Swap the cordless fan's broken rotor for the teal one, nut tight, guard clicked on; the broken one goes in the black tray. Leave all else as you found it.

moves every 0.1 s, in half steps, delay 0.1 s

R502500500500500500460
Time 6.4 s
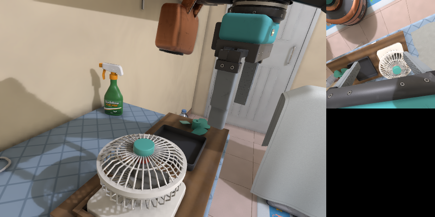C523 R530525314500600500442500419110

R486506503500498500460
R462512510500494500460
R423524519500484500473
R385534527500470500500
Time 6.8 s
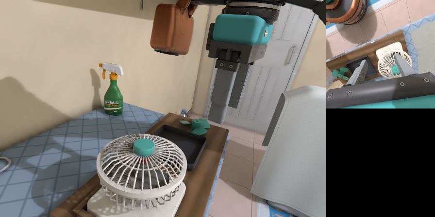C523 R527526314500600500443500418060

R363548532500460502500
R354562534500454502500
R379570531500460502500
R413570522500472502500
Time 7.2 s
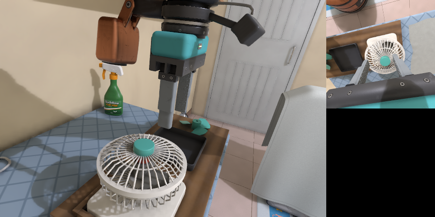C523 R506533319500600500460500408060

R451556514
hold
hold
hold
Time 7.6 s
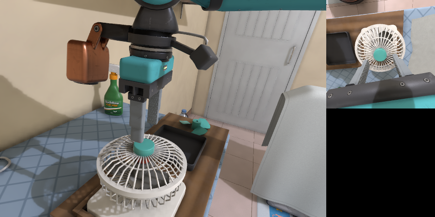C523 R497541321500600500469500405060

R502502500500500500500
hold
hold
R504514502
R506536504
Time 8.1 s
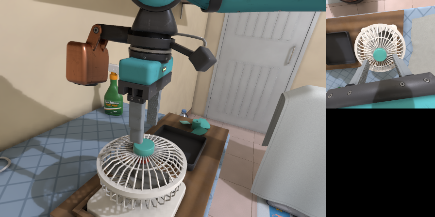C523 R497542321500600500469500405060

R506552504
R504556504
R504544502
hold
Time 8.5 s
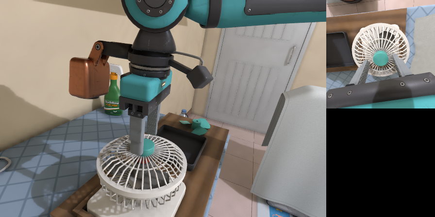C523 R497549322500600500469500405060

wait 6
R504500500
hold
hold
hold
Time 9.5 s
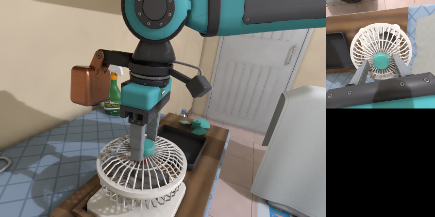C523 R498551322500600500469500405060

R504500500500500500460
R502500502500500500460
R502500502500500500460
R502502502500500500461
hold
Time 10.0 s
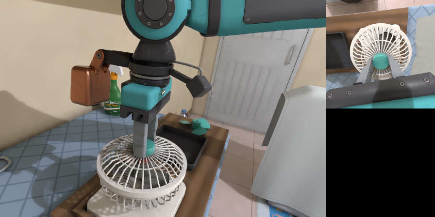C523 R498551322500600500469500405038

R504498500
R504494500
R504490500
R502486500
R502482502
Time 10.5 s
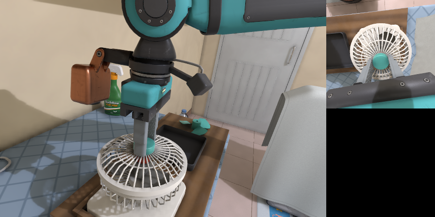C523 R498550322500600500469500405037

R502478500
R504482500
hold
hold
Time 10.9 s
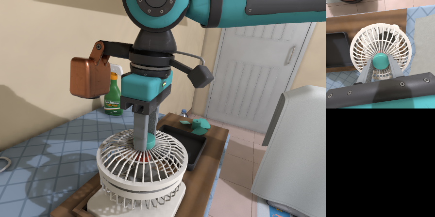C523 R498547322500600500469500405037

hold
R500496500
R496476502500504500500
R486454507500512500500
R451446526500530500500
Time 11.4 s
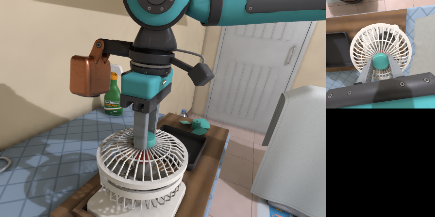C523 R498546322500600500469500405037

R414450545500550500500
R377470561500566500500
R359486570500574500500
R351498572500576500500
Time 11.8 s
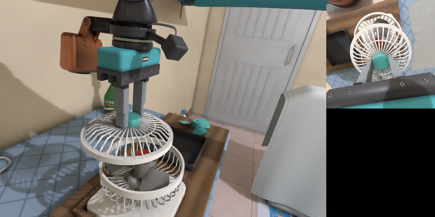C523 R487539327500600500450500414037

R351508574502578502500
R355528572502578502500
R363554568502578500500
R381588559500578500500
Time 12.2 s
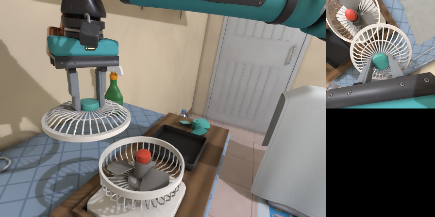C523 R464539338500600500419500441037

R402620548500578500500
R431644535500578502500
R453654524500576502500
R473652515500572502500
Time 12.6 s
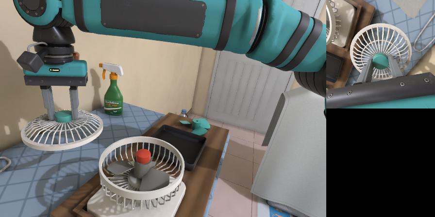C523 R447555347501600500402500479037

R488640508500564500500
R496612504500548500500
R502582500500532500500
R502554500
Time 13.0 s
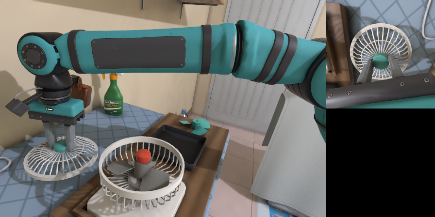C523 R443577348500600500401500515037

R504538500
hold
hold
hold
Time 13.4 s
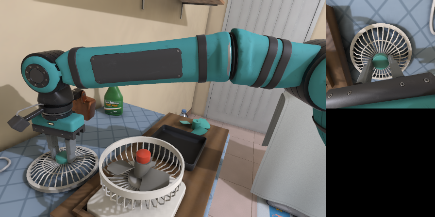C523 R443585348500600500402500522037

hold
R502500500500500500517
hold
hold
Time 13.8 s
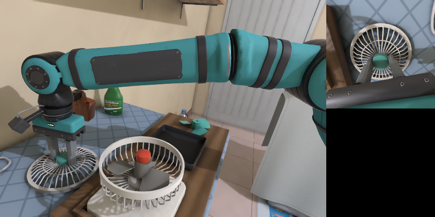C523 R443585348500600500402500522050

hold
R502496500
R502474500500504500500
R504442500500510500500
R506398498500520500500
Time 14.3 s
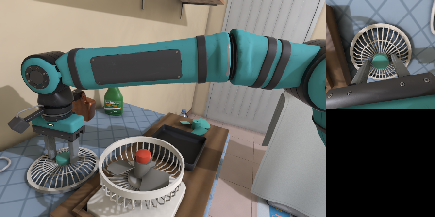C523 R443585348500600500402500522054

R512362496500532502500
R526340489500540502500
R545336480500546500500
R575352465500546500500
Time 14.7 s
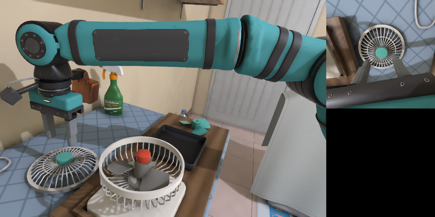C523 R444567348500600500406500535054

R602376452500548500500
R631414439500548500500
R649448432500548500500
R659476426500546498500
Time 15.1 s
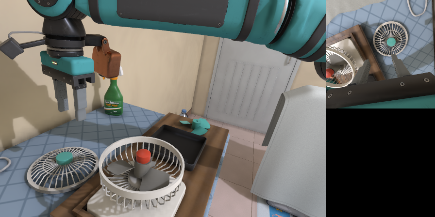C523 R457546341499600500418499558054

R663492423500546498500
R661504425498546498500
R653516430498544500500
R620530445498532500500
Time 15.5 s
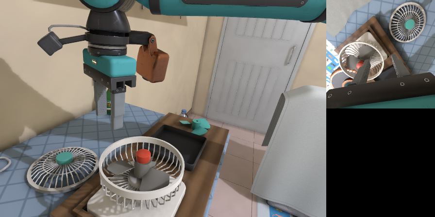C523 R484543328500600500438500578054

R586538463500520500500
R547534480500510498500
hold
hold
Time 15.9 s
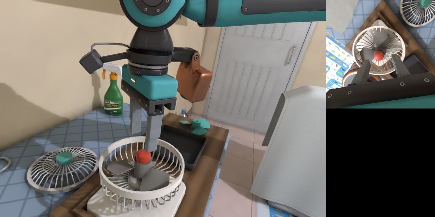C523 R497548323499600500447499585054

hold
hold
R502518498500514500482
R500536498500526500500
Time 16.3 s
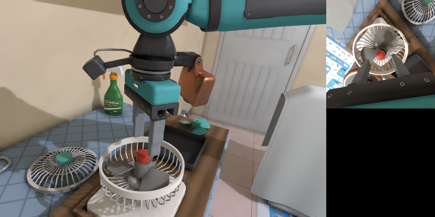C523 R498549322500600500448500586054

R500546498500534500500
R500544500500532500500
R502530500500522500500
hold
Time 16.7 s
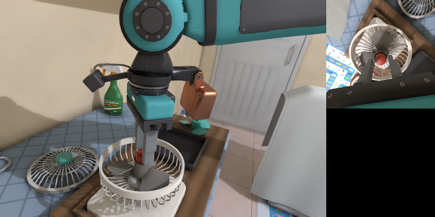C523 R497555322500600500463500593036

hold
R504502500500502502500
hold
hold
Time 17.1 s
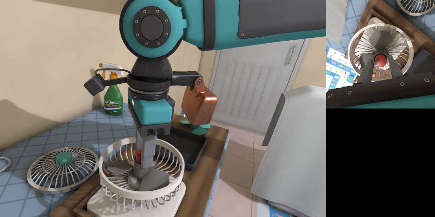C523 R498557322500600500466500594036

hold
R502500500500500500464
hold
hold
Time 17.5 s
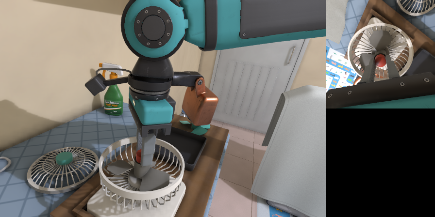C523 R498557322500600500466500594026

hold
R502500500500496500500
R502500500500476500500
R502500500500450500500
R502500500500410500500
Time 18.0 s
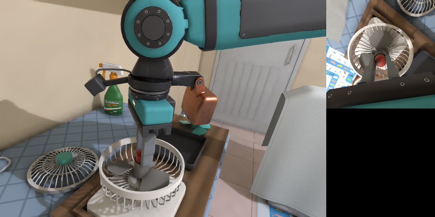C523 R498557322500600500462500592026

R502500500500378500500
R502500500500356500500
R502500500500348500500
R502500500500346500500
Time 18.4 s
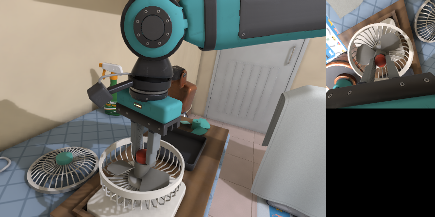C523 R497557322500600500415500553026

R504500498500344500500
R504500498500344500500
R504500498500344500500
R504500498500344500500
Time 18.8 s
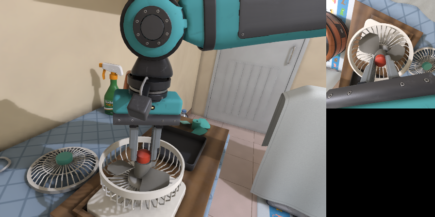C523 R497557322500600500404500473026

R504500500500344500500
R504500500500342500500
R504500500500342500500
R504500500500342500500
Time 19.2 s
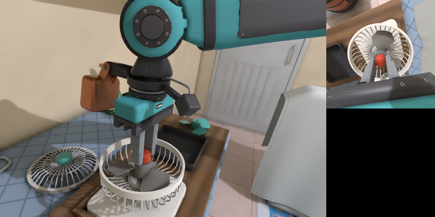C523 R497557322500600500456500410026

R504500500500344500500
R504500500500344500500
R504500502500344500500
R504500502500344500500
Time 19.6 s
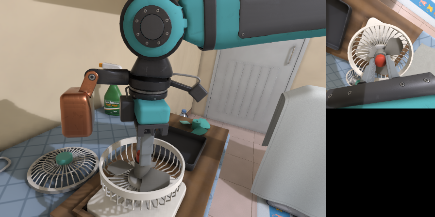C523 R497557322500600500537500407026

R504500502500344500500
R504500502500344500500
R504500502502344500500
R504500502502344500500
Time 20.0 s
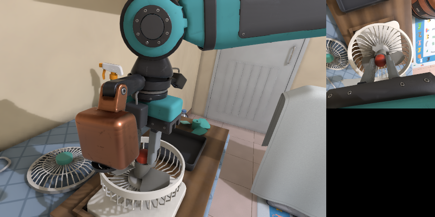C523 R497556321500600499594500465026

R504500504502342500500
R504500504500342500500
R502500504500350500500
R502500504500390500500
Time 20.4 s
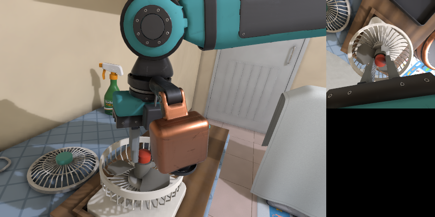C523 R498556322500600499588500547026

R502500502502436502500
hold
hold
hold
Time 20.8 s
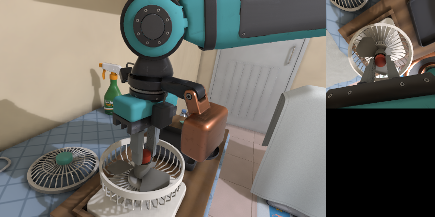C523 R498556322500600500565500576026

hold
R502500504500524500510
R502500504500552500500
R502500502500592500500
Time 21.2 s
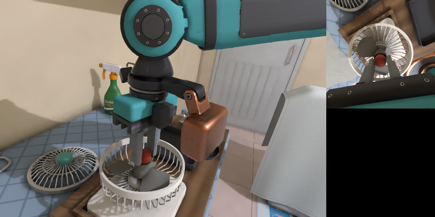C523 R498556322500600500568500574036

R502500500500622500500
R502498500500642500500
R502500500500652500500
R502500500500654502500
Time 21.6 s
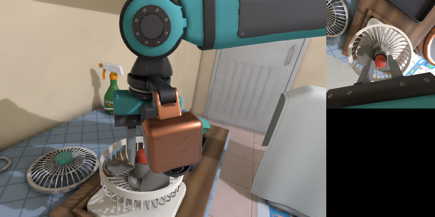C523 R498556322501600500598499520036

R502500500500656502500
R504500500500656502500
R504500500500656500500
R504500500500656500500
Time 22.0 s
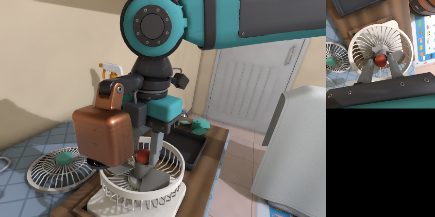C523 R497556322500600500581500441036

R502500500500656500500
R502500500500658500500
R502500500500658500500
R502500500500658500500
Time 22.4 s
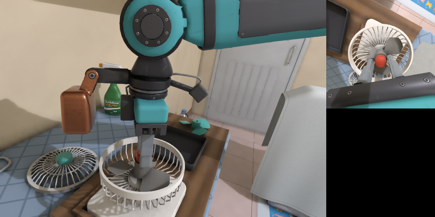C523 R498556322500600500510500400036

R502500500500656500500
R502500500502656500500
R504500500502656500500
R504500500502656500500
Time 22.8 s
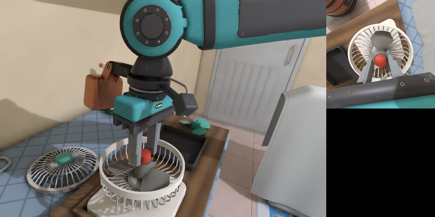C523 R497556322500600500433500426036

R504500500500656500500
R502500500500656500500
R502500500500656500500
R502500500500656500500
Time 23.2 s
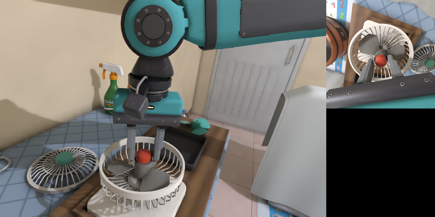C523 R498556322500600500400500501036

R502500500500656500500
R502500502500656500500
R502500502500650500500
R502500500500610500500
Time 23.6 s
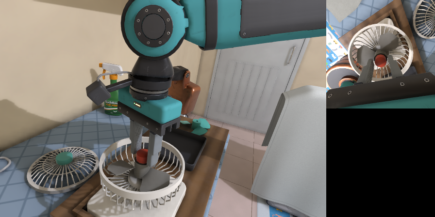C523 R498556322500600500433500575036

R502500500498566500500
hold
hold
hold
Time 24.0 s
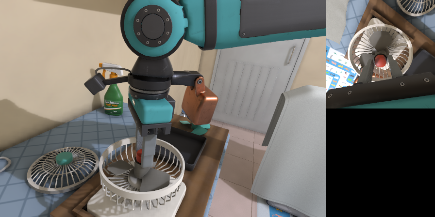C523 R497556322500600500467500594036

hold
R504500500500476500464
R504500500500448500500
R504500500502408500500
R504500500500378500500
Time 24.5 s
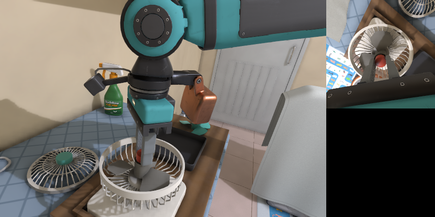C523 R497556322500600500458500591026

R504500500500358500500
R504500500500348500500
R504500500500344500500
R504500500500344500500
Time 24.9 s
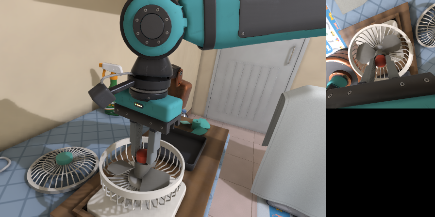C523 R497556322500600500410500544026

R504500502500344502500
R504500502500344502500
R504500500500344502500
R502500500500344502500
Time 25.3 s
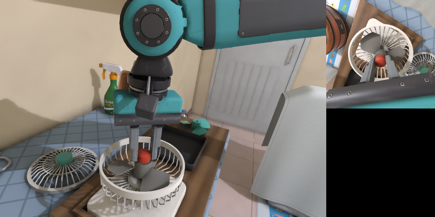C523 R497556322500600500407500463026

R502500500500344502500
R502500500500342500500
R502500500500342502500
R502500500500342500500
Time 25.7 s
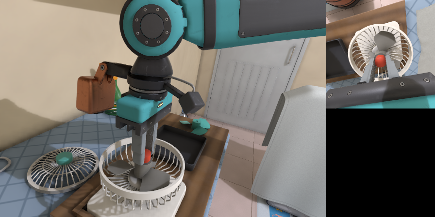C523 R497556322500600500465500406026

R502500500500344502500
R502500502500344500500
R504500500500344500500
R504500500500344500500
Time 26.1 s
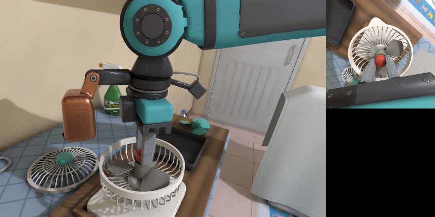C523 R497556322500600500547500412026

R504500500500344500500
R504500500500344500500
R502500500500342500500
R502500500500342500500
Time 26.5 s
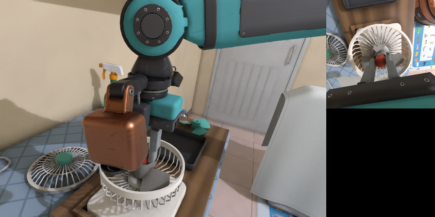C523 R497556322500600500597500475026

R502500500500342500500
R504500500500352500500
R504500500500390500500
R504500500500436500500
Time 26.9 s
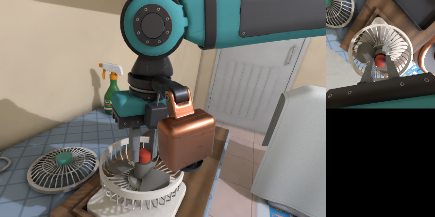C523 R497556322500600500583500555026

hold
hold
hold
hold
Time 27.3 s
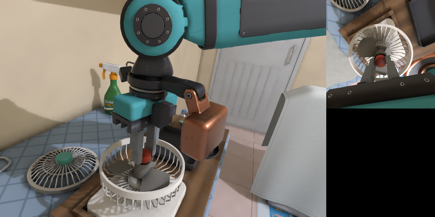C523 R497556322500600500565500576026

R504500500500524500510
R504500500500550500500
R502500500500590500500
R502500502500622500500
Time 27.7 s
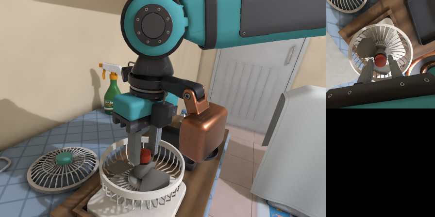C523 R498556322500600500571500570036

R502500502500642500500
R502500502500652500500
R502500500500656502500
R502500500500656502500
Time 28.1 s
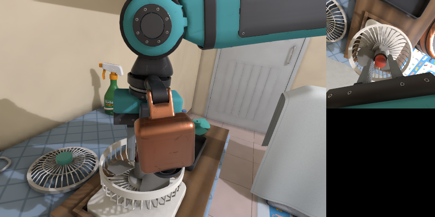C523 R498556322500600500600500510036

R502500500500656502500
R504498500500656502500
R502500500500656500500
R504500500500658500500
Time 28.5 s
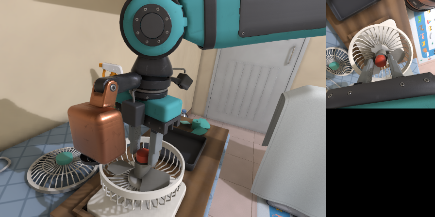C523 R497556322500600500567500425036

R502500500500658500500
R502500500500656502500
R502500500500656502500
R504500500500656502500
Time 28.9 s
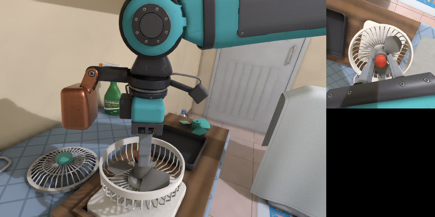C523 R497556322501600500499500400036

R504500500500656500500
R504500500500656500500
R502500500500656500500
R502500500500656500500
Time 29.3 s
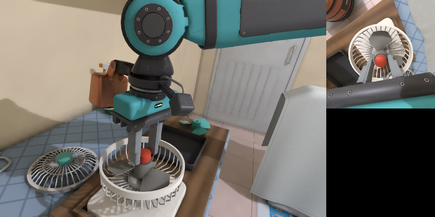C523 R498556322500600500425500433036

R502500500500656500500
R502500500500656498500
R502500500500658498500
R502500500500658498500
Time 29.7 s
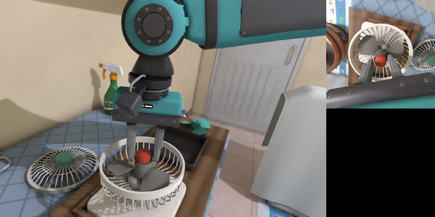C523 R498556322500600500401500511036

R502500500500658500500
R502500500500648500500
R502500500500610500500
hold
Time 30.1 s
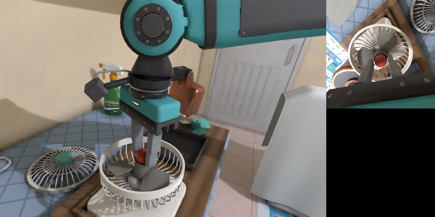C523 R497556322500600500442500581036

hold
hold
hold
hold
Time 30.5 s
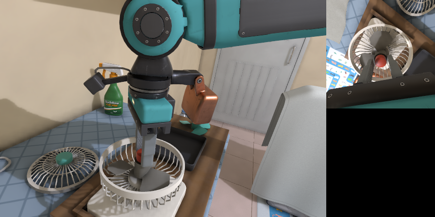C523 R497556322500600500466500594036

R504500500500478500464
R504500500500450500500
R504500500500410500500
R504500500500378500500
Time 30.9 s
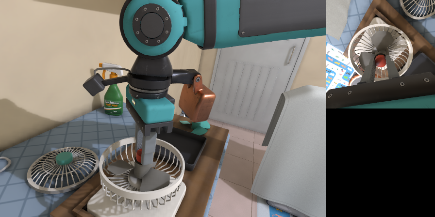C523 R497556322500600500454500589026

R504500500500358500500
R504500502500348500500
R504500502500344500500
R504500502500344500500
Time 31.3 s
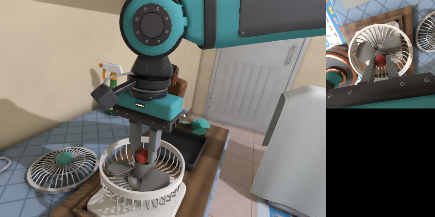C523 R497556322500600500406500535026

R504500500500344500500
R502500500500344500500
R502500500500342500500
R502500500500342500500
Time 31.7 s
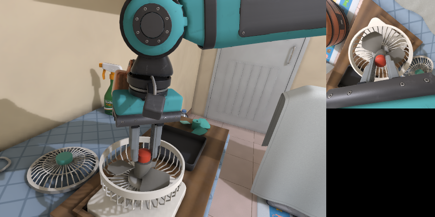C523 R498556322500600500411500454026

R502500502500342500500
R502500502500344500500
R502500502500344500500
R502500500500344500500
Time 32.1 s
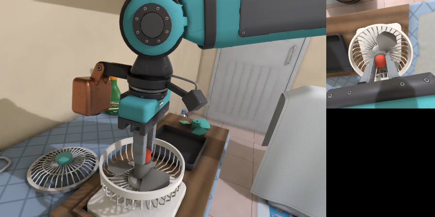C523 R498556322500600500475500403026

R502500500500344500500
R502500500500344500500
R502500500498344500500
R502500500498342500500
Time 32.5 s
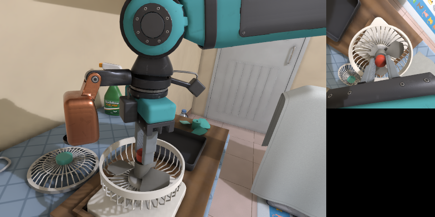C523 R498556322500600500555500417026

R502500500500342500500
R502500500500342500500
R502500500500344500500
R504500500500344500500
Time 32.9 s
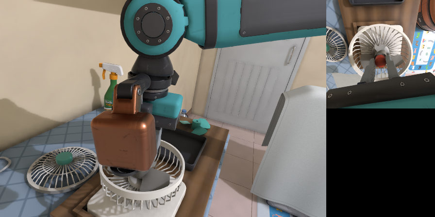C523 R497556322500600500599500486026

R504500500500344500500
R504500500500352500500
R504500500500390500500
R504500500500436500500
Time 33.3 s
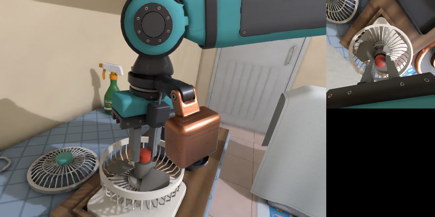C523 R497556322500600500578500562026

R504500500500472500500
hold
hold
hold
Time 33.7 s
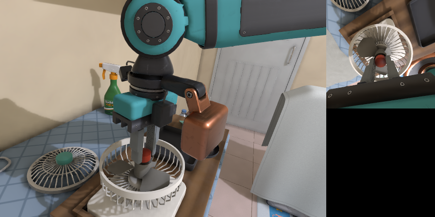C523 R497556322500600500565500576026

R502500500
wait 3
R504500500500524500510
R504500500500552500500
R504500500500590500500
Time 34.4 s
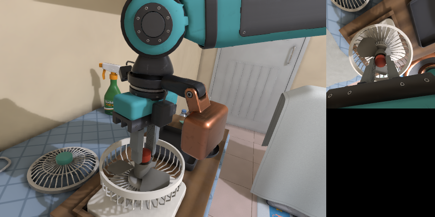C523 R497556322500600500566500575028

R502500502500622500500
R502500502500642500500
R502500502500652500500
R502500500500656500500
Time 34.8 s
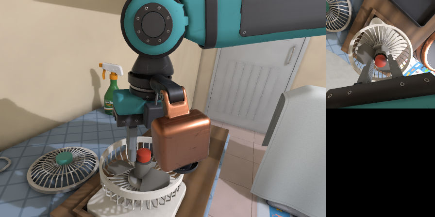C523 R498556322500600500595500530036

R504500500500656500500
R504500500500656502500
R504500500500656502500
R502498500500656502500
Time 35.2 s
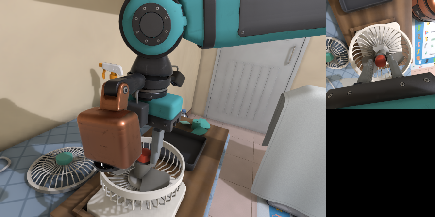C523 R498556322500600500581500441036

R502500500500656502500
R502500500500656500500
R502500500500656500500
R502500500500658500500
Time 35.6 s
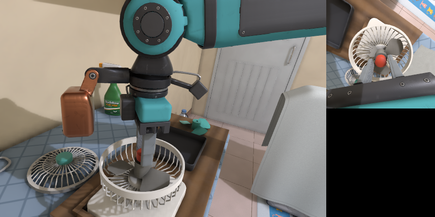C523 R498556322500600500520500402036

R502500500500658502500
R504500500500656502500
R504500500500656500500
R504500500500656500500
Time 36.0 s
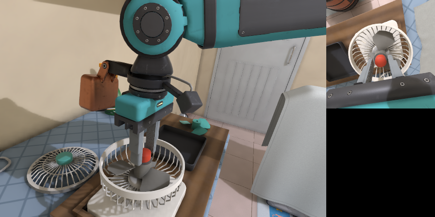C523 R497556322500600500441500420036

R502500500500656500500
R502500500500656500500
R502500500500656500500
R502500500500656498500
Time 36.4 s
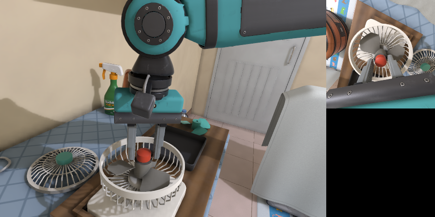C523 R498556322499600500400499490036

R502500500500656498500
R502500500500656498500
R502500500500650500500
R502500500500610500500
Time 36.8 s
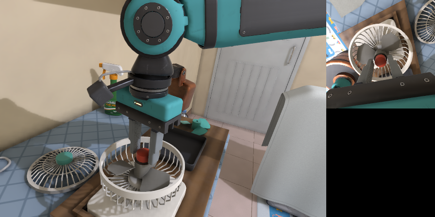C523 R498556322500600500426500567036

R502500500500566500500
hold
hold
hold
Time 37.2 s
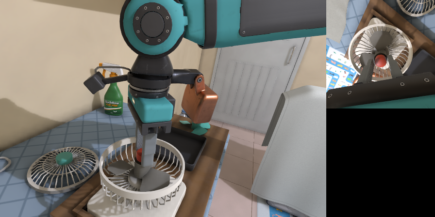C523 R497556322500600500466500594036

hold
R504500502500476500464
R504500502500448500500
R504500500500410500500
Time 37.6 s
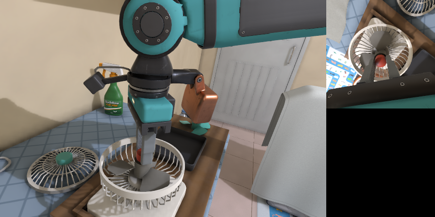C523 R497556322500600500458500591026

R504500500500378500500
R504500500500358500500
R504500500500348500500
R504500500500344500500
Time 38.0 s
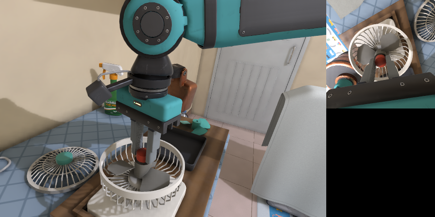C523 R497556322500600500410500545026

R504500500500342500500
R504500500500342500500
R504500500500342500500
R504500500500342500500
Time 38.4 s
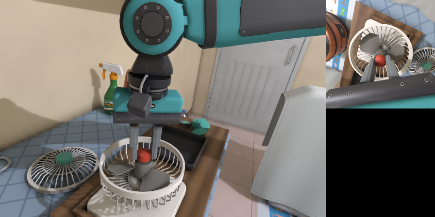C523 R497556322500600500404500473026

R504500500500342500500
R504500502500342500500
R504500502500344500500
R504500502500344500500
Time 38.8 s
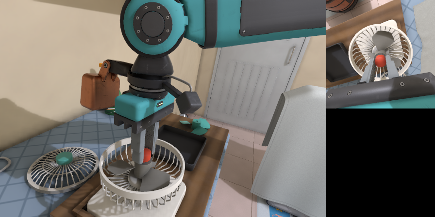C523 R497556322500600500456500410026

R504500500500344500500
R504500500500342500500
R504500500500342500500
R504500500500342500500
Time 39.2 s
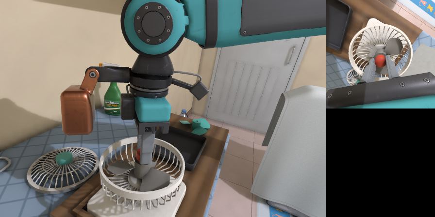C523 R498556322500600500537500407026

R504500500500344500500
R504500502500344500500
R504500502500344500500
R504500502500342500500
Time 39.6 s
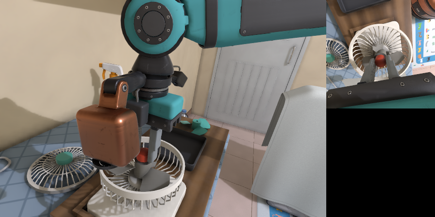C523 R498556322500600500594500465026

R502500500502342500500
R502500500502344500500
R502500500502352500500
R502500500500390500500
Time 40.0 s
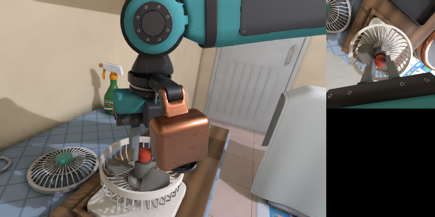C523 R498556322500600500589500547026

hold
R504500502500472500500
hold
hold
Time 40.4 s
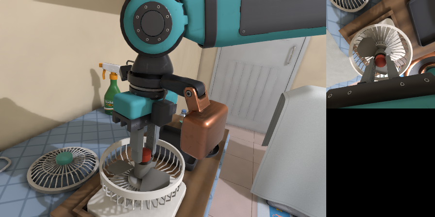C523 R498556322500600500565500576026

hold
R504500500500524500510
R502500500500552500500
R502500500500592500500
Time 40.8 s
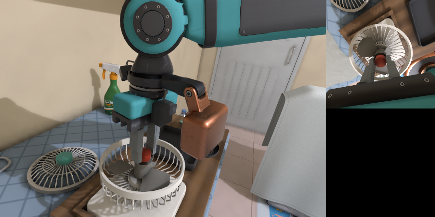C523 R498556322500600500568500574036

R502500500500622500500
R502500500500642500500
R504500500500652500500
R504500500500654500500
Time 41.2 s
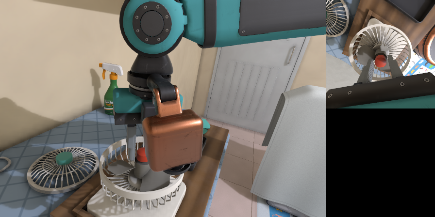C523 R498556322500600500598500520036

R502500500500656502500
R502500500500656502500
R502500500500656502500
R504498500500656500500
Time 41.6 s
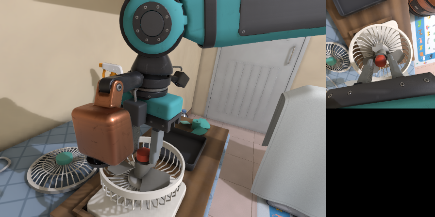C523 R497556322500600500581500441036

R504500500500656500500
R502500502500658500500
R502500500500658500500
R502500500500658502500
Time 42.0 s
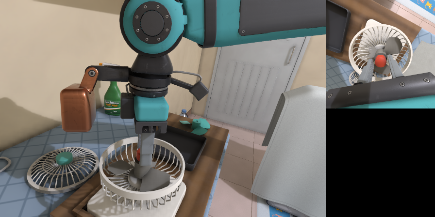C523 R498556322500600500510500400036

R502500500500656500500
R504500500502656500500
R502500500500656500500
R502500500500656500500
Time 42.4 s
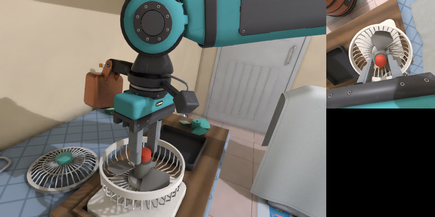C523 R498556322500600500425500434036

R502500500500656500500
R504500500500656500500
R504500500500656500500
R502500500500656500500
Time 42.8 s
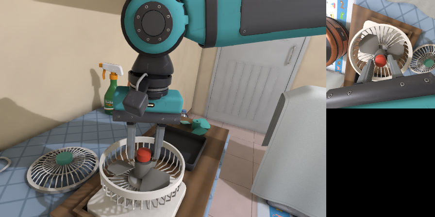C523 R498556322500600500400500501036

R502500500500656498500
R502500500500656498500
R502500500500650498500
R502500500500610500500
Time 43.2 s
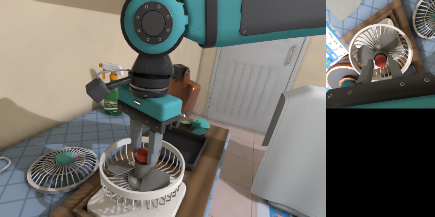C523 R498555322500600500441500581036

R502500502500564500500
hold
hold
hold
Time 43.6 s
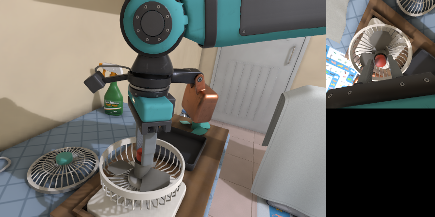C523 R497555322500600500466500594036

hold
R504500500500478500464
R504500500500450500500
R504500500500410500500
R502500500500378500500
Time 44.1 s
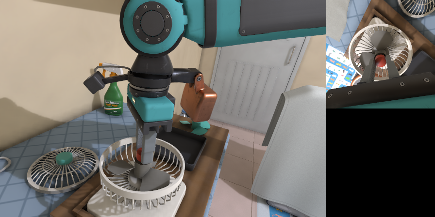C523 R498555322500600500458500591027

R502500500500358500500
R502500500500348500500
R502500500500346500500
R504500500500344500500
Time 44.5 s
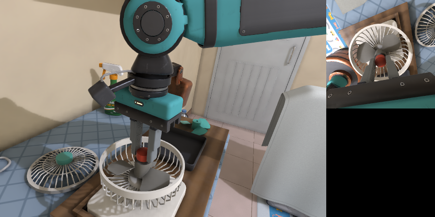C523 R497555322500600500410500544026

R504500500500344500500
R504500500500344500500
R504500500500344500500
R504500500500342500500
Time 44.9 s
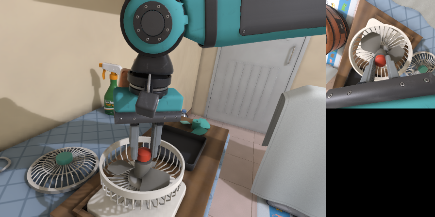C523 R497555322500600500407500463026

R504500500500342500500
R504500500500342500500
R504500500500344500500
R504500500500344500500
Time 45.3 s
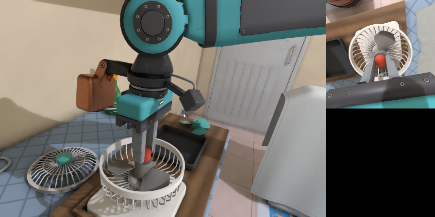C523 R497555322500600500466500406026

R504500500500344500500
R504500500500344500500
R504500500500344500500
R504500500500344500500
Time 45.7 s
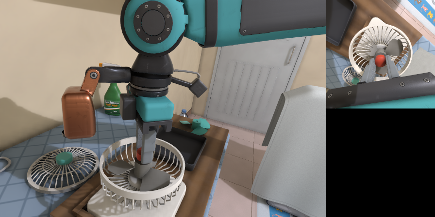C523 R497555322500600500547500411026

R504500500500342500500
R504500500500342500500
R504500500500342500500
R502500500500344500500
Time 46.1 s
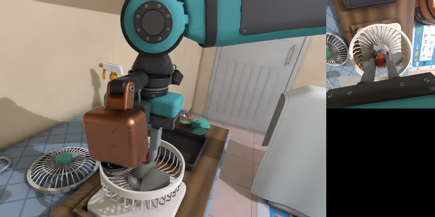C523 R498555322500600500597500476026

R502500500500344500500
R502498500500352500500
R502496502500390500500
R502494502
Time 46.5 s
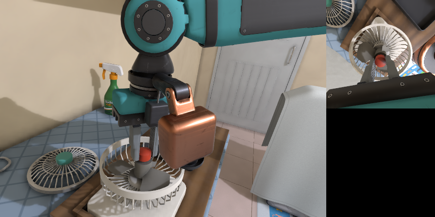C523 R498555322500600500583500555026

R502490502502474500500
R502490500
hold
hold
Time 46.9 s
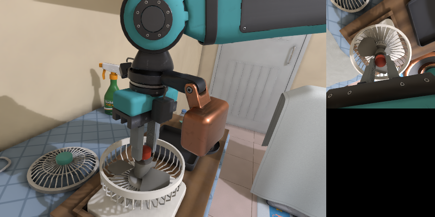C523 R497554322500600500565500576026

R504498500
hold
hold
R500478508
R493458524
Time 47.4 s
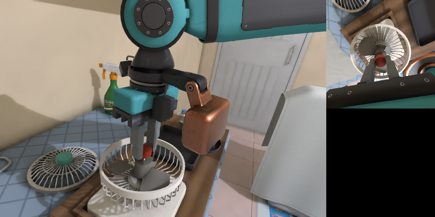C523 R498553322500600500565500576026

R475450561
R458460600
R443476632
R436490650500500500500
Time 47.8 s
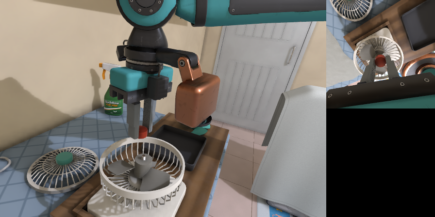C523 R493547331500600500565500576026

R434500655
R434506657
R436526656
R438548648
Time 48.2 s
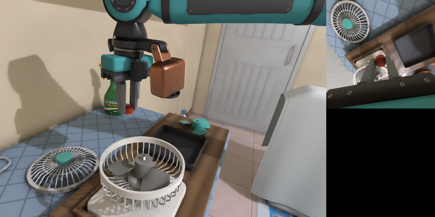C523 R483546355501600499565500576026

R445582632
R453610610
R467638583
R478654555
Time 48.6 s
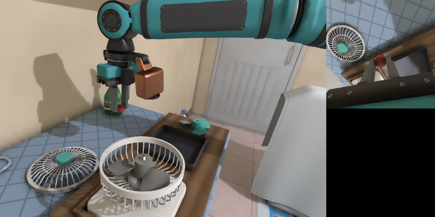C523 R474559375501600499565500576026

R489656532
R495644516
R502614506
R502584502
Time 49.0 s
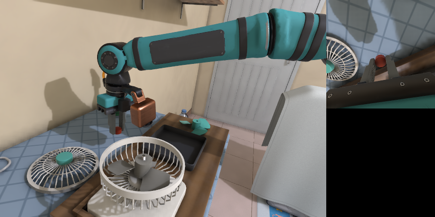C523 R472582380500600500565500576026

R504556500
R504538500
R502524500
hold
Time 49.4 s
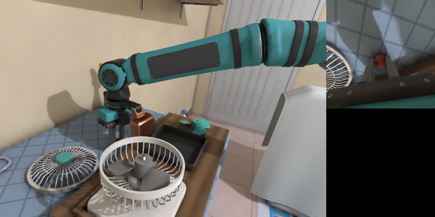C523 R472591380500600500565500576026

hold
R502502500
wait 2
R502500500500500500521
hold
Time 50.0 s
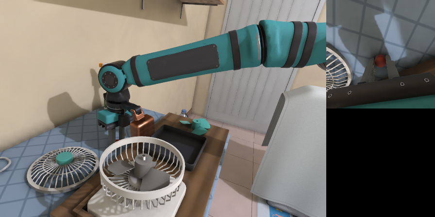C523 R472592380500600500565500576026

hold
hold
R502486500
R502462500
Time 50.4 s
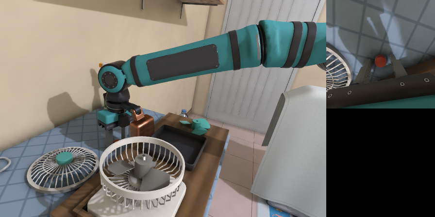C523 R472592380500600500565500576047

R504424500
R504384498
R506354492500502502500
R511338480
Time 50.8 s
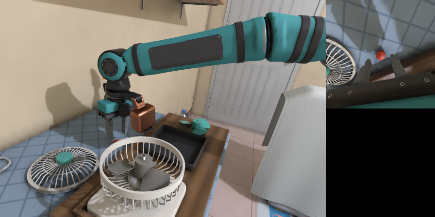C523 R472581380500600500565500576047

R520338461500504500500
R531348435
R544370406
R557402380500502500500
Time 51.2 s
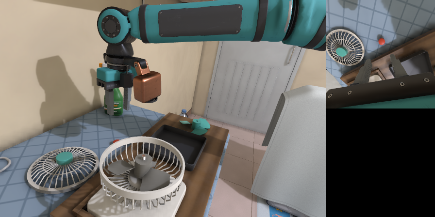C523 R474556374500600500566500575047

R566436361
R570466349498502500500
R572486345498502500500
R574496343498504500500
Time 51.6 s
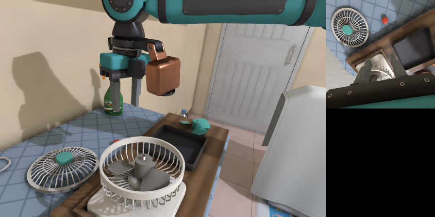C523 R484546353500600500567500574047

R572510345
R570526351
R557548378
R537564421498502500500
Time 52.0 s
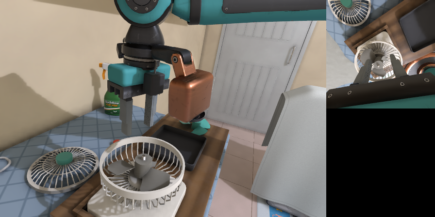C523 R494547329500600500568500573047

R520570461
R509564486
R504548496
R504526500500500500500
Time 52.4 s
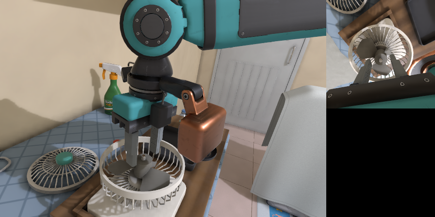C523 R497558322500600500569500573047

hold
hold
hold
R502500500500500500460
R502500500500500500460
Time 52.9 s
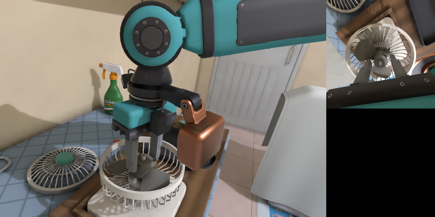C523 R498560322500600500569500573047

R502500500500500500460
R502500500500500500469
R502498500
R502484500
R502464500
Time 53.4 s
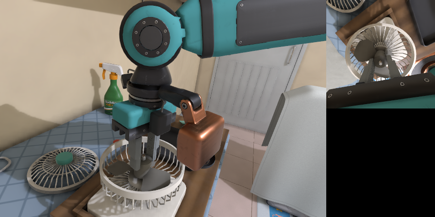C523 R497560322500600500569500573031

R502432500
R506408506
R519398535
R535404571
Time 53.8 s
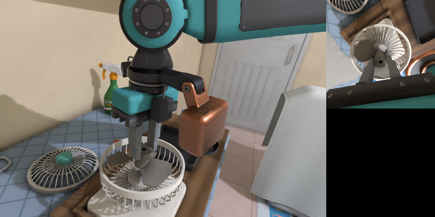C523 R498550322500600500569500573031

R551430612
R563460635
R566484649
R568502653
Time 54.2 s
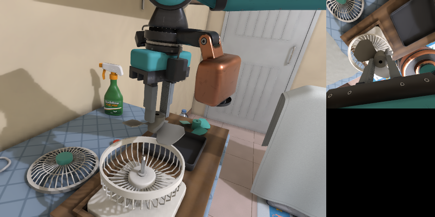C523 R503539335500600499569500573031

R568522651
R566544645
R559578627
R550606606
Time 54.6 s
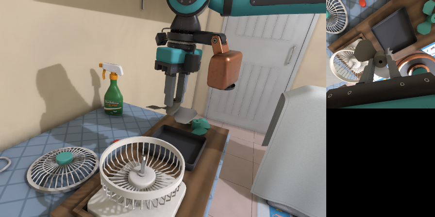C523 R513541358500600499569501573031

R537630576
R524638549
R515624525
R508596510
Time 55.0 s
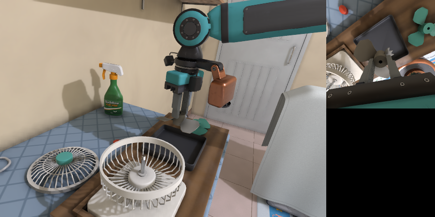C523 R520561373500600500569500573031

R506560502
hold
hold
hold
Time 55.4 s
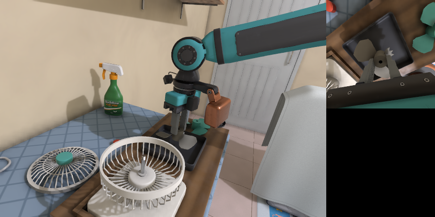C523 R520571373500600500569500573031

hold
R502516500
R500530500
R500536500
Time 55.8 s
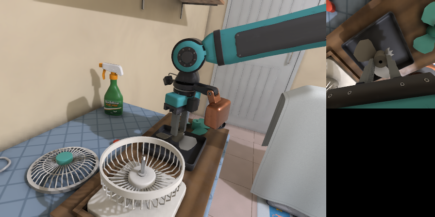C523 R520572373500600500569500573031

R502534500
R502528500
R502524500
R502518500
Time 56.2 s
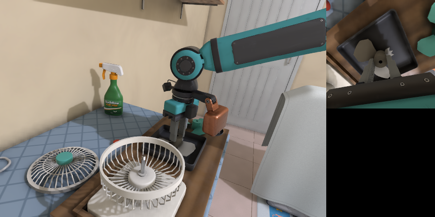C523 R520577373500600500569500573031

hold
hold
hold
R502502500500500500517
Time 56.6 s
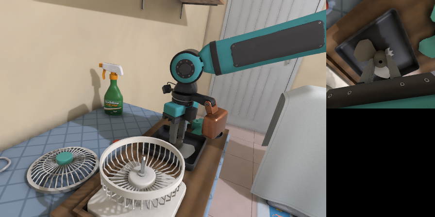C523 R520578373500600500569500573031

hold
hold
hold
R504486502
R504462504500504502500
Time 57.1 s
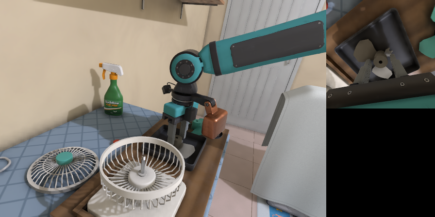C523 R520578373500600500569500573048

R517444525500512502500
R540436560500522500500
R564448599500530500500
R581466625500536500500
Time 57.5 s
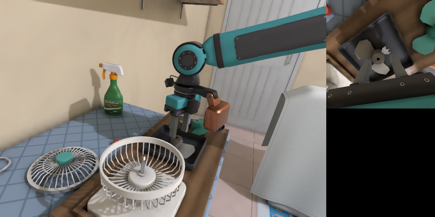C523 R522572376500600500572500569048

R588486638500538500500
R588500638500538500500
R577512621500532500500
R560524593
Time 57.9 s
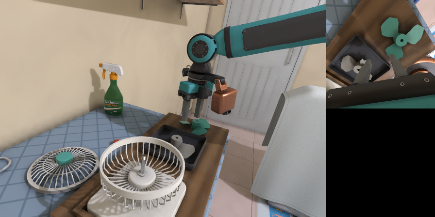C523 R534568396500600499584501554048

R540526560502512500500
R523520531
hold
R504504504
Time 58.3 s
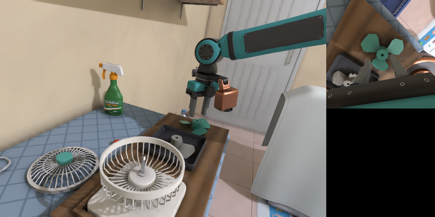C523 R541571408499600499589501546048

hold
hold
hold
hold
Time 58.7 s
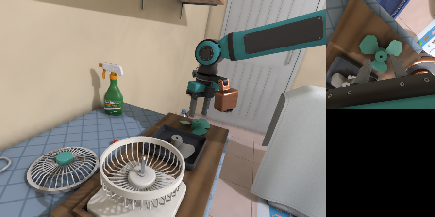C523 R542571409500600500589500546048

hold
hold
R500502498
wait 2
R504520498500502500500
R506538498500504500500
R506550498500506500500
R504548498500506500500
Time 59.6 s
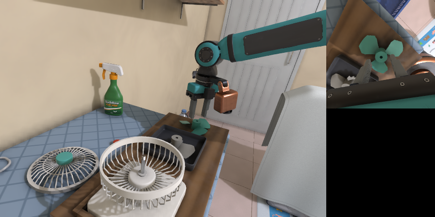C523 R542573408500600500589500545048

R502534498
hold
R502508500500502500500
R502502500
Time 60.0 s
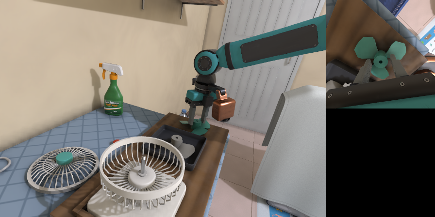C523 R542579408500600500590500543048

hold
hold
R502500500500500500460
R502500500500500500460
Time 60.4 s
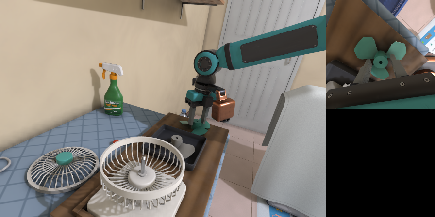C523 R542580408500600500591500542046

R502500498500500500465
hold
R500498498
R500476500
R500448500
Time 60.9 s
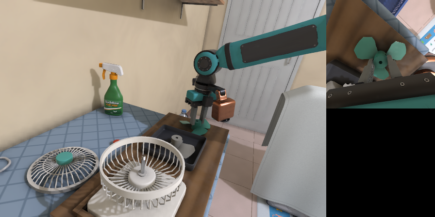C523 R542579408500600500591500542033

R500408496
R496378490
R487360469
R476360447
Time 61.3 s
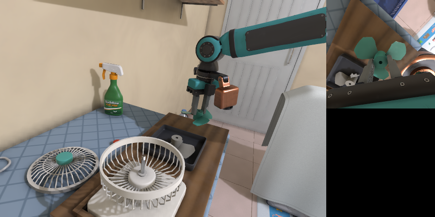C523 R542566408500600500591500542033

R459378416
R446400392
R435428371
R430452359
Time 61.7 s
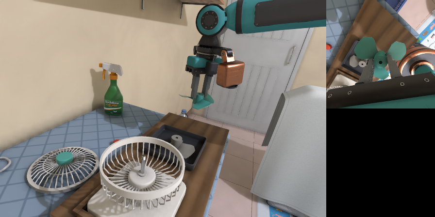C523 R535547396500600500591500542033

R426474353
R426490349
R424498349
R424500349
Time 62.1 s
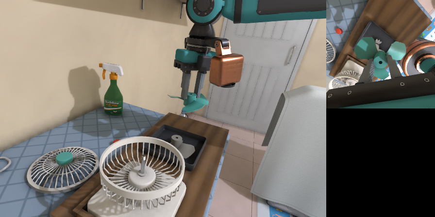C523 R524542373500600501591499542033

R424502349
R424502347
R424504347
R424506349
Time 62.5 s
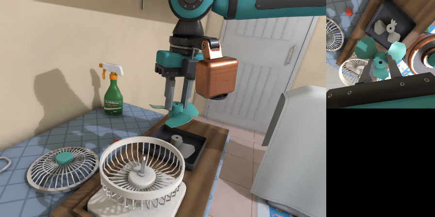C523 R512542350500600501591499542033

R428512355
R433518365
R450532396
R467538431
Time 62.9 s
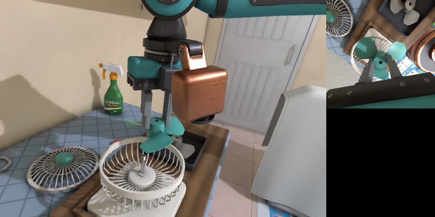C523 R501543329500600501591499542033

R485534463
hold
hold
hold
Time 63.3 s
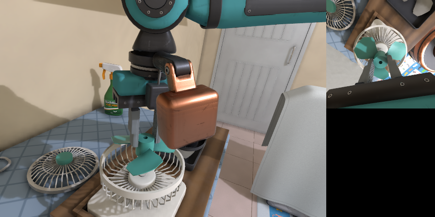C523 R498548322500600500591500542033

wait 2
R500502500
hold
R500504500
R502506502
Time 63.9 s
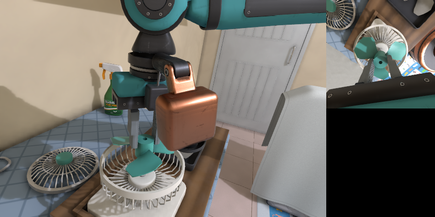C523 R497548322500600500591500542033

R502508502
R502510502
R502510500
R502510500
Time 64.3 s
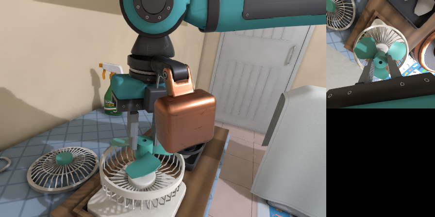C523 R497549322500600500591500542033

R500512502
R498512504
R496512504
R500510502
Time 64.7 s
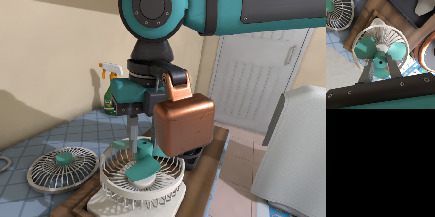C523 R497551322501600500591499542033

R504506498
R510504494
hold
R504504494
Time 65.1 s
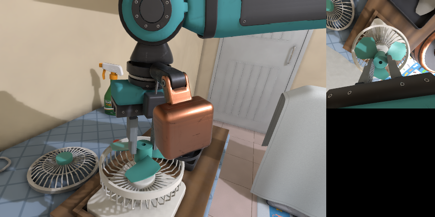C523 R497552322500600500591500542033

R498500494
R498500498
R502500504
R506502508
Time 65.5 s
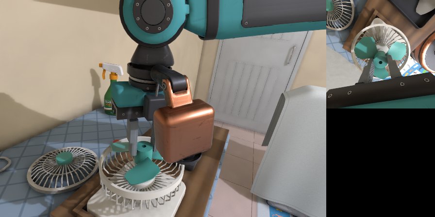C523 R497552322500600501591499542033

R508502508
R506500504
R502502500
R502506500
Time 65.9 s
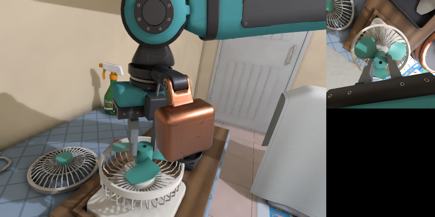C523 R497552322499600499591501542033

R502510500
R502514500
R502514500
R502514500
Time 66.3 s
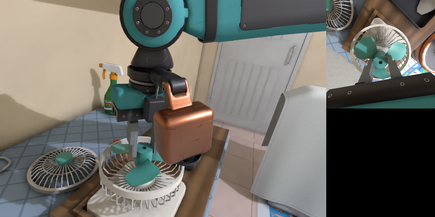C523 R497554322500600500591500542033

R502514500
R502514500
R502516500
R502516500
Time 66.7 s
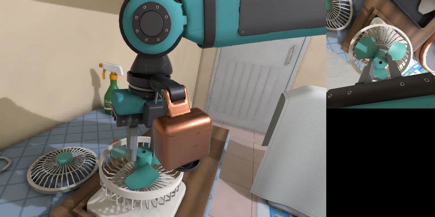C523 R497556322500600500591500542033

R504516502
R504514502
R504514502
R502514500
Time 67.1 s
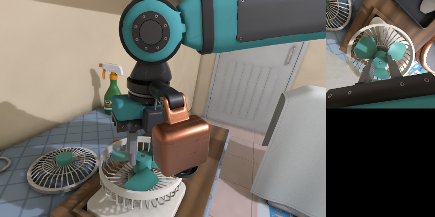C523 R497558322500600500591500542033

R502514500
hold
hold
hold
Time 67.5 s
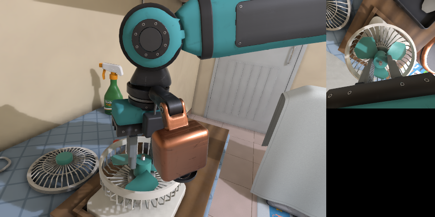C523 R497560322500600500591500542033

R502500500
hold
hold
hold
R502500500500500500514
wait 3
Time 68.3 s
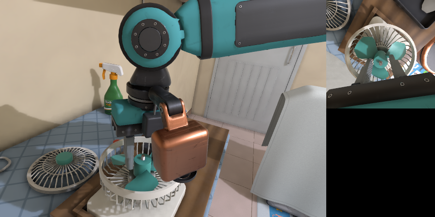C523 R497560322500600500591500542047

R504494500
R504474500500498502500
R500452508500496502500
R487430535500490500500
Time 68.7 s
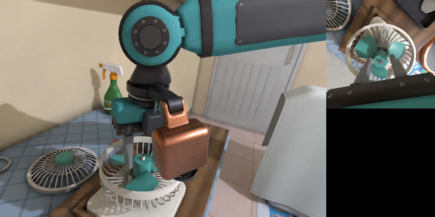C523 R497559322500600500590500543047

R473428571500486500500
R454446608500480500500
R445468634500478500500
R438488648500478500500
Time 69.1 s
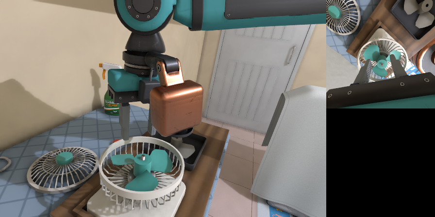C523 R493548332500600500587500549047

R434498653500478500500
R434506655500478500500
R436518654502478500500
R438544648502478500500
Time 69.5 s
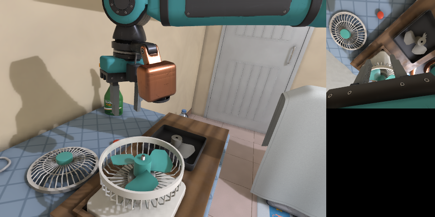C523 R482548355500600499580500560047

R445572634502478500500
R456606608502478502500
R467630581502478502500
R480644549502478502500
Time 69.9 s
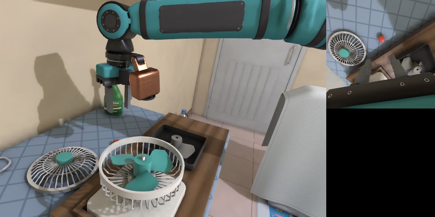C523 R473559375500600499573500569047

R491646526502480500500
R498624510
R502594504500492500500
R504556502
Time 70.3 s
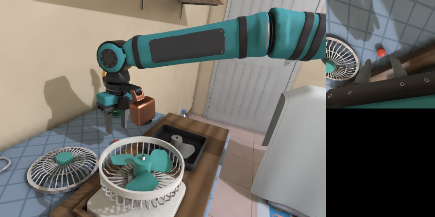C523 R471580380501600500565500576047

hold
hold
hold
hold
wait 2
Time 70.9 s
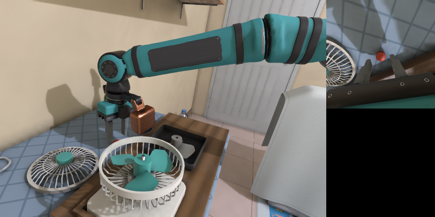C523 R472585380500600500565500576047

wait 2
R504516502500504500493
R504534502500510500500
R504544502500512500500
R502542500500512500500
R502528500500508502500
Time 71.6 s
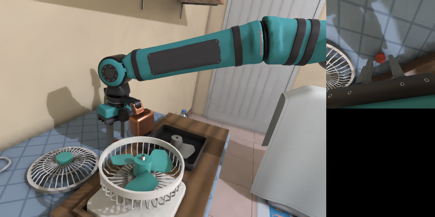C523 R472589381500600500567500574040

R502516500
hold
hold
hold
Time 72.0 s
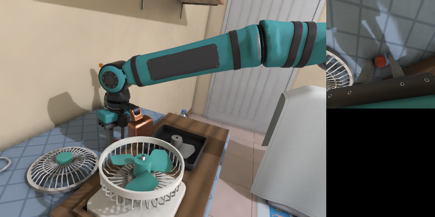C523 R472592380500600500570500571040

hold
R502500500500500500460
hold
hold
hold
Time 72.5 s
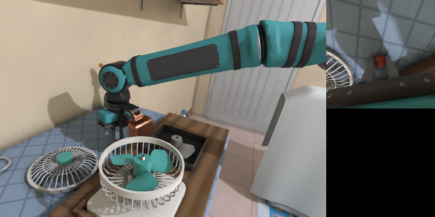C523 R472592380500600500570500571026

R502486500
R502462500
R502426500
R504388498500498500500
R506360490
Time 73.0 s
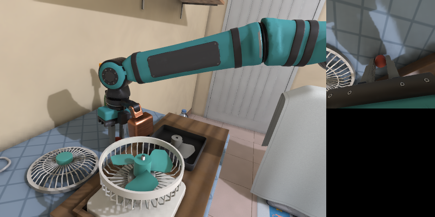C523 R472588380500600500570500571026

R513344481500496500500
R522344461
R531352437500496500500
R544374410
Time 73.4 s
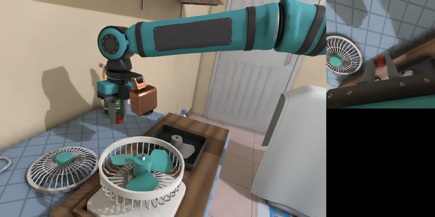C523 R473566378500600500569500572026

R555402384500496500500
R563436366
R568464353500496500500
R570484347
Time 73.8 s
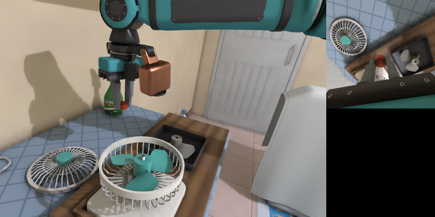C523 R480549362500600500568500574026

R570496345498496500500
R570504349498496500500
R568514355
R559526378
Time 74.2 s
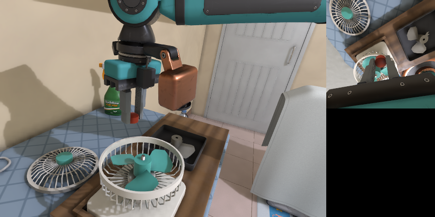C523 R490547339500600500566500575026

R541540416498498500500
R524540453
R511530480
hold
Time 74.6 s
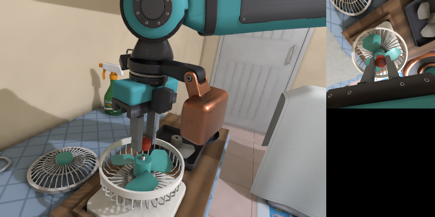C523 R497552323500600500566500576026

R504506498
hold
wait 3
R500500500
R500502500
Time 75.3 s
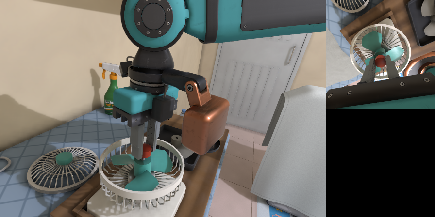C523 R498554322500600500565500576026

R500506500
R502508500
R502508500
R502508500
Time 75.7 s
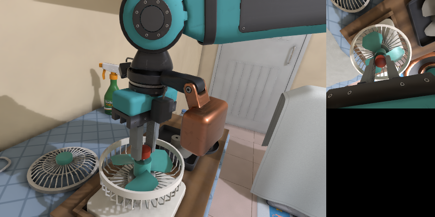C523 R497554322500600500565500576026

R502508500
hold
hold
hold
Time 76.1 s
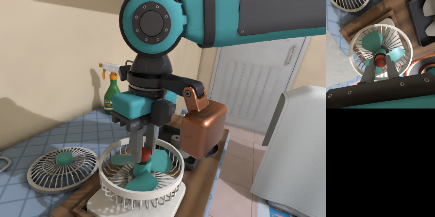C523 R497556322500600500565500576026

R502502502500522500500
R502502502502550500500
R502502502500590500500
R502502502500622500500
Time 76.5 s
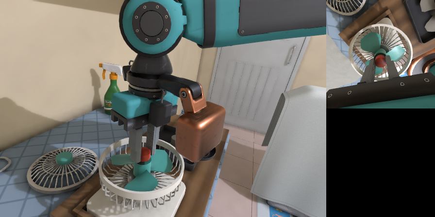C523 R497556322500600500575500566026

R502502502500642500500
R502502502500652500500
R502502500500656500500
R502502500500658500500
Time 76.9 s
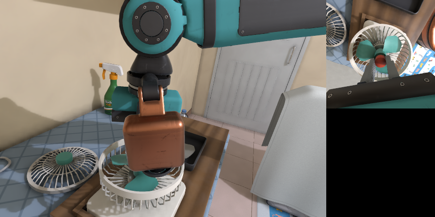C523 R497556322500600500600500499026

R502502500500658500500
R502502502500658500500
R502502502500656500500
R502502502500656500500
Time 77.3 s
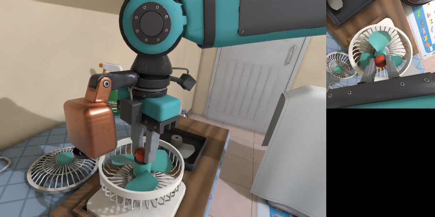C523 R497556322500600500558500418026

R502502502500656500500
R502502502500656500500
R502502502500656500500
R502502502500658500500
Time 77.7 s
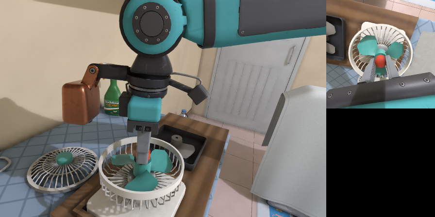C523 R497556322500600500488500401026

R502502502500658500500
R502502502500658500500
R502502502500656500500
R502502502500656500500
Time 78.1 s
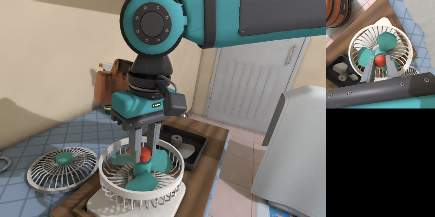C523 R497556322500600500413500451026

R502502502500656500500
R502502502500656500500
R502502502500656500500
R502502502500656500500
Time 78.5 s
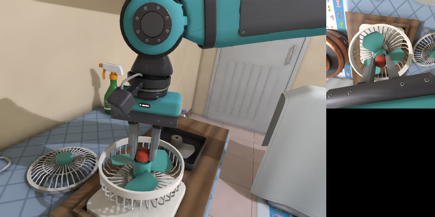C523 R497556322500600500402500522026

R502502502500658500500
R502502502500650500500
R502502502500610500500
R502502502500564500500
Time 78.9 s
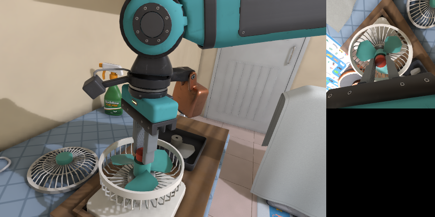C523 R497556322500600500450500587026

hold
hold
hold
hold
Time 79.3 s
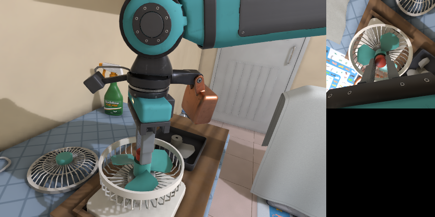C523 R497556322500600500467500594026

R502500500
hold
hold
hold
R502500500500500500500
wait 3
R502500500500496500510
R502500500500476500500
R502502502500450500500
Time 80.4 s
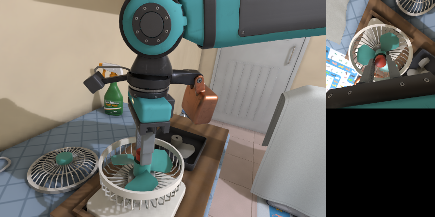C523 R497556322500600500465500594036

R504502502500412500500
R504500502500380500500
R504500500500358500500
R504500500500348500500
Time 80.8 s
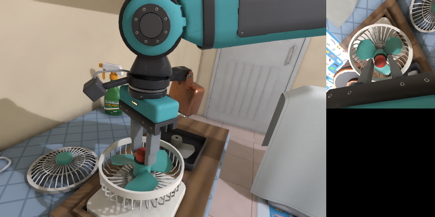C523 R497556322500600500422500562036

R502500500500344500500
R502500500500342500500
R502500500500342502500
R502500500500344502500
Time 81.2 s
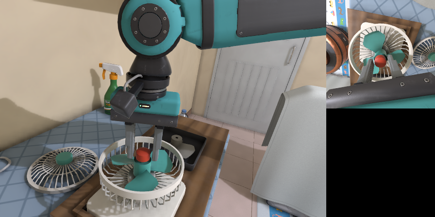C523 R497556322501600500400501494036

R504498500500344502500
R504498500500344500500
R504500500500344500500
R502500500500344500500
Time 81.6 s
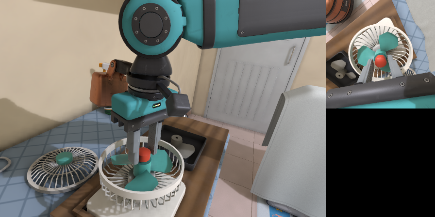C523 R497556322500600500438500422036

R502500500500344500500
R502500502500344500500
R502500502498344500500
R502500502498344500500
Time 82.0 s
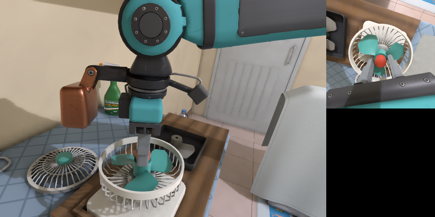C523 R497556322500600501516501401036

R502500500498342500500
R502498500500342500500
R504498500500344500500
R504500500500344500500
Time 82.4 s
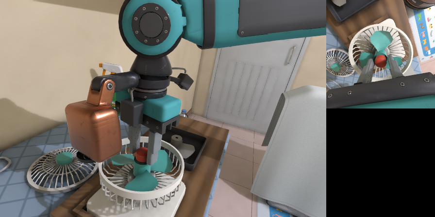C523 R497556322500600500584500446036

R504500500500344500500
R502500500500344500500
R502500500500344500500
R502500500500352498500
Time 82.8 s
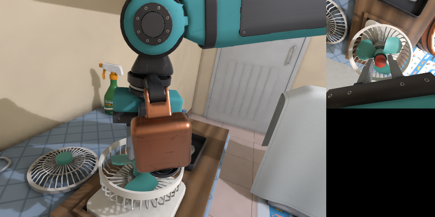C523 R497556322499600500593500536036

R502500500500390498500
R502500500500434498500
hold
R502500500500492500500
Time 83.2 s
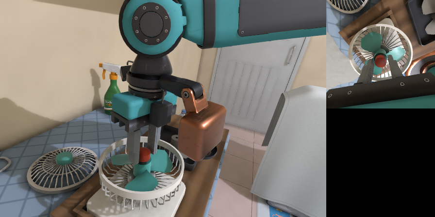C523 R497556322500600500566500575036

hold
hold
R504500502500524500464
R504500502500550500500
R504500502500590500500
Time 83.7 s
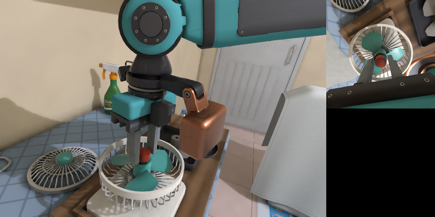C523 R497556322500600500566500575035

R502500500500622502500
R502500500500642502500
R502500500500652500500
R502500500500656500500
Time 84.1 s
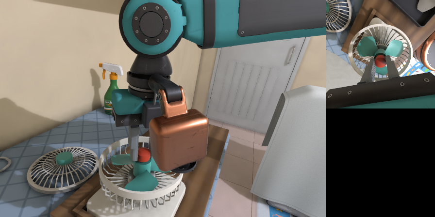C523 R497556322500600500596500529026

R502500500500656500500
R502500500500656502500
R502500500500656502500
R502500500500656502500
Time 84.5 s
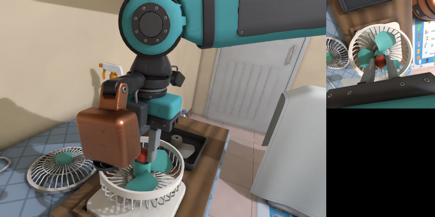C523 R497556322500600500586500449026

R502500500500658500500
R502500500500658500500
R502500502500658500500
R502500502502656500500
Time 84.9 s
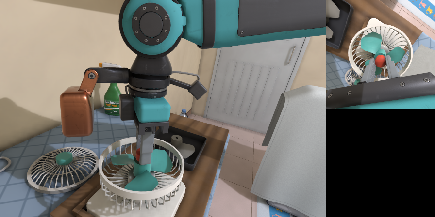C523 R497556322500600500509499400026

R502500502502656500500
R502500502502656500500
R502500502502656500500
R502500502500656500500
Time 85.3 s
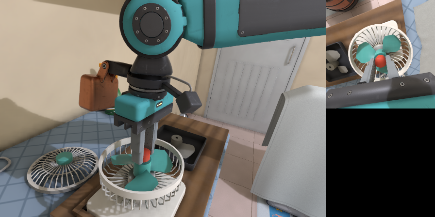C523 R497556322500600500440500420026

R502500502500656500500
R502500502500658500500
R502500502500658500500
R502500502500658498500
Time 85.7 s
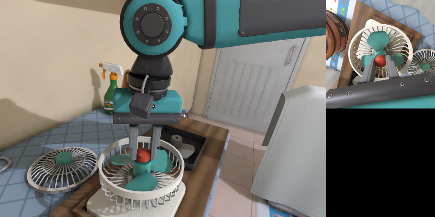C523 R497556322500600500400500491026

R504500502500656498500
R504500502500656498500
R504500502500648500500
R504500500500610500500
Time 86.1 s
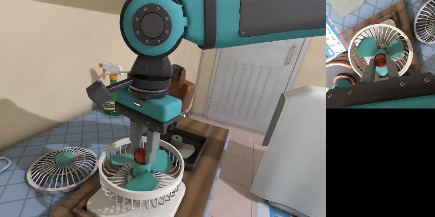C523 R497556322499600500427500568026

R504500500500564500500
hold
hold
hold
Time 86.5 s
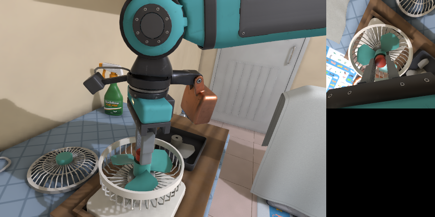C523 R497556322500600500466500594026

hold
R504500502500478500510
R504500502500450498500
R502500502500410498500
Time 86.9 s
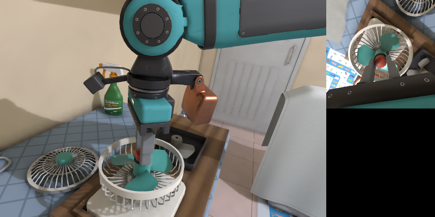C523 R497556322500600500465500594036

R502500500500378500500
R502500500500358500500
R504500500500348500500
R502500500500346500500
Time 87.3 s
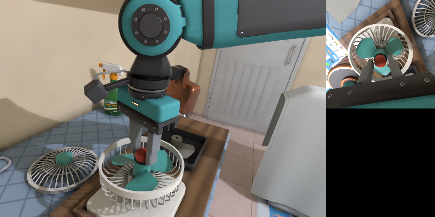C523 R497556322500600500421500562036

R502500500500344500500
R502500500500344502500
R504500500500344502500
R504500500500344502500
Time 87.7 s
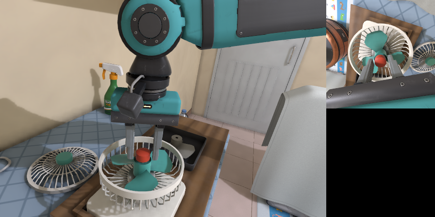C523 R497556322501600500401501484036

R502500500500342500500
R502500500500342500500
R502500500500342500500
R502500500500344500500
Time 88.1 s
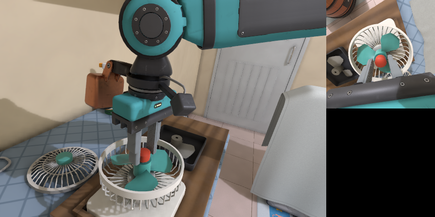C523 R497556322500600500446501416036

R504500500500344500500
R502500500500344500500
R502500500498344500500
R502500502498344500500
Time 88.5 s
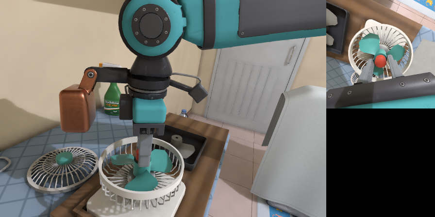C523 R497556322500600501527501404036

R502500502498344500500
R504500502500344500500
R504500500500344500500
R504500500500344500500
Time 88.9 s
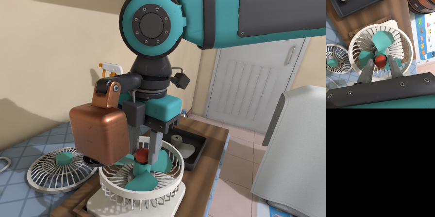C523 R497556322500600500589500455036

R502500500500344500500
R502500500500344500500
R502500500500350500500
R502500500500390498500
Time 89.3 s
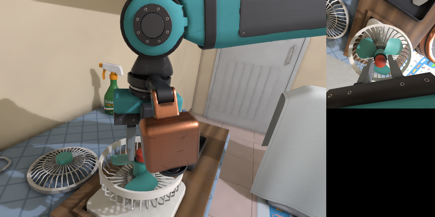C523 R497556322500600500593500536036

R502500500500434498500
hold
hold
hold
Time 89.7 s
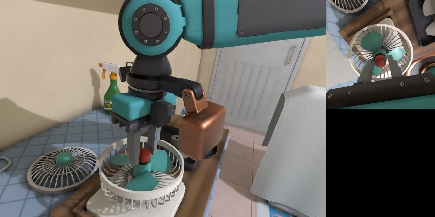C523 R497556322500600500566500576036

hold
R502500500500524502464
R502500500500552502500
R504500500500592502500
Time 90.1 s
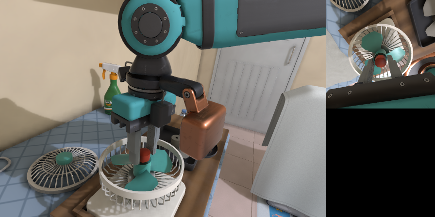C523 R497556322500600500568500573026

R504500500500622500500
R504500500500642500500
R502500500500652500500
R502500500500654502500
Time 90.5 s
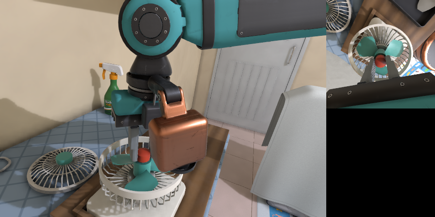C523 R497556322500600500596500529026

R502500500500656500500
R502500500500656502500
R502500500500656500500
R502500500500656500500
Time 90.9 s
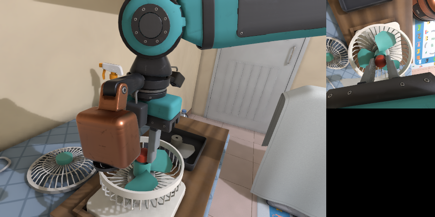C523 R497556322500600500586499449026

R502500500500656500500
R502500500502658500500
R502500500502658500500
R502500500502658500500
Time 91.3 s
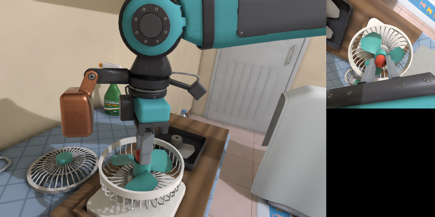C523 R497556322500600500520499402026

R502500500502656500500
R502500502502656500500
R502500502502656500500
R502500502500656500500
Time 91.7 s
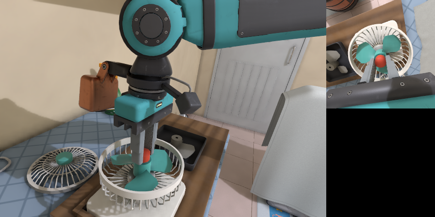C523 R497556322500600500440500420026

R502500500500656500500
R502500500500656500500
R502500500500658500500
R502500500500658500500
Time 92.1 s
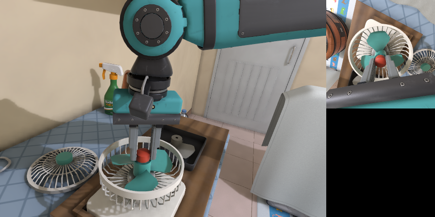C523 R497556322500600500400500491026

R504500502500658500500
R504500502500656500500
R504500502500648500500
R504500500498610500500
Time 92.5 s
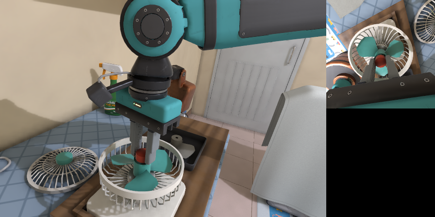C523 R497556322499600500427499568026

hold
hold
hold
hold
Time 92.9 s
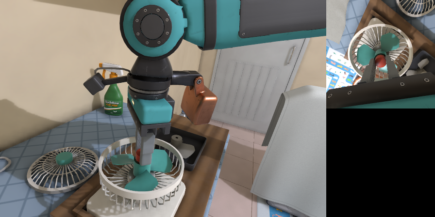C523 R497556322499600500466499594026

hold
R504500500500478498510
R504500500500450498500
R502500500500410498500
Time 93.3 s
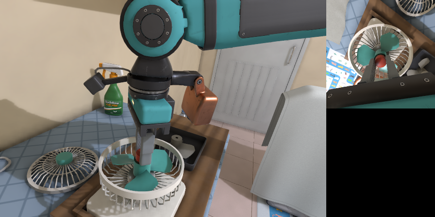C523 R497556322500600501465499594032

R502500500498378500500
R502500502498358500500
R502500502500348500500
R502500500500344502500
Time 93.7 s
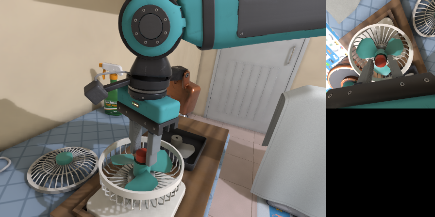C523 R497556322500600500422500562036

R502500500500344502500
R504500500500344502500
R504500500500344500500
R504500500500344500500
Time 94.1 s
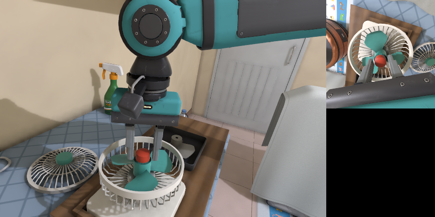C523 R497556322500600500401500484036

R502500500500344500500
R502500500500344502500
R502500500500344502500
R502500500500342502500
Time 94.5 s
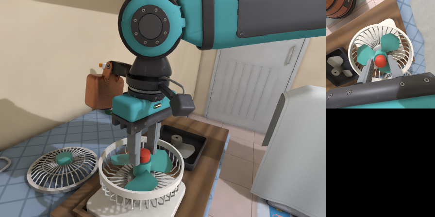C523 R497556322501600500446500416036

R502500500500342500500
R502500502500342500500
R504500502500344500500
R504500502500344500500
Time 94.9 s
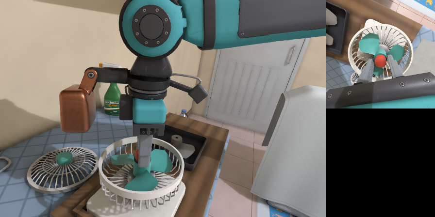C523 R497556322500600500537500407036

R504500500500344500500
R502500500500344500500
R502500500500344498500
R502500500500344498500
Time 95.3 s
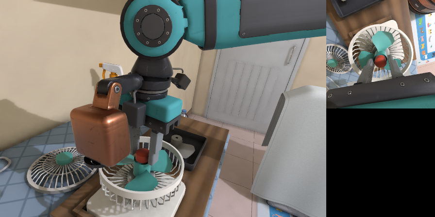C523 R497556322500600500589501455036

R502500500500344498500
R502500500500344500500
R502500500500350500500
R502500500500390500500
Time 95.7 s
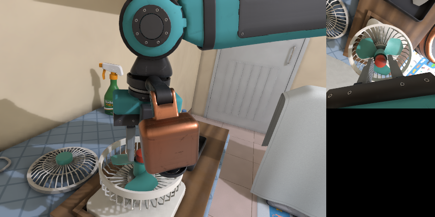C523 R497556322500600500593500536036

R502500500500436500500
hold
R504500500500492500500
hold
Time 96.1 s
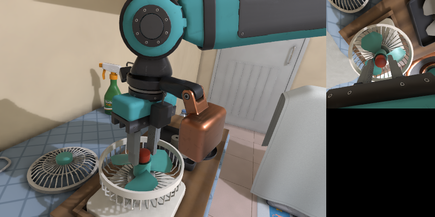C523 R497556322500600500566500575036

hold
hold
R502500500500524500464
R502500502500550500500
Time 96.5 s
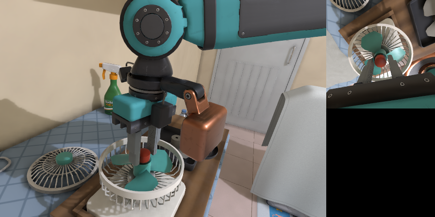C523 R497556322500600500565500576036

R502500502500590500500
R502500502500622500500
R502500502500642500500
R502500500500652500500
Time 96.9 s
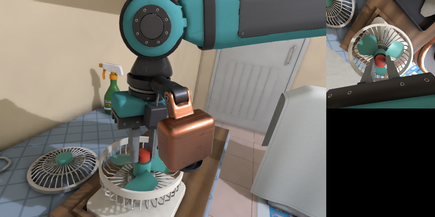C523 R497556322500600500592500539026

R502500500500656500500
R502500500500658500500
R502500502500658500500
R502500502500656500500
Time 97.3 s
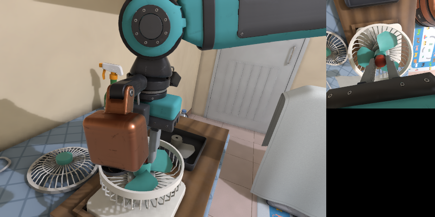C523 R497556322500600500591500458026

R504500502500656500500
R504500502500656502500
R504500500500656502500
R504500500500656500500
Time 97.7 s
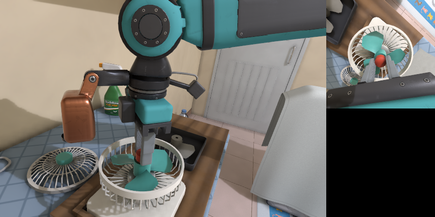C523 R497556322500600500530500405026

R504500500500656500500
R504500500500658500500
R504500500500658500500
R504500500500658500500
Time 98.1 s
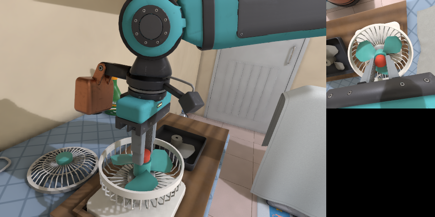C523 R497556322500600500449500414026

R504500500500656500500
R502500500500656500500
R502500500500656500500
R502500500500656500500
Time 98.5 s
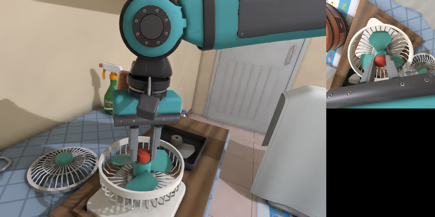C523 R497557322500600500402500481026

R502500500500656500500
R502500500500656500500
R502500500500656500500
R502500500500650500500
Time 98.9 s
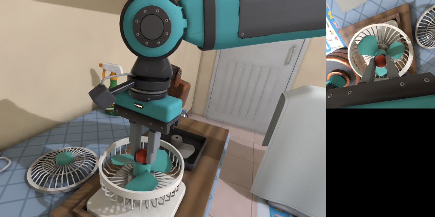C523 R497557322500600500420500560026

R502500500500610500500
R502500500500566500500
hold
hold
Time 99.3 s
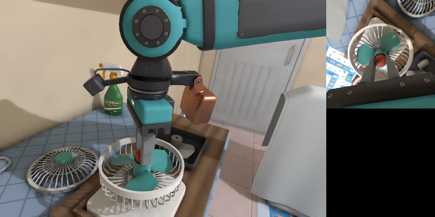C523 R497557322500600500465500594026

hold
hold
R502500500500476500510
R502500500500450500500
R502500500500410500500
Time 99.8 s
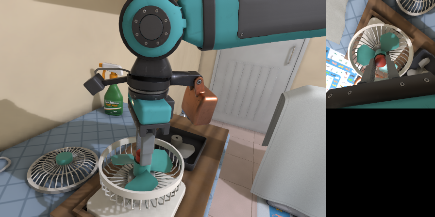C523 R497557322500600500466500594026

R502500500500382500500
R504500500500360500500
R502500500500352500500
R504500500500348502500
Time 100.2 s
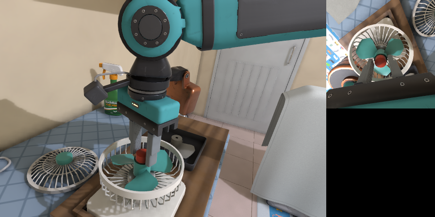C523 R497557322501600500422500563036

R502500500500348502500
R504500500500346502500
R502500502500346500500
R502500502500346500500
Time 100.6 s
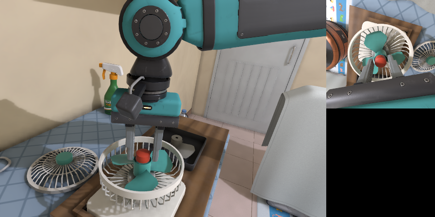C523 R497557322500600500403500476036

R502500502500348500500
R504500500500348500500
R504500500500348500500
R504500500500348500500
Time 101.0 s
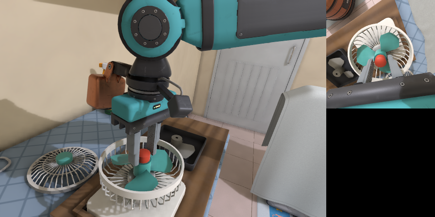C523 R497557322500600500442501418036

R502500500498348500500
R502500500498346500500
R502500500498346500500
R502500500500346500500
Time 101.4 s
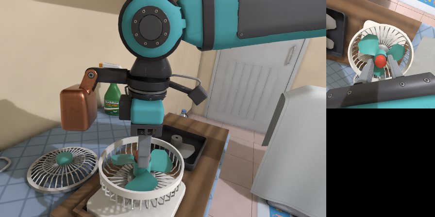C523 R497557322501600500520500402036

R502500500500348500500
R502500500500348500500
R502500502498348500500
R504500502498348500500
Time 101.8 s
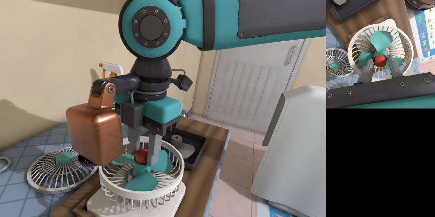C523 R497557322500600501585500448036

R504500502500354500500
R504500500500392500500
R502500500500436500500
hold
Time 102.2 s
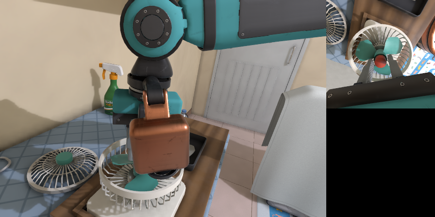C523 R497557322500600500596500527036

hold
hold
hold
R502500500500524500464
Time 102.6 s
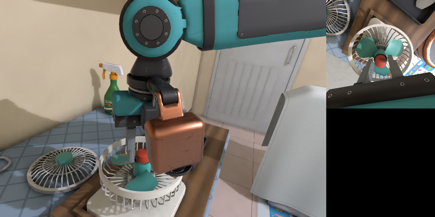C523 R497557322500600500594500533036

R502500500500550500500
R502500500500588500500
R502500500500614500500
R502500500500632500500
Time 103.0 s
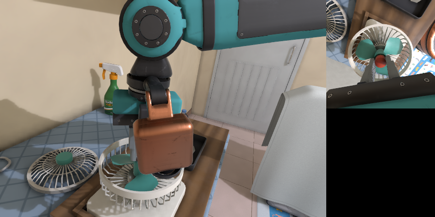C523 R497557322500600500599500514026

R502500500500640500500
R502500500500644500500
R502500500500646500500
R502500500500646500500
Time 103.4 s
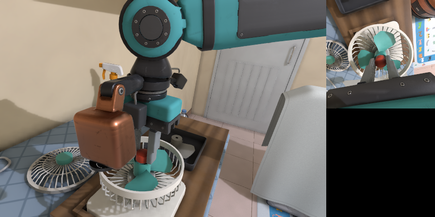C523 R497557322500600500583500445026

R502500500500646500500
R502500500500644502500
R502500500500644502500
R502500500500644502500
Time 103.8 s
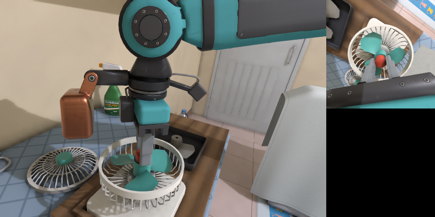C523 R497557322500600500521500402026

R502500500500646500500
R502500500500646500500
R502500500500646500500
R502500500500644502500
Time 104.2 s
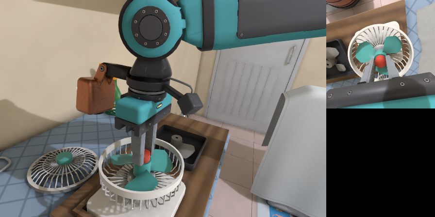C523 R497557322501600500446500416026

R502500502500644502500
R502500502500644500500
R502500502500646500500
R502500502502646500500
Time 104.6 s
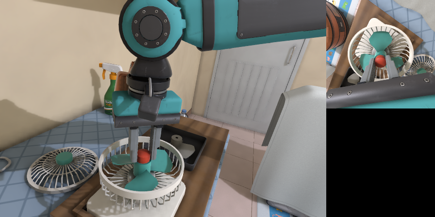C523 R497557322500600500403500477026

R502500502502642500500
R502500500502626500500
R504500500500608500500
R504500500500582500500
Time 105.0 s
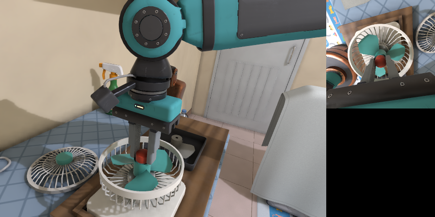C523 R497557322500600500414500550026

R504500502500560500500
R504500502502538500500
hold
R502500500
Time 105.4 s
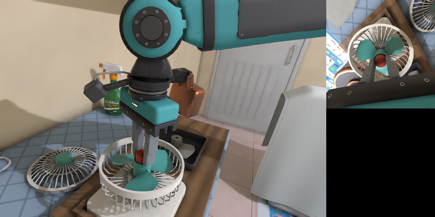C523 R497557322500600500438500578027

hold
hold
hold
R502500500500502500531
hold
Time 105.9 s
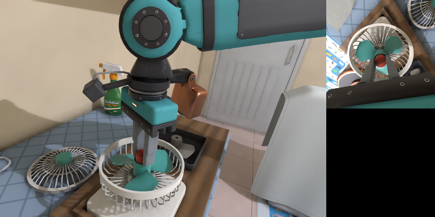C523 R497557322500600500441500580027

hold
R502500500
hold
hold
R502486500
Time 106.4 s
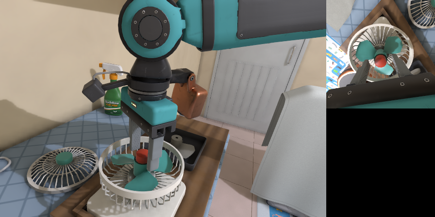C523 R497557322501600500441500581058

R502462502
R482442511
R445434530
R404446548
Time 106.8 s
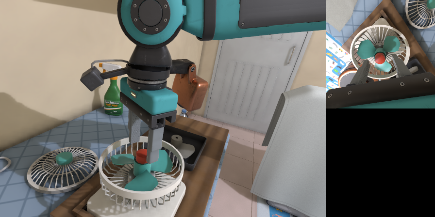C523 R496551323500600500441500581058

R373468563
R357486572
R351498574
R349510576500500502500
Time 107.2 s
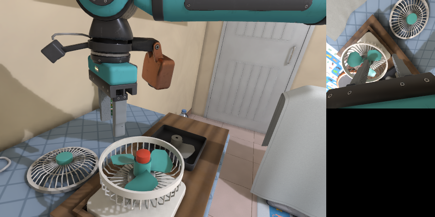C523 R477546332501600500441500581058

R351526574
R361554570
R377586563
R404616550
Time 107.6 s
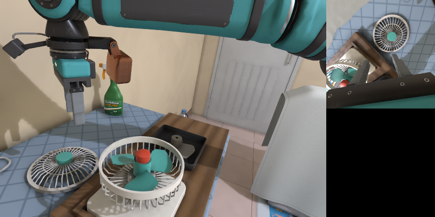C523 R455550343501600500441500581058

R435636535
R461632520
R484612509
R494578504
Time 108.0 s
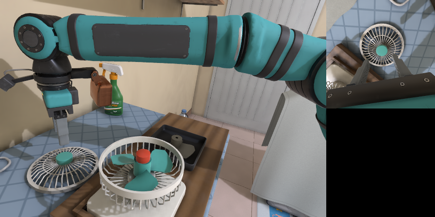C523 R444569348501600500441500581058

R500544502
hold
hold
hold
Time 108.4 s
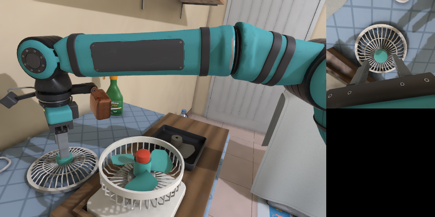C523 R443577349500600500441500581058

hold
R506520502
R506538504
R506548504
R506546502
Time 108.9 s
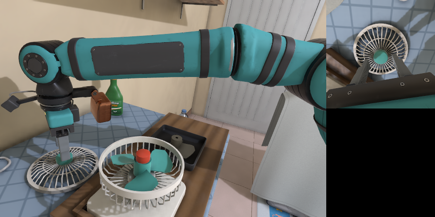C523 R443580349500600500441500581058

R504530500
R504516500
hold
hold
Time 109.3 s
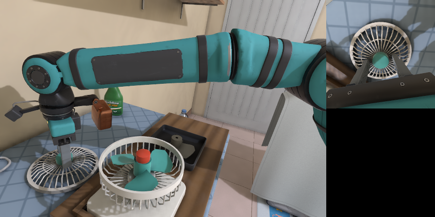C523 R444585349500600500441500581058

hold
hold
R502500500500500500460
R502500500500500500460
R502500500500500500460
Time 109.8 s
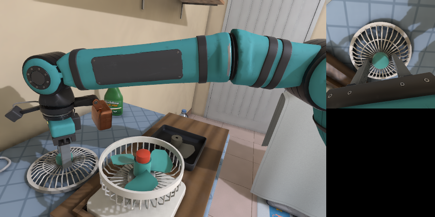C523 R444585349500600500441500581045

R502500500500500500462
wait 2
R502486500500498500500
R502462500500492500500
R504424500500480500500
R506386500500460500500
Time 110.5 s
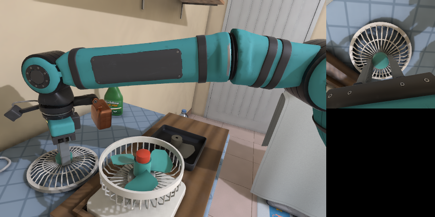C523 R443584349500600500440500580038

R512358496498442502500
R522344491498430502500
R539342482500426500500
R559348472500424500500
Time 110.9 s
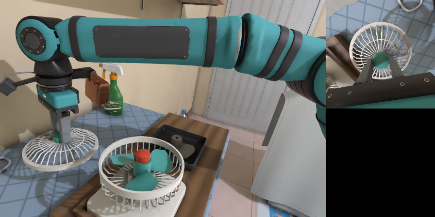C523 R445565349500600500422500563038

R586368459500424500500
R610394446500422500500
R631428437500422500500
R645458430500424500500
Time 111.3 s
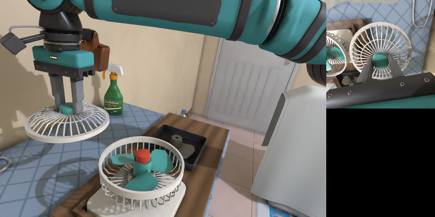C523 R455544343500600500404500526038

R651480426500424500500
R655494424500424500500
R649508428500424500500
R641528432500426500500
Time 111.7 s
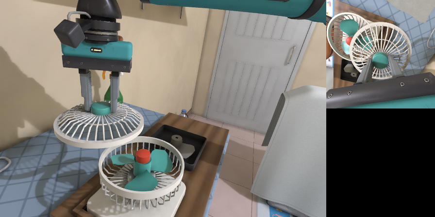C523 R477538332500600500401500485038

R612546447500440500500
R573558465500458500500
R539552484
hold
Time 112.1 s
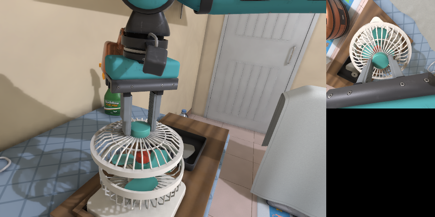C523 R496544323500600500412500452038

R506516500
hold
R504502500
hold
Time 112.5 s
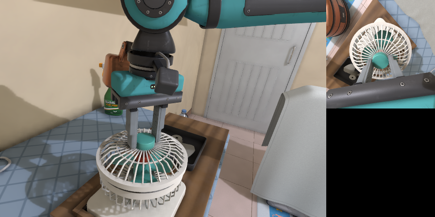C523 R497548322500600500414500449038

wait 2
R502504500
R502506498
R502512498
R502514500498498500500
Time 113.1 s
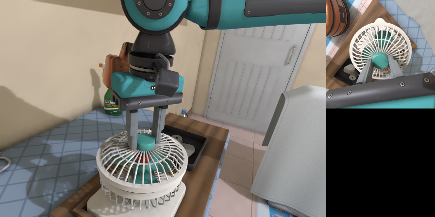C523 R497548322500600500414500449038

R502516500
R502514500
R502512500500500500500
R502512500
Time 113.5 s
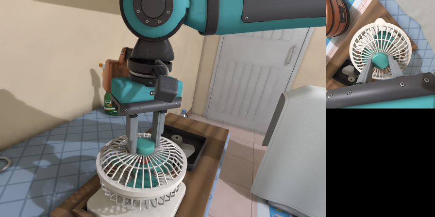C523 R497551322500600500414500448038

R502514500
R502516500
R502520500
R502522500
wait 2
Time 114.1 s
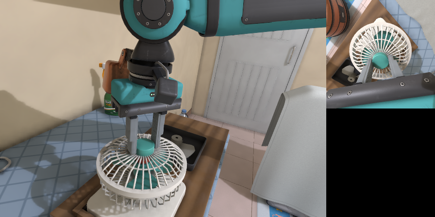C523 R497551322500600500414500448038

R502508500
R502496500
R502494500
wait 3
R504498500
hold
hold
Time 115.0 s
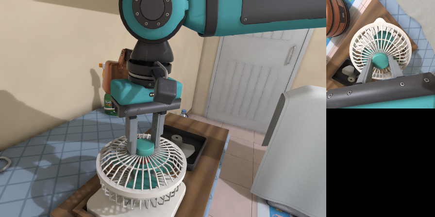C523 R497551322500600500414500449038

hold
R502498500500500500527
hold
hold
hold
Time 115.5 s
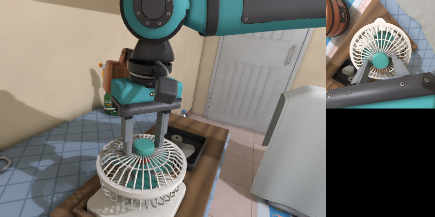C523 R497551322500600500414500449064

hold
R504482500
R504454500
R502418500
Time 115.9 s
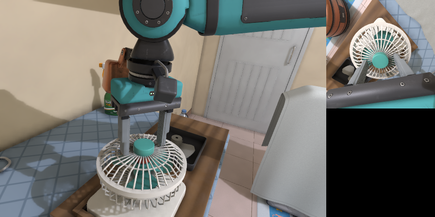C523 R497550322500600500414500449065

R502388500
R502388500
R504402500
R504434500
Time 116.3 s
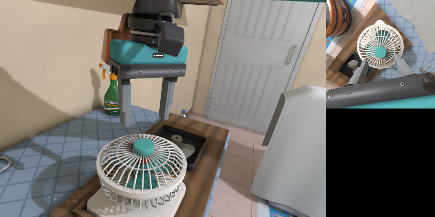C523 R497534322500600500414500449065

hold
hold
R502496500
hold
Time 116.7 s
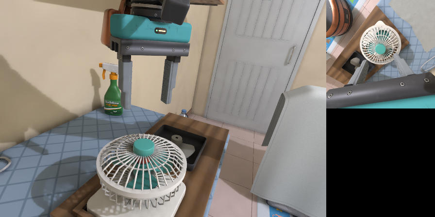C523 R497528322500600500414500449065

hold
hold
hold
hold
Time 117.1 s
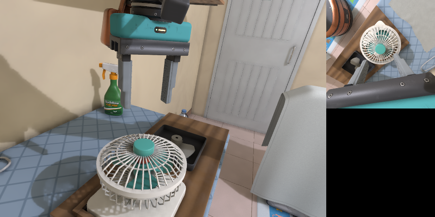C523 R497528322500600500414500449065

hold
hold
hold
hold
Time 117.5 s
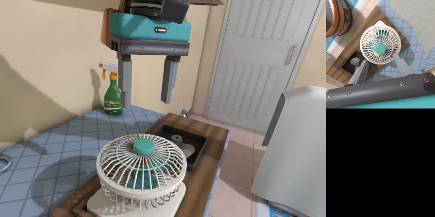C523 R497528322500600500414500449065

done
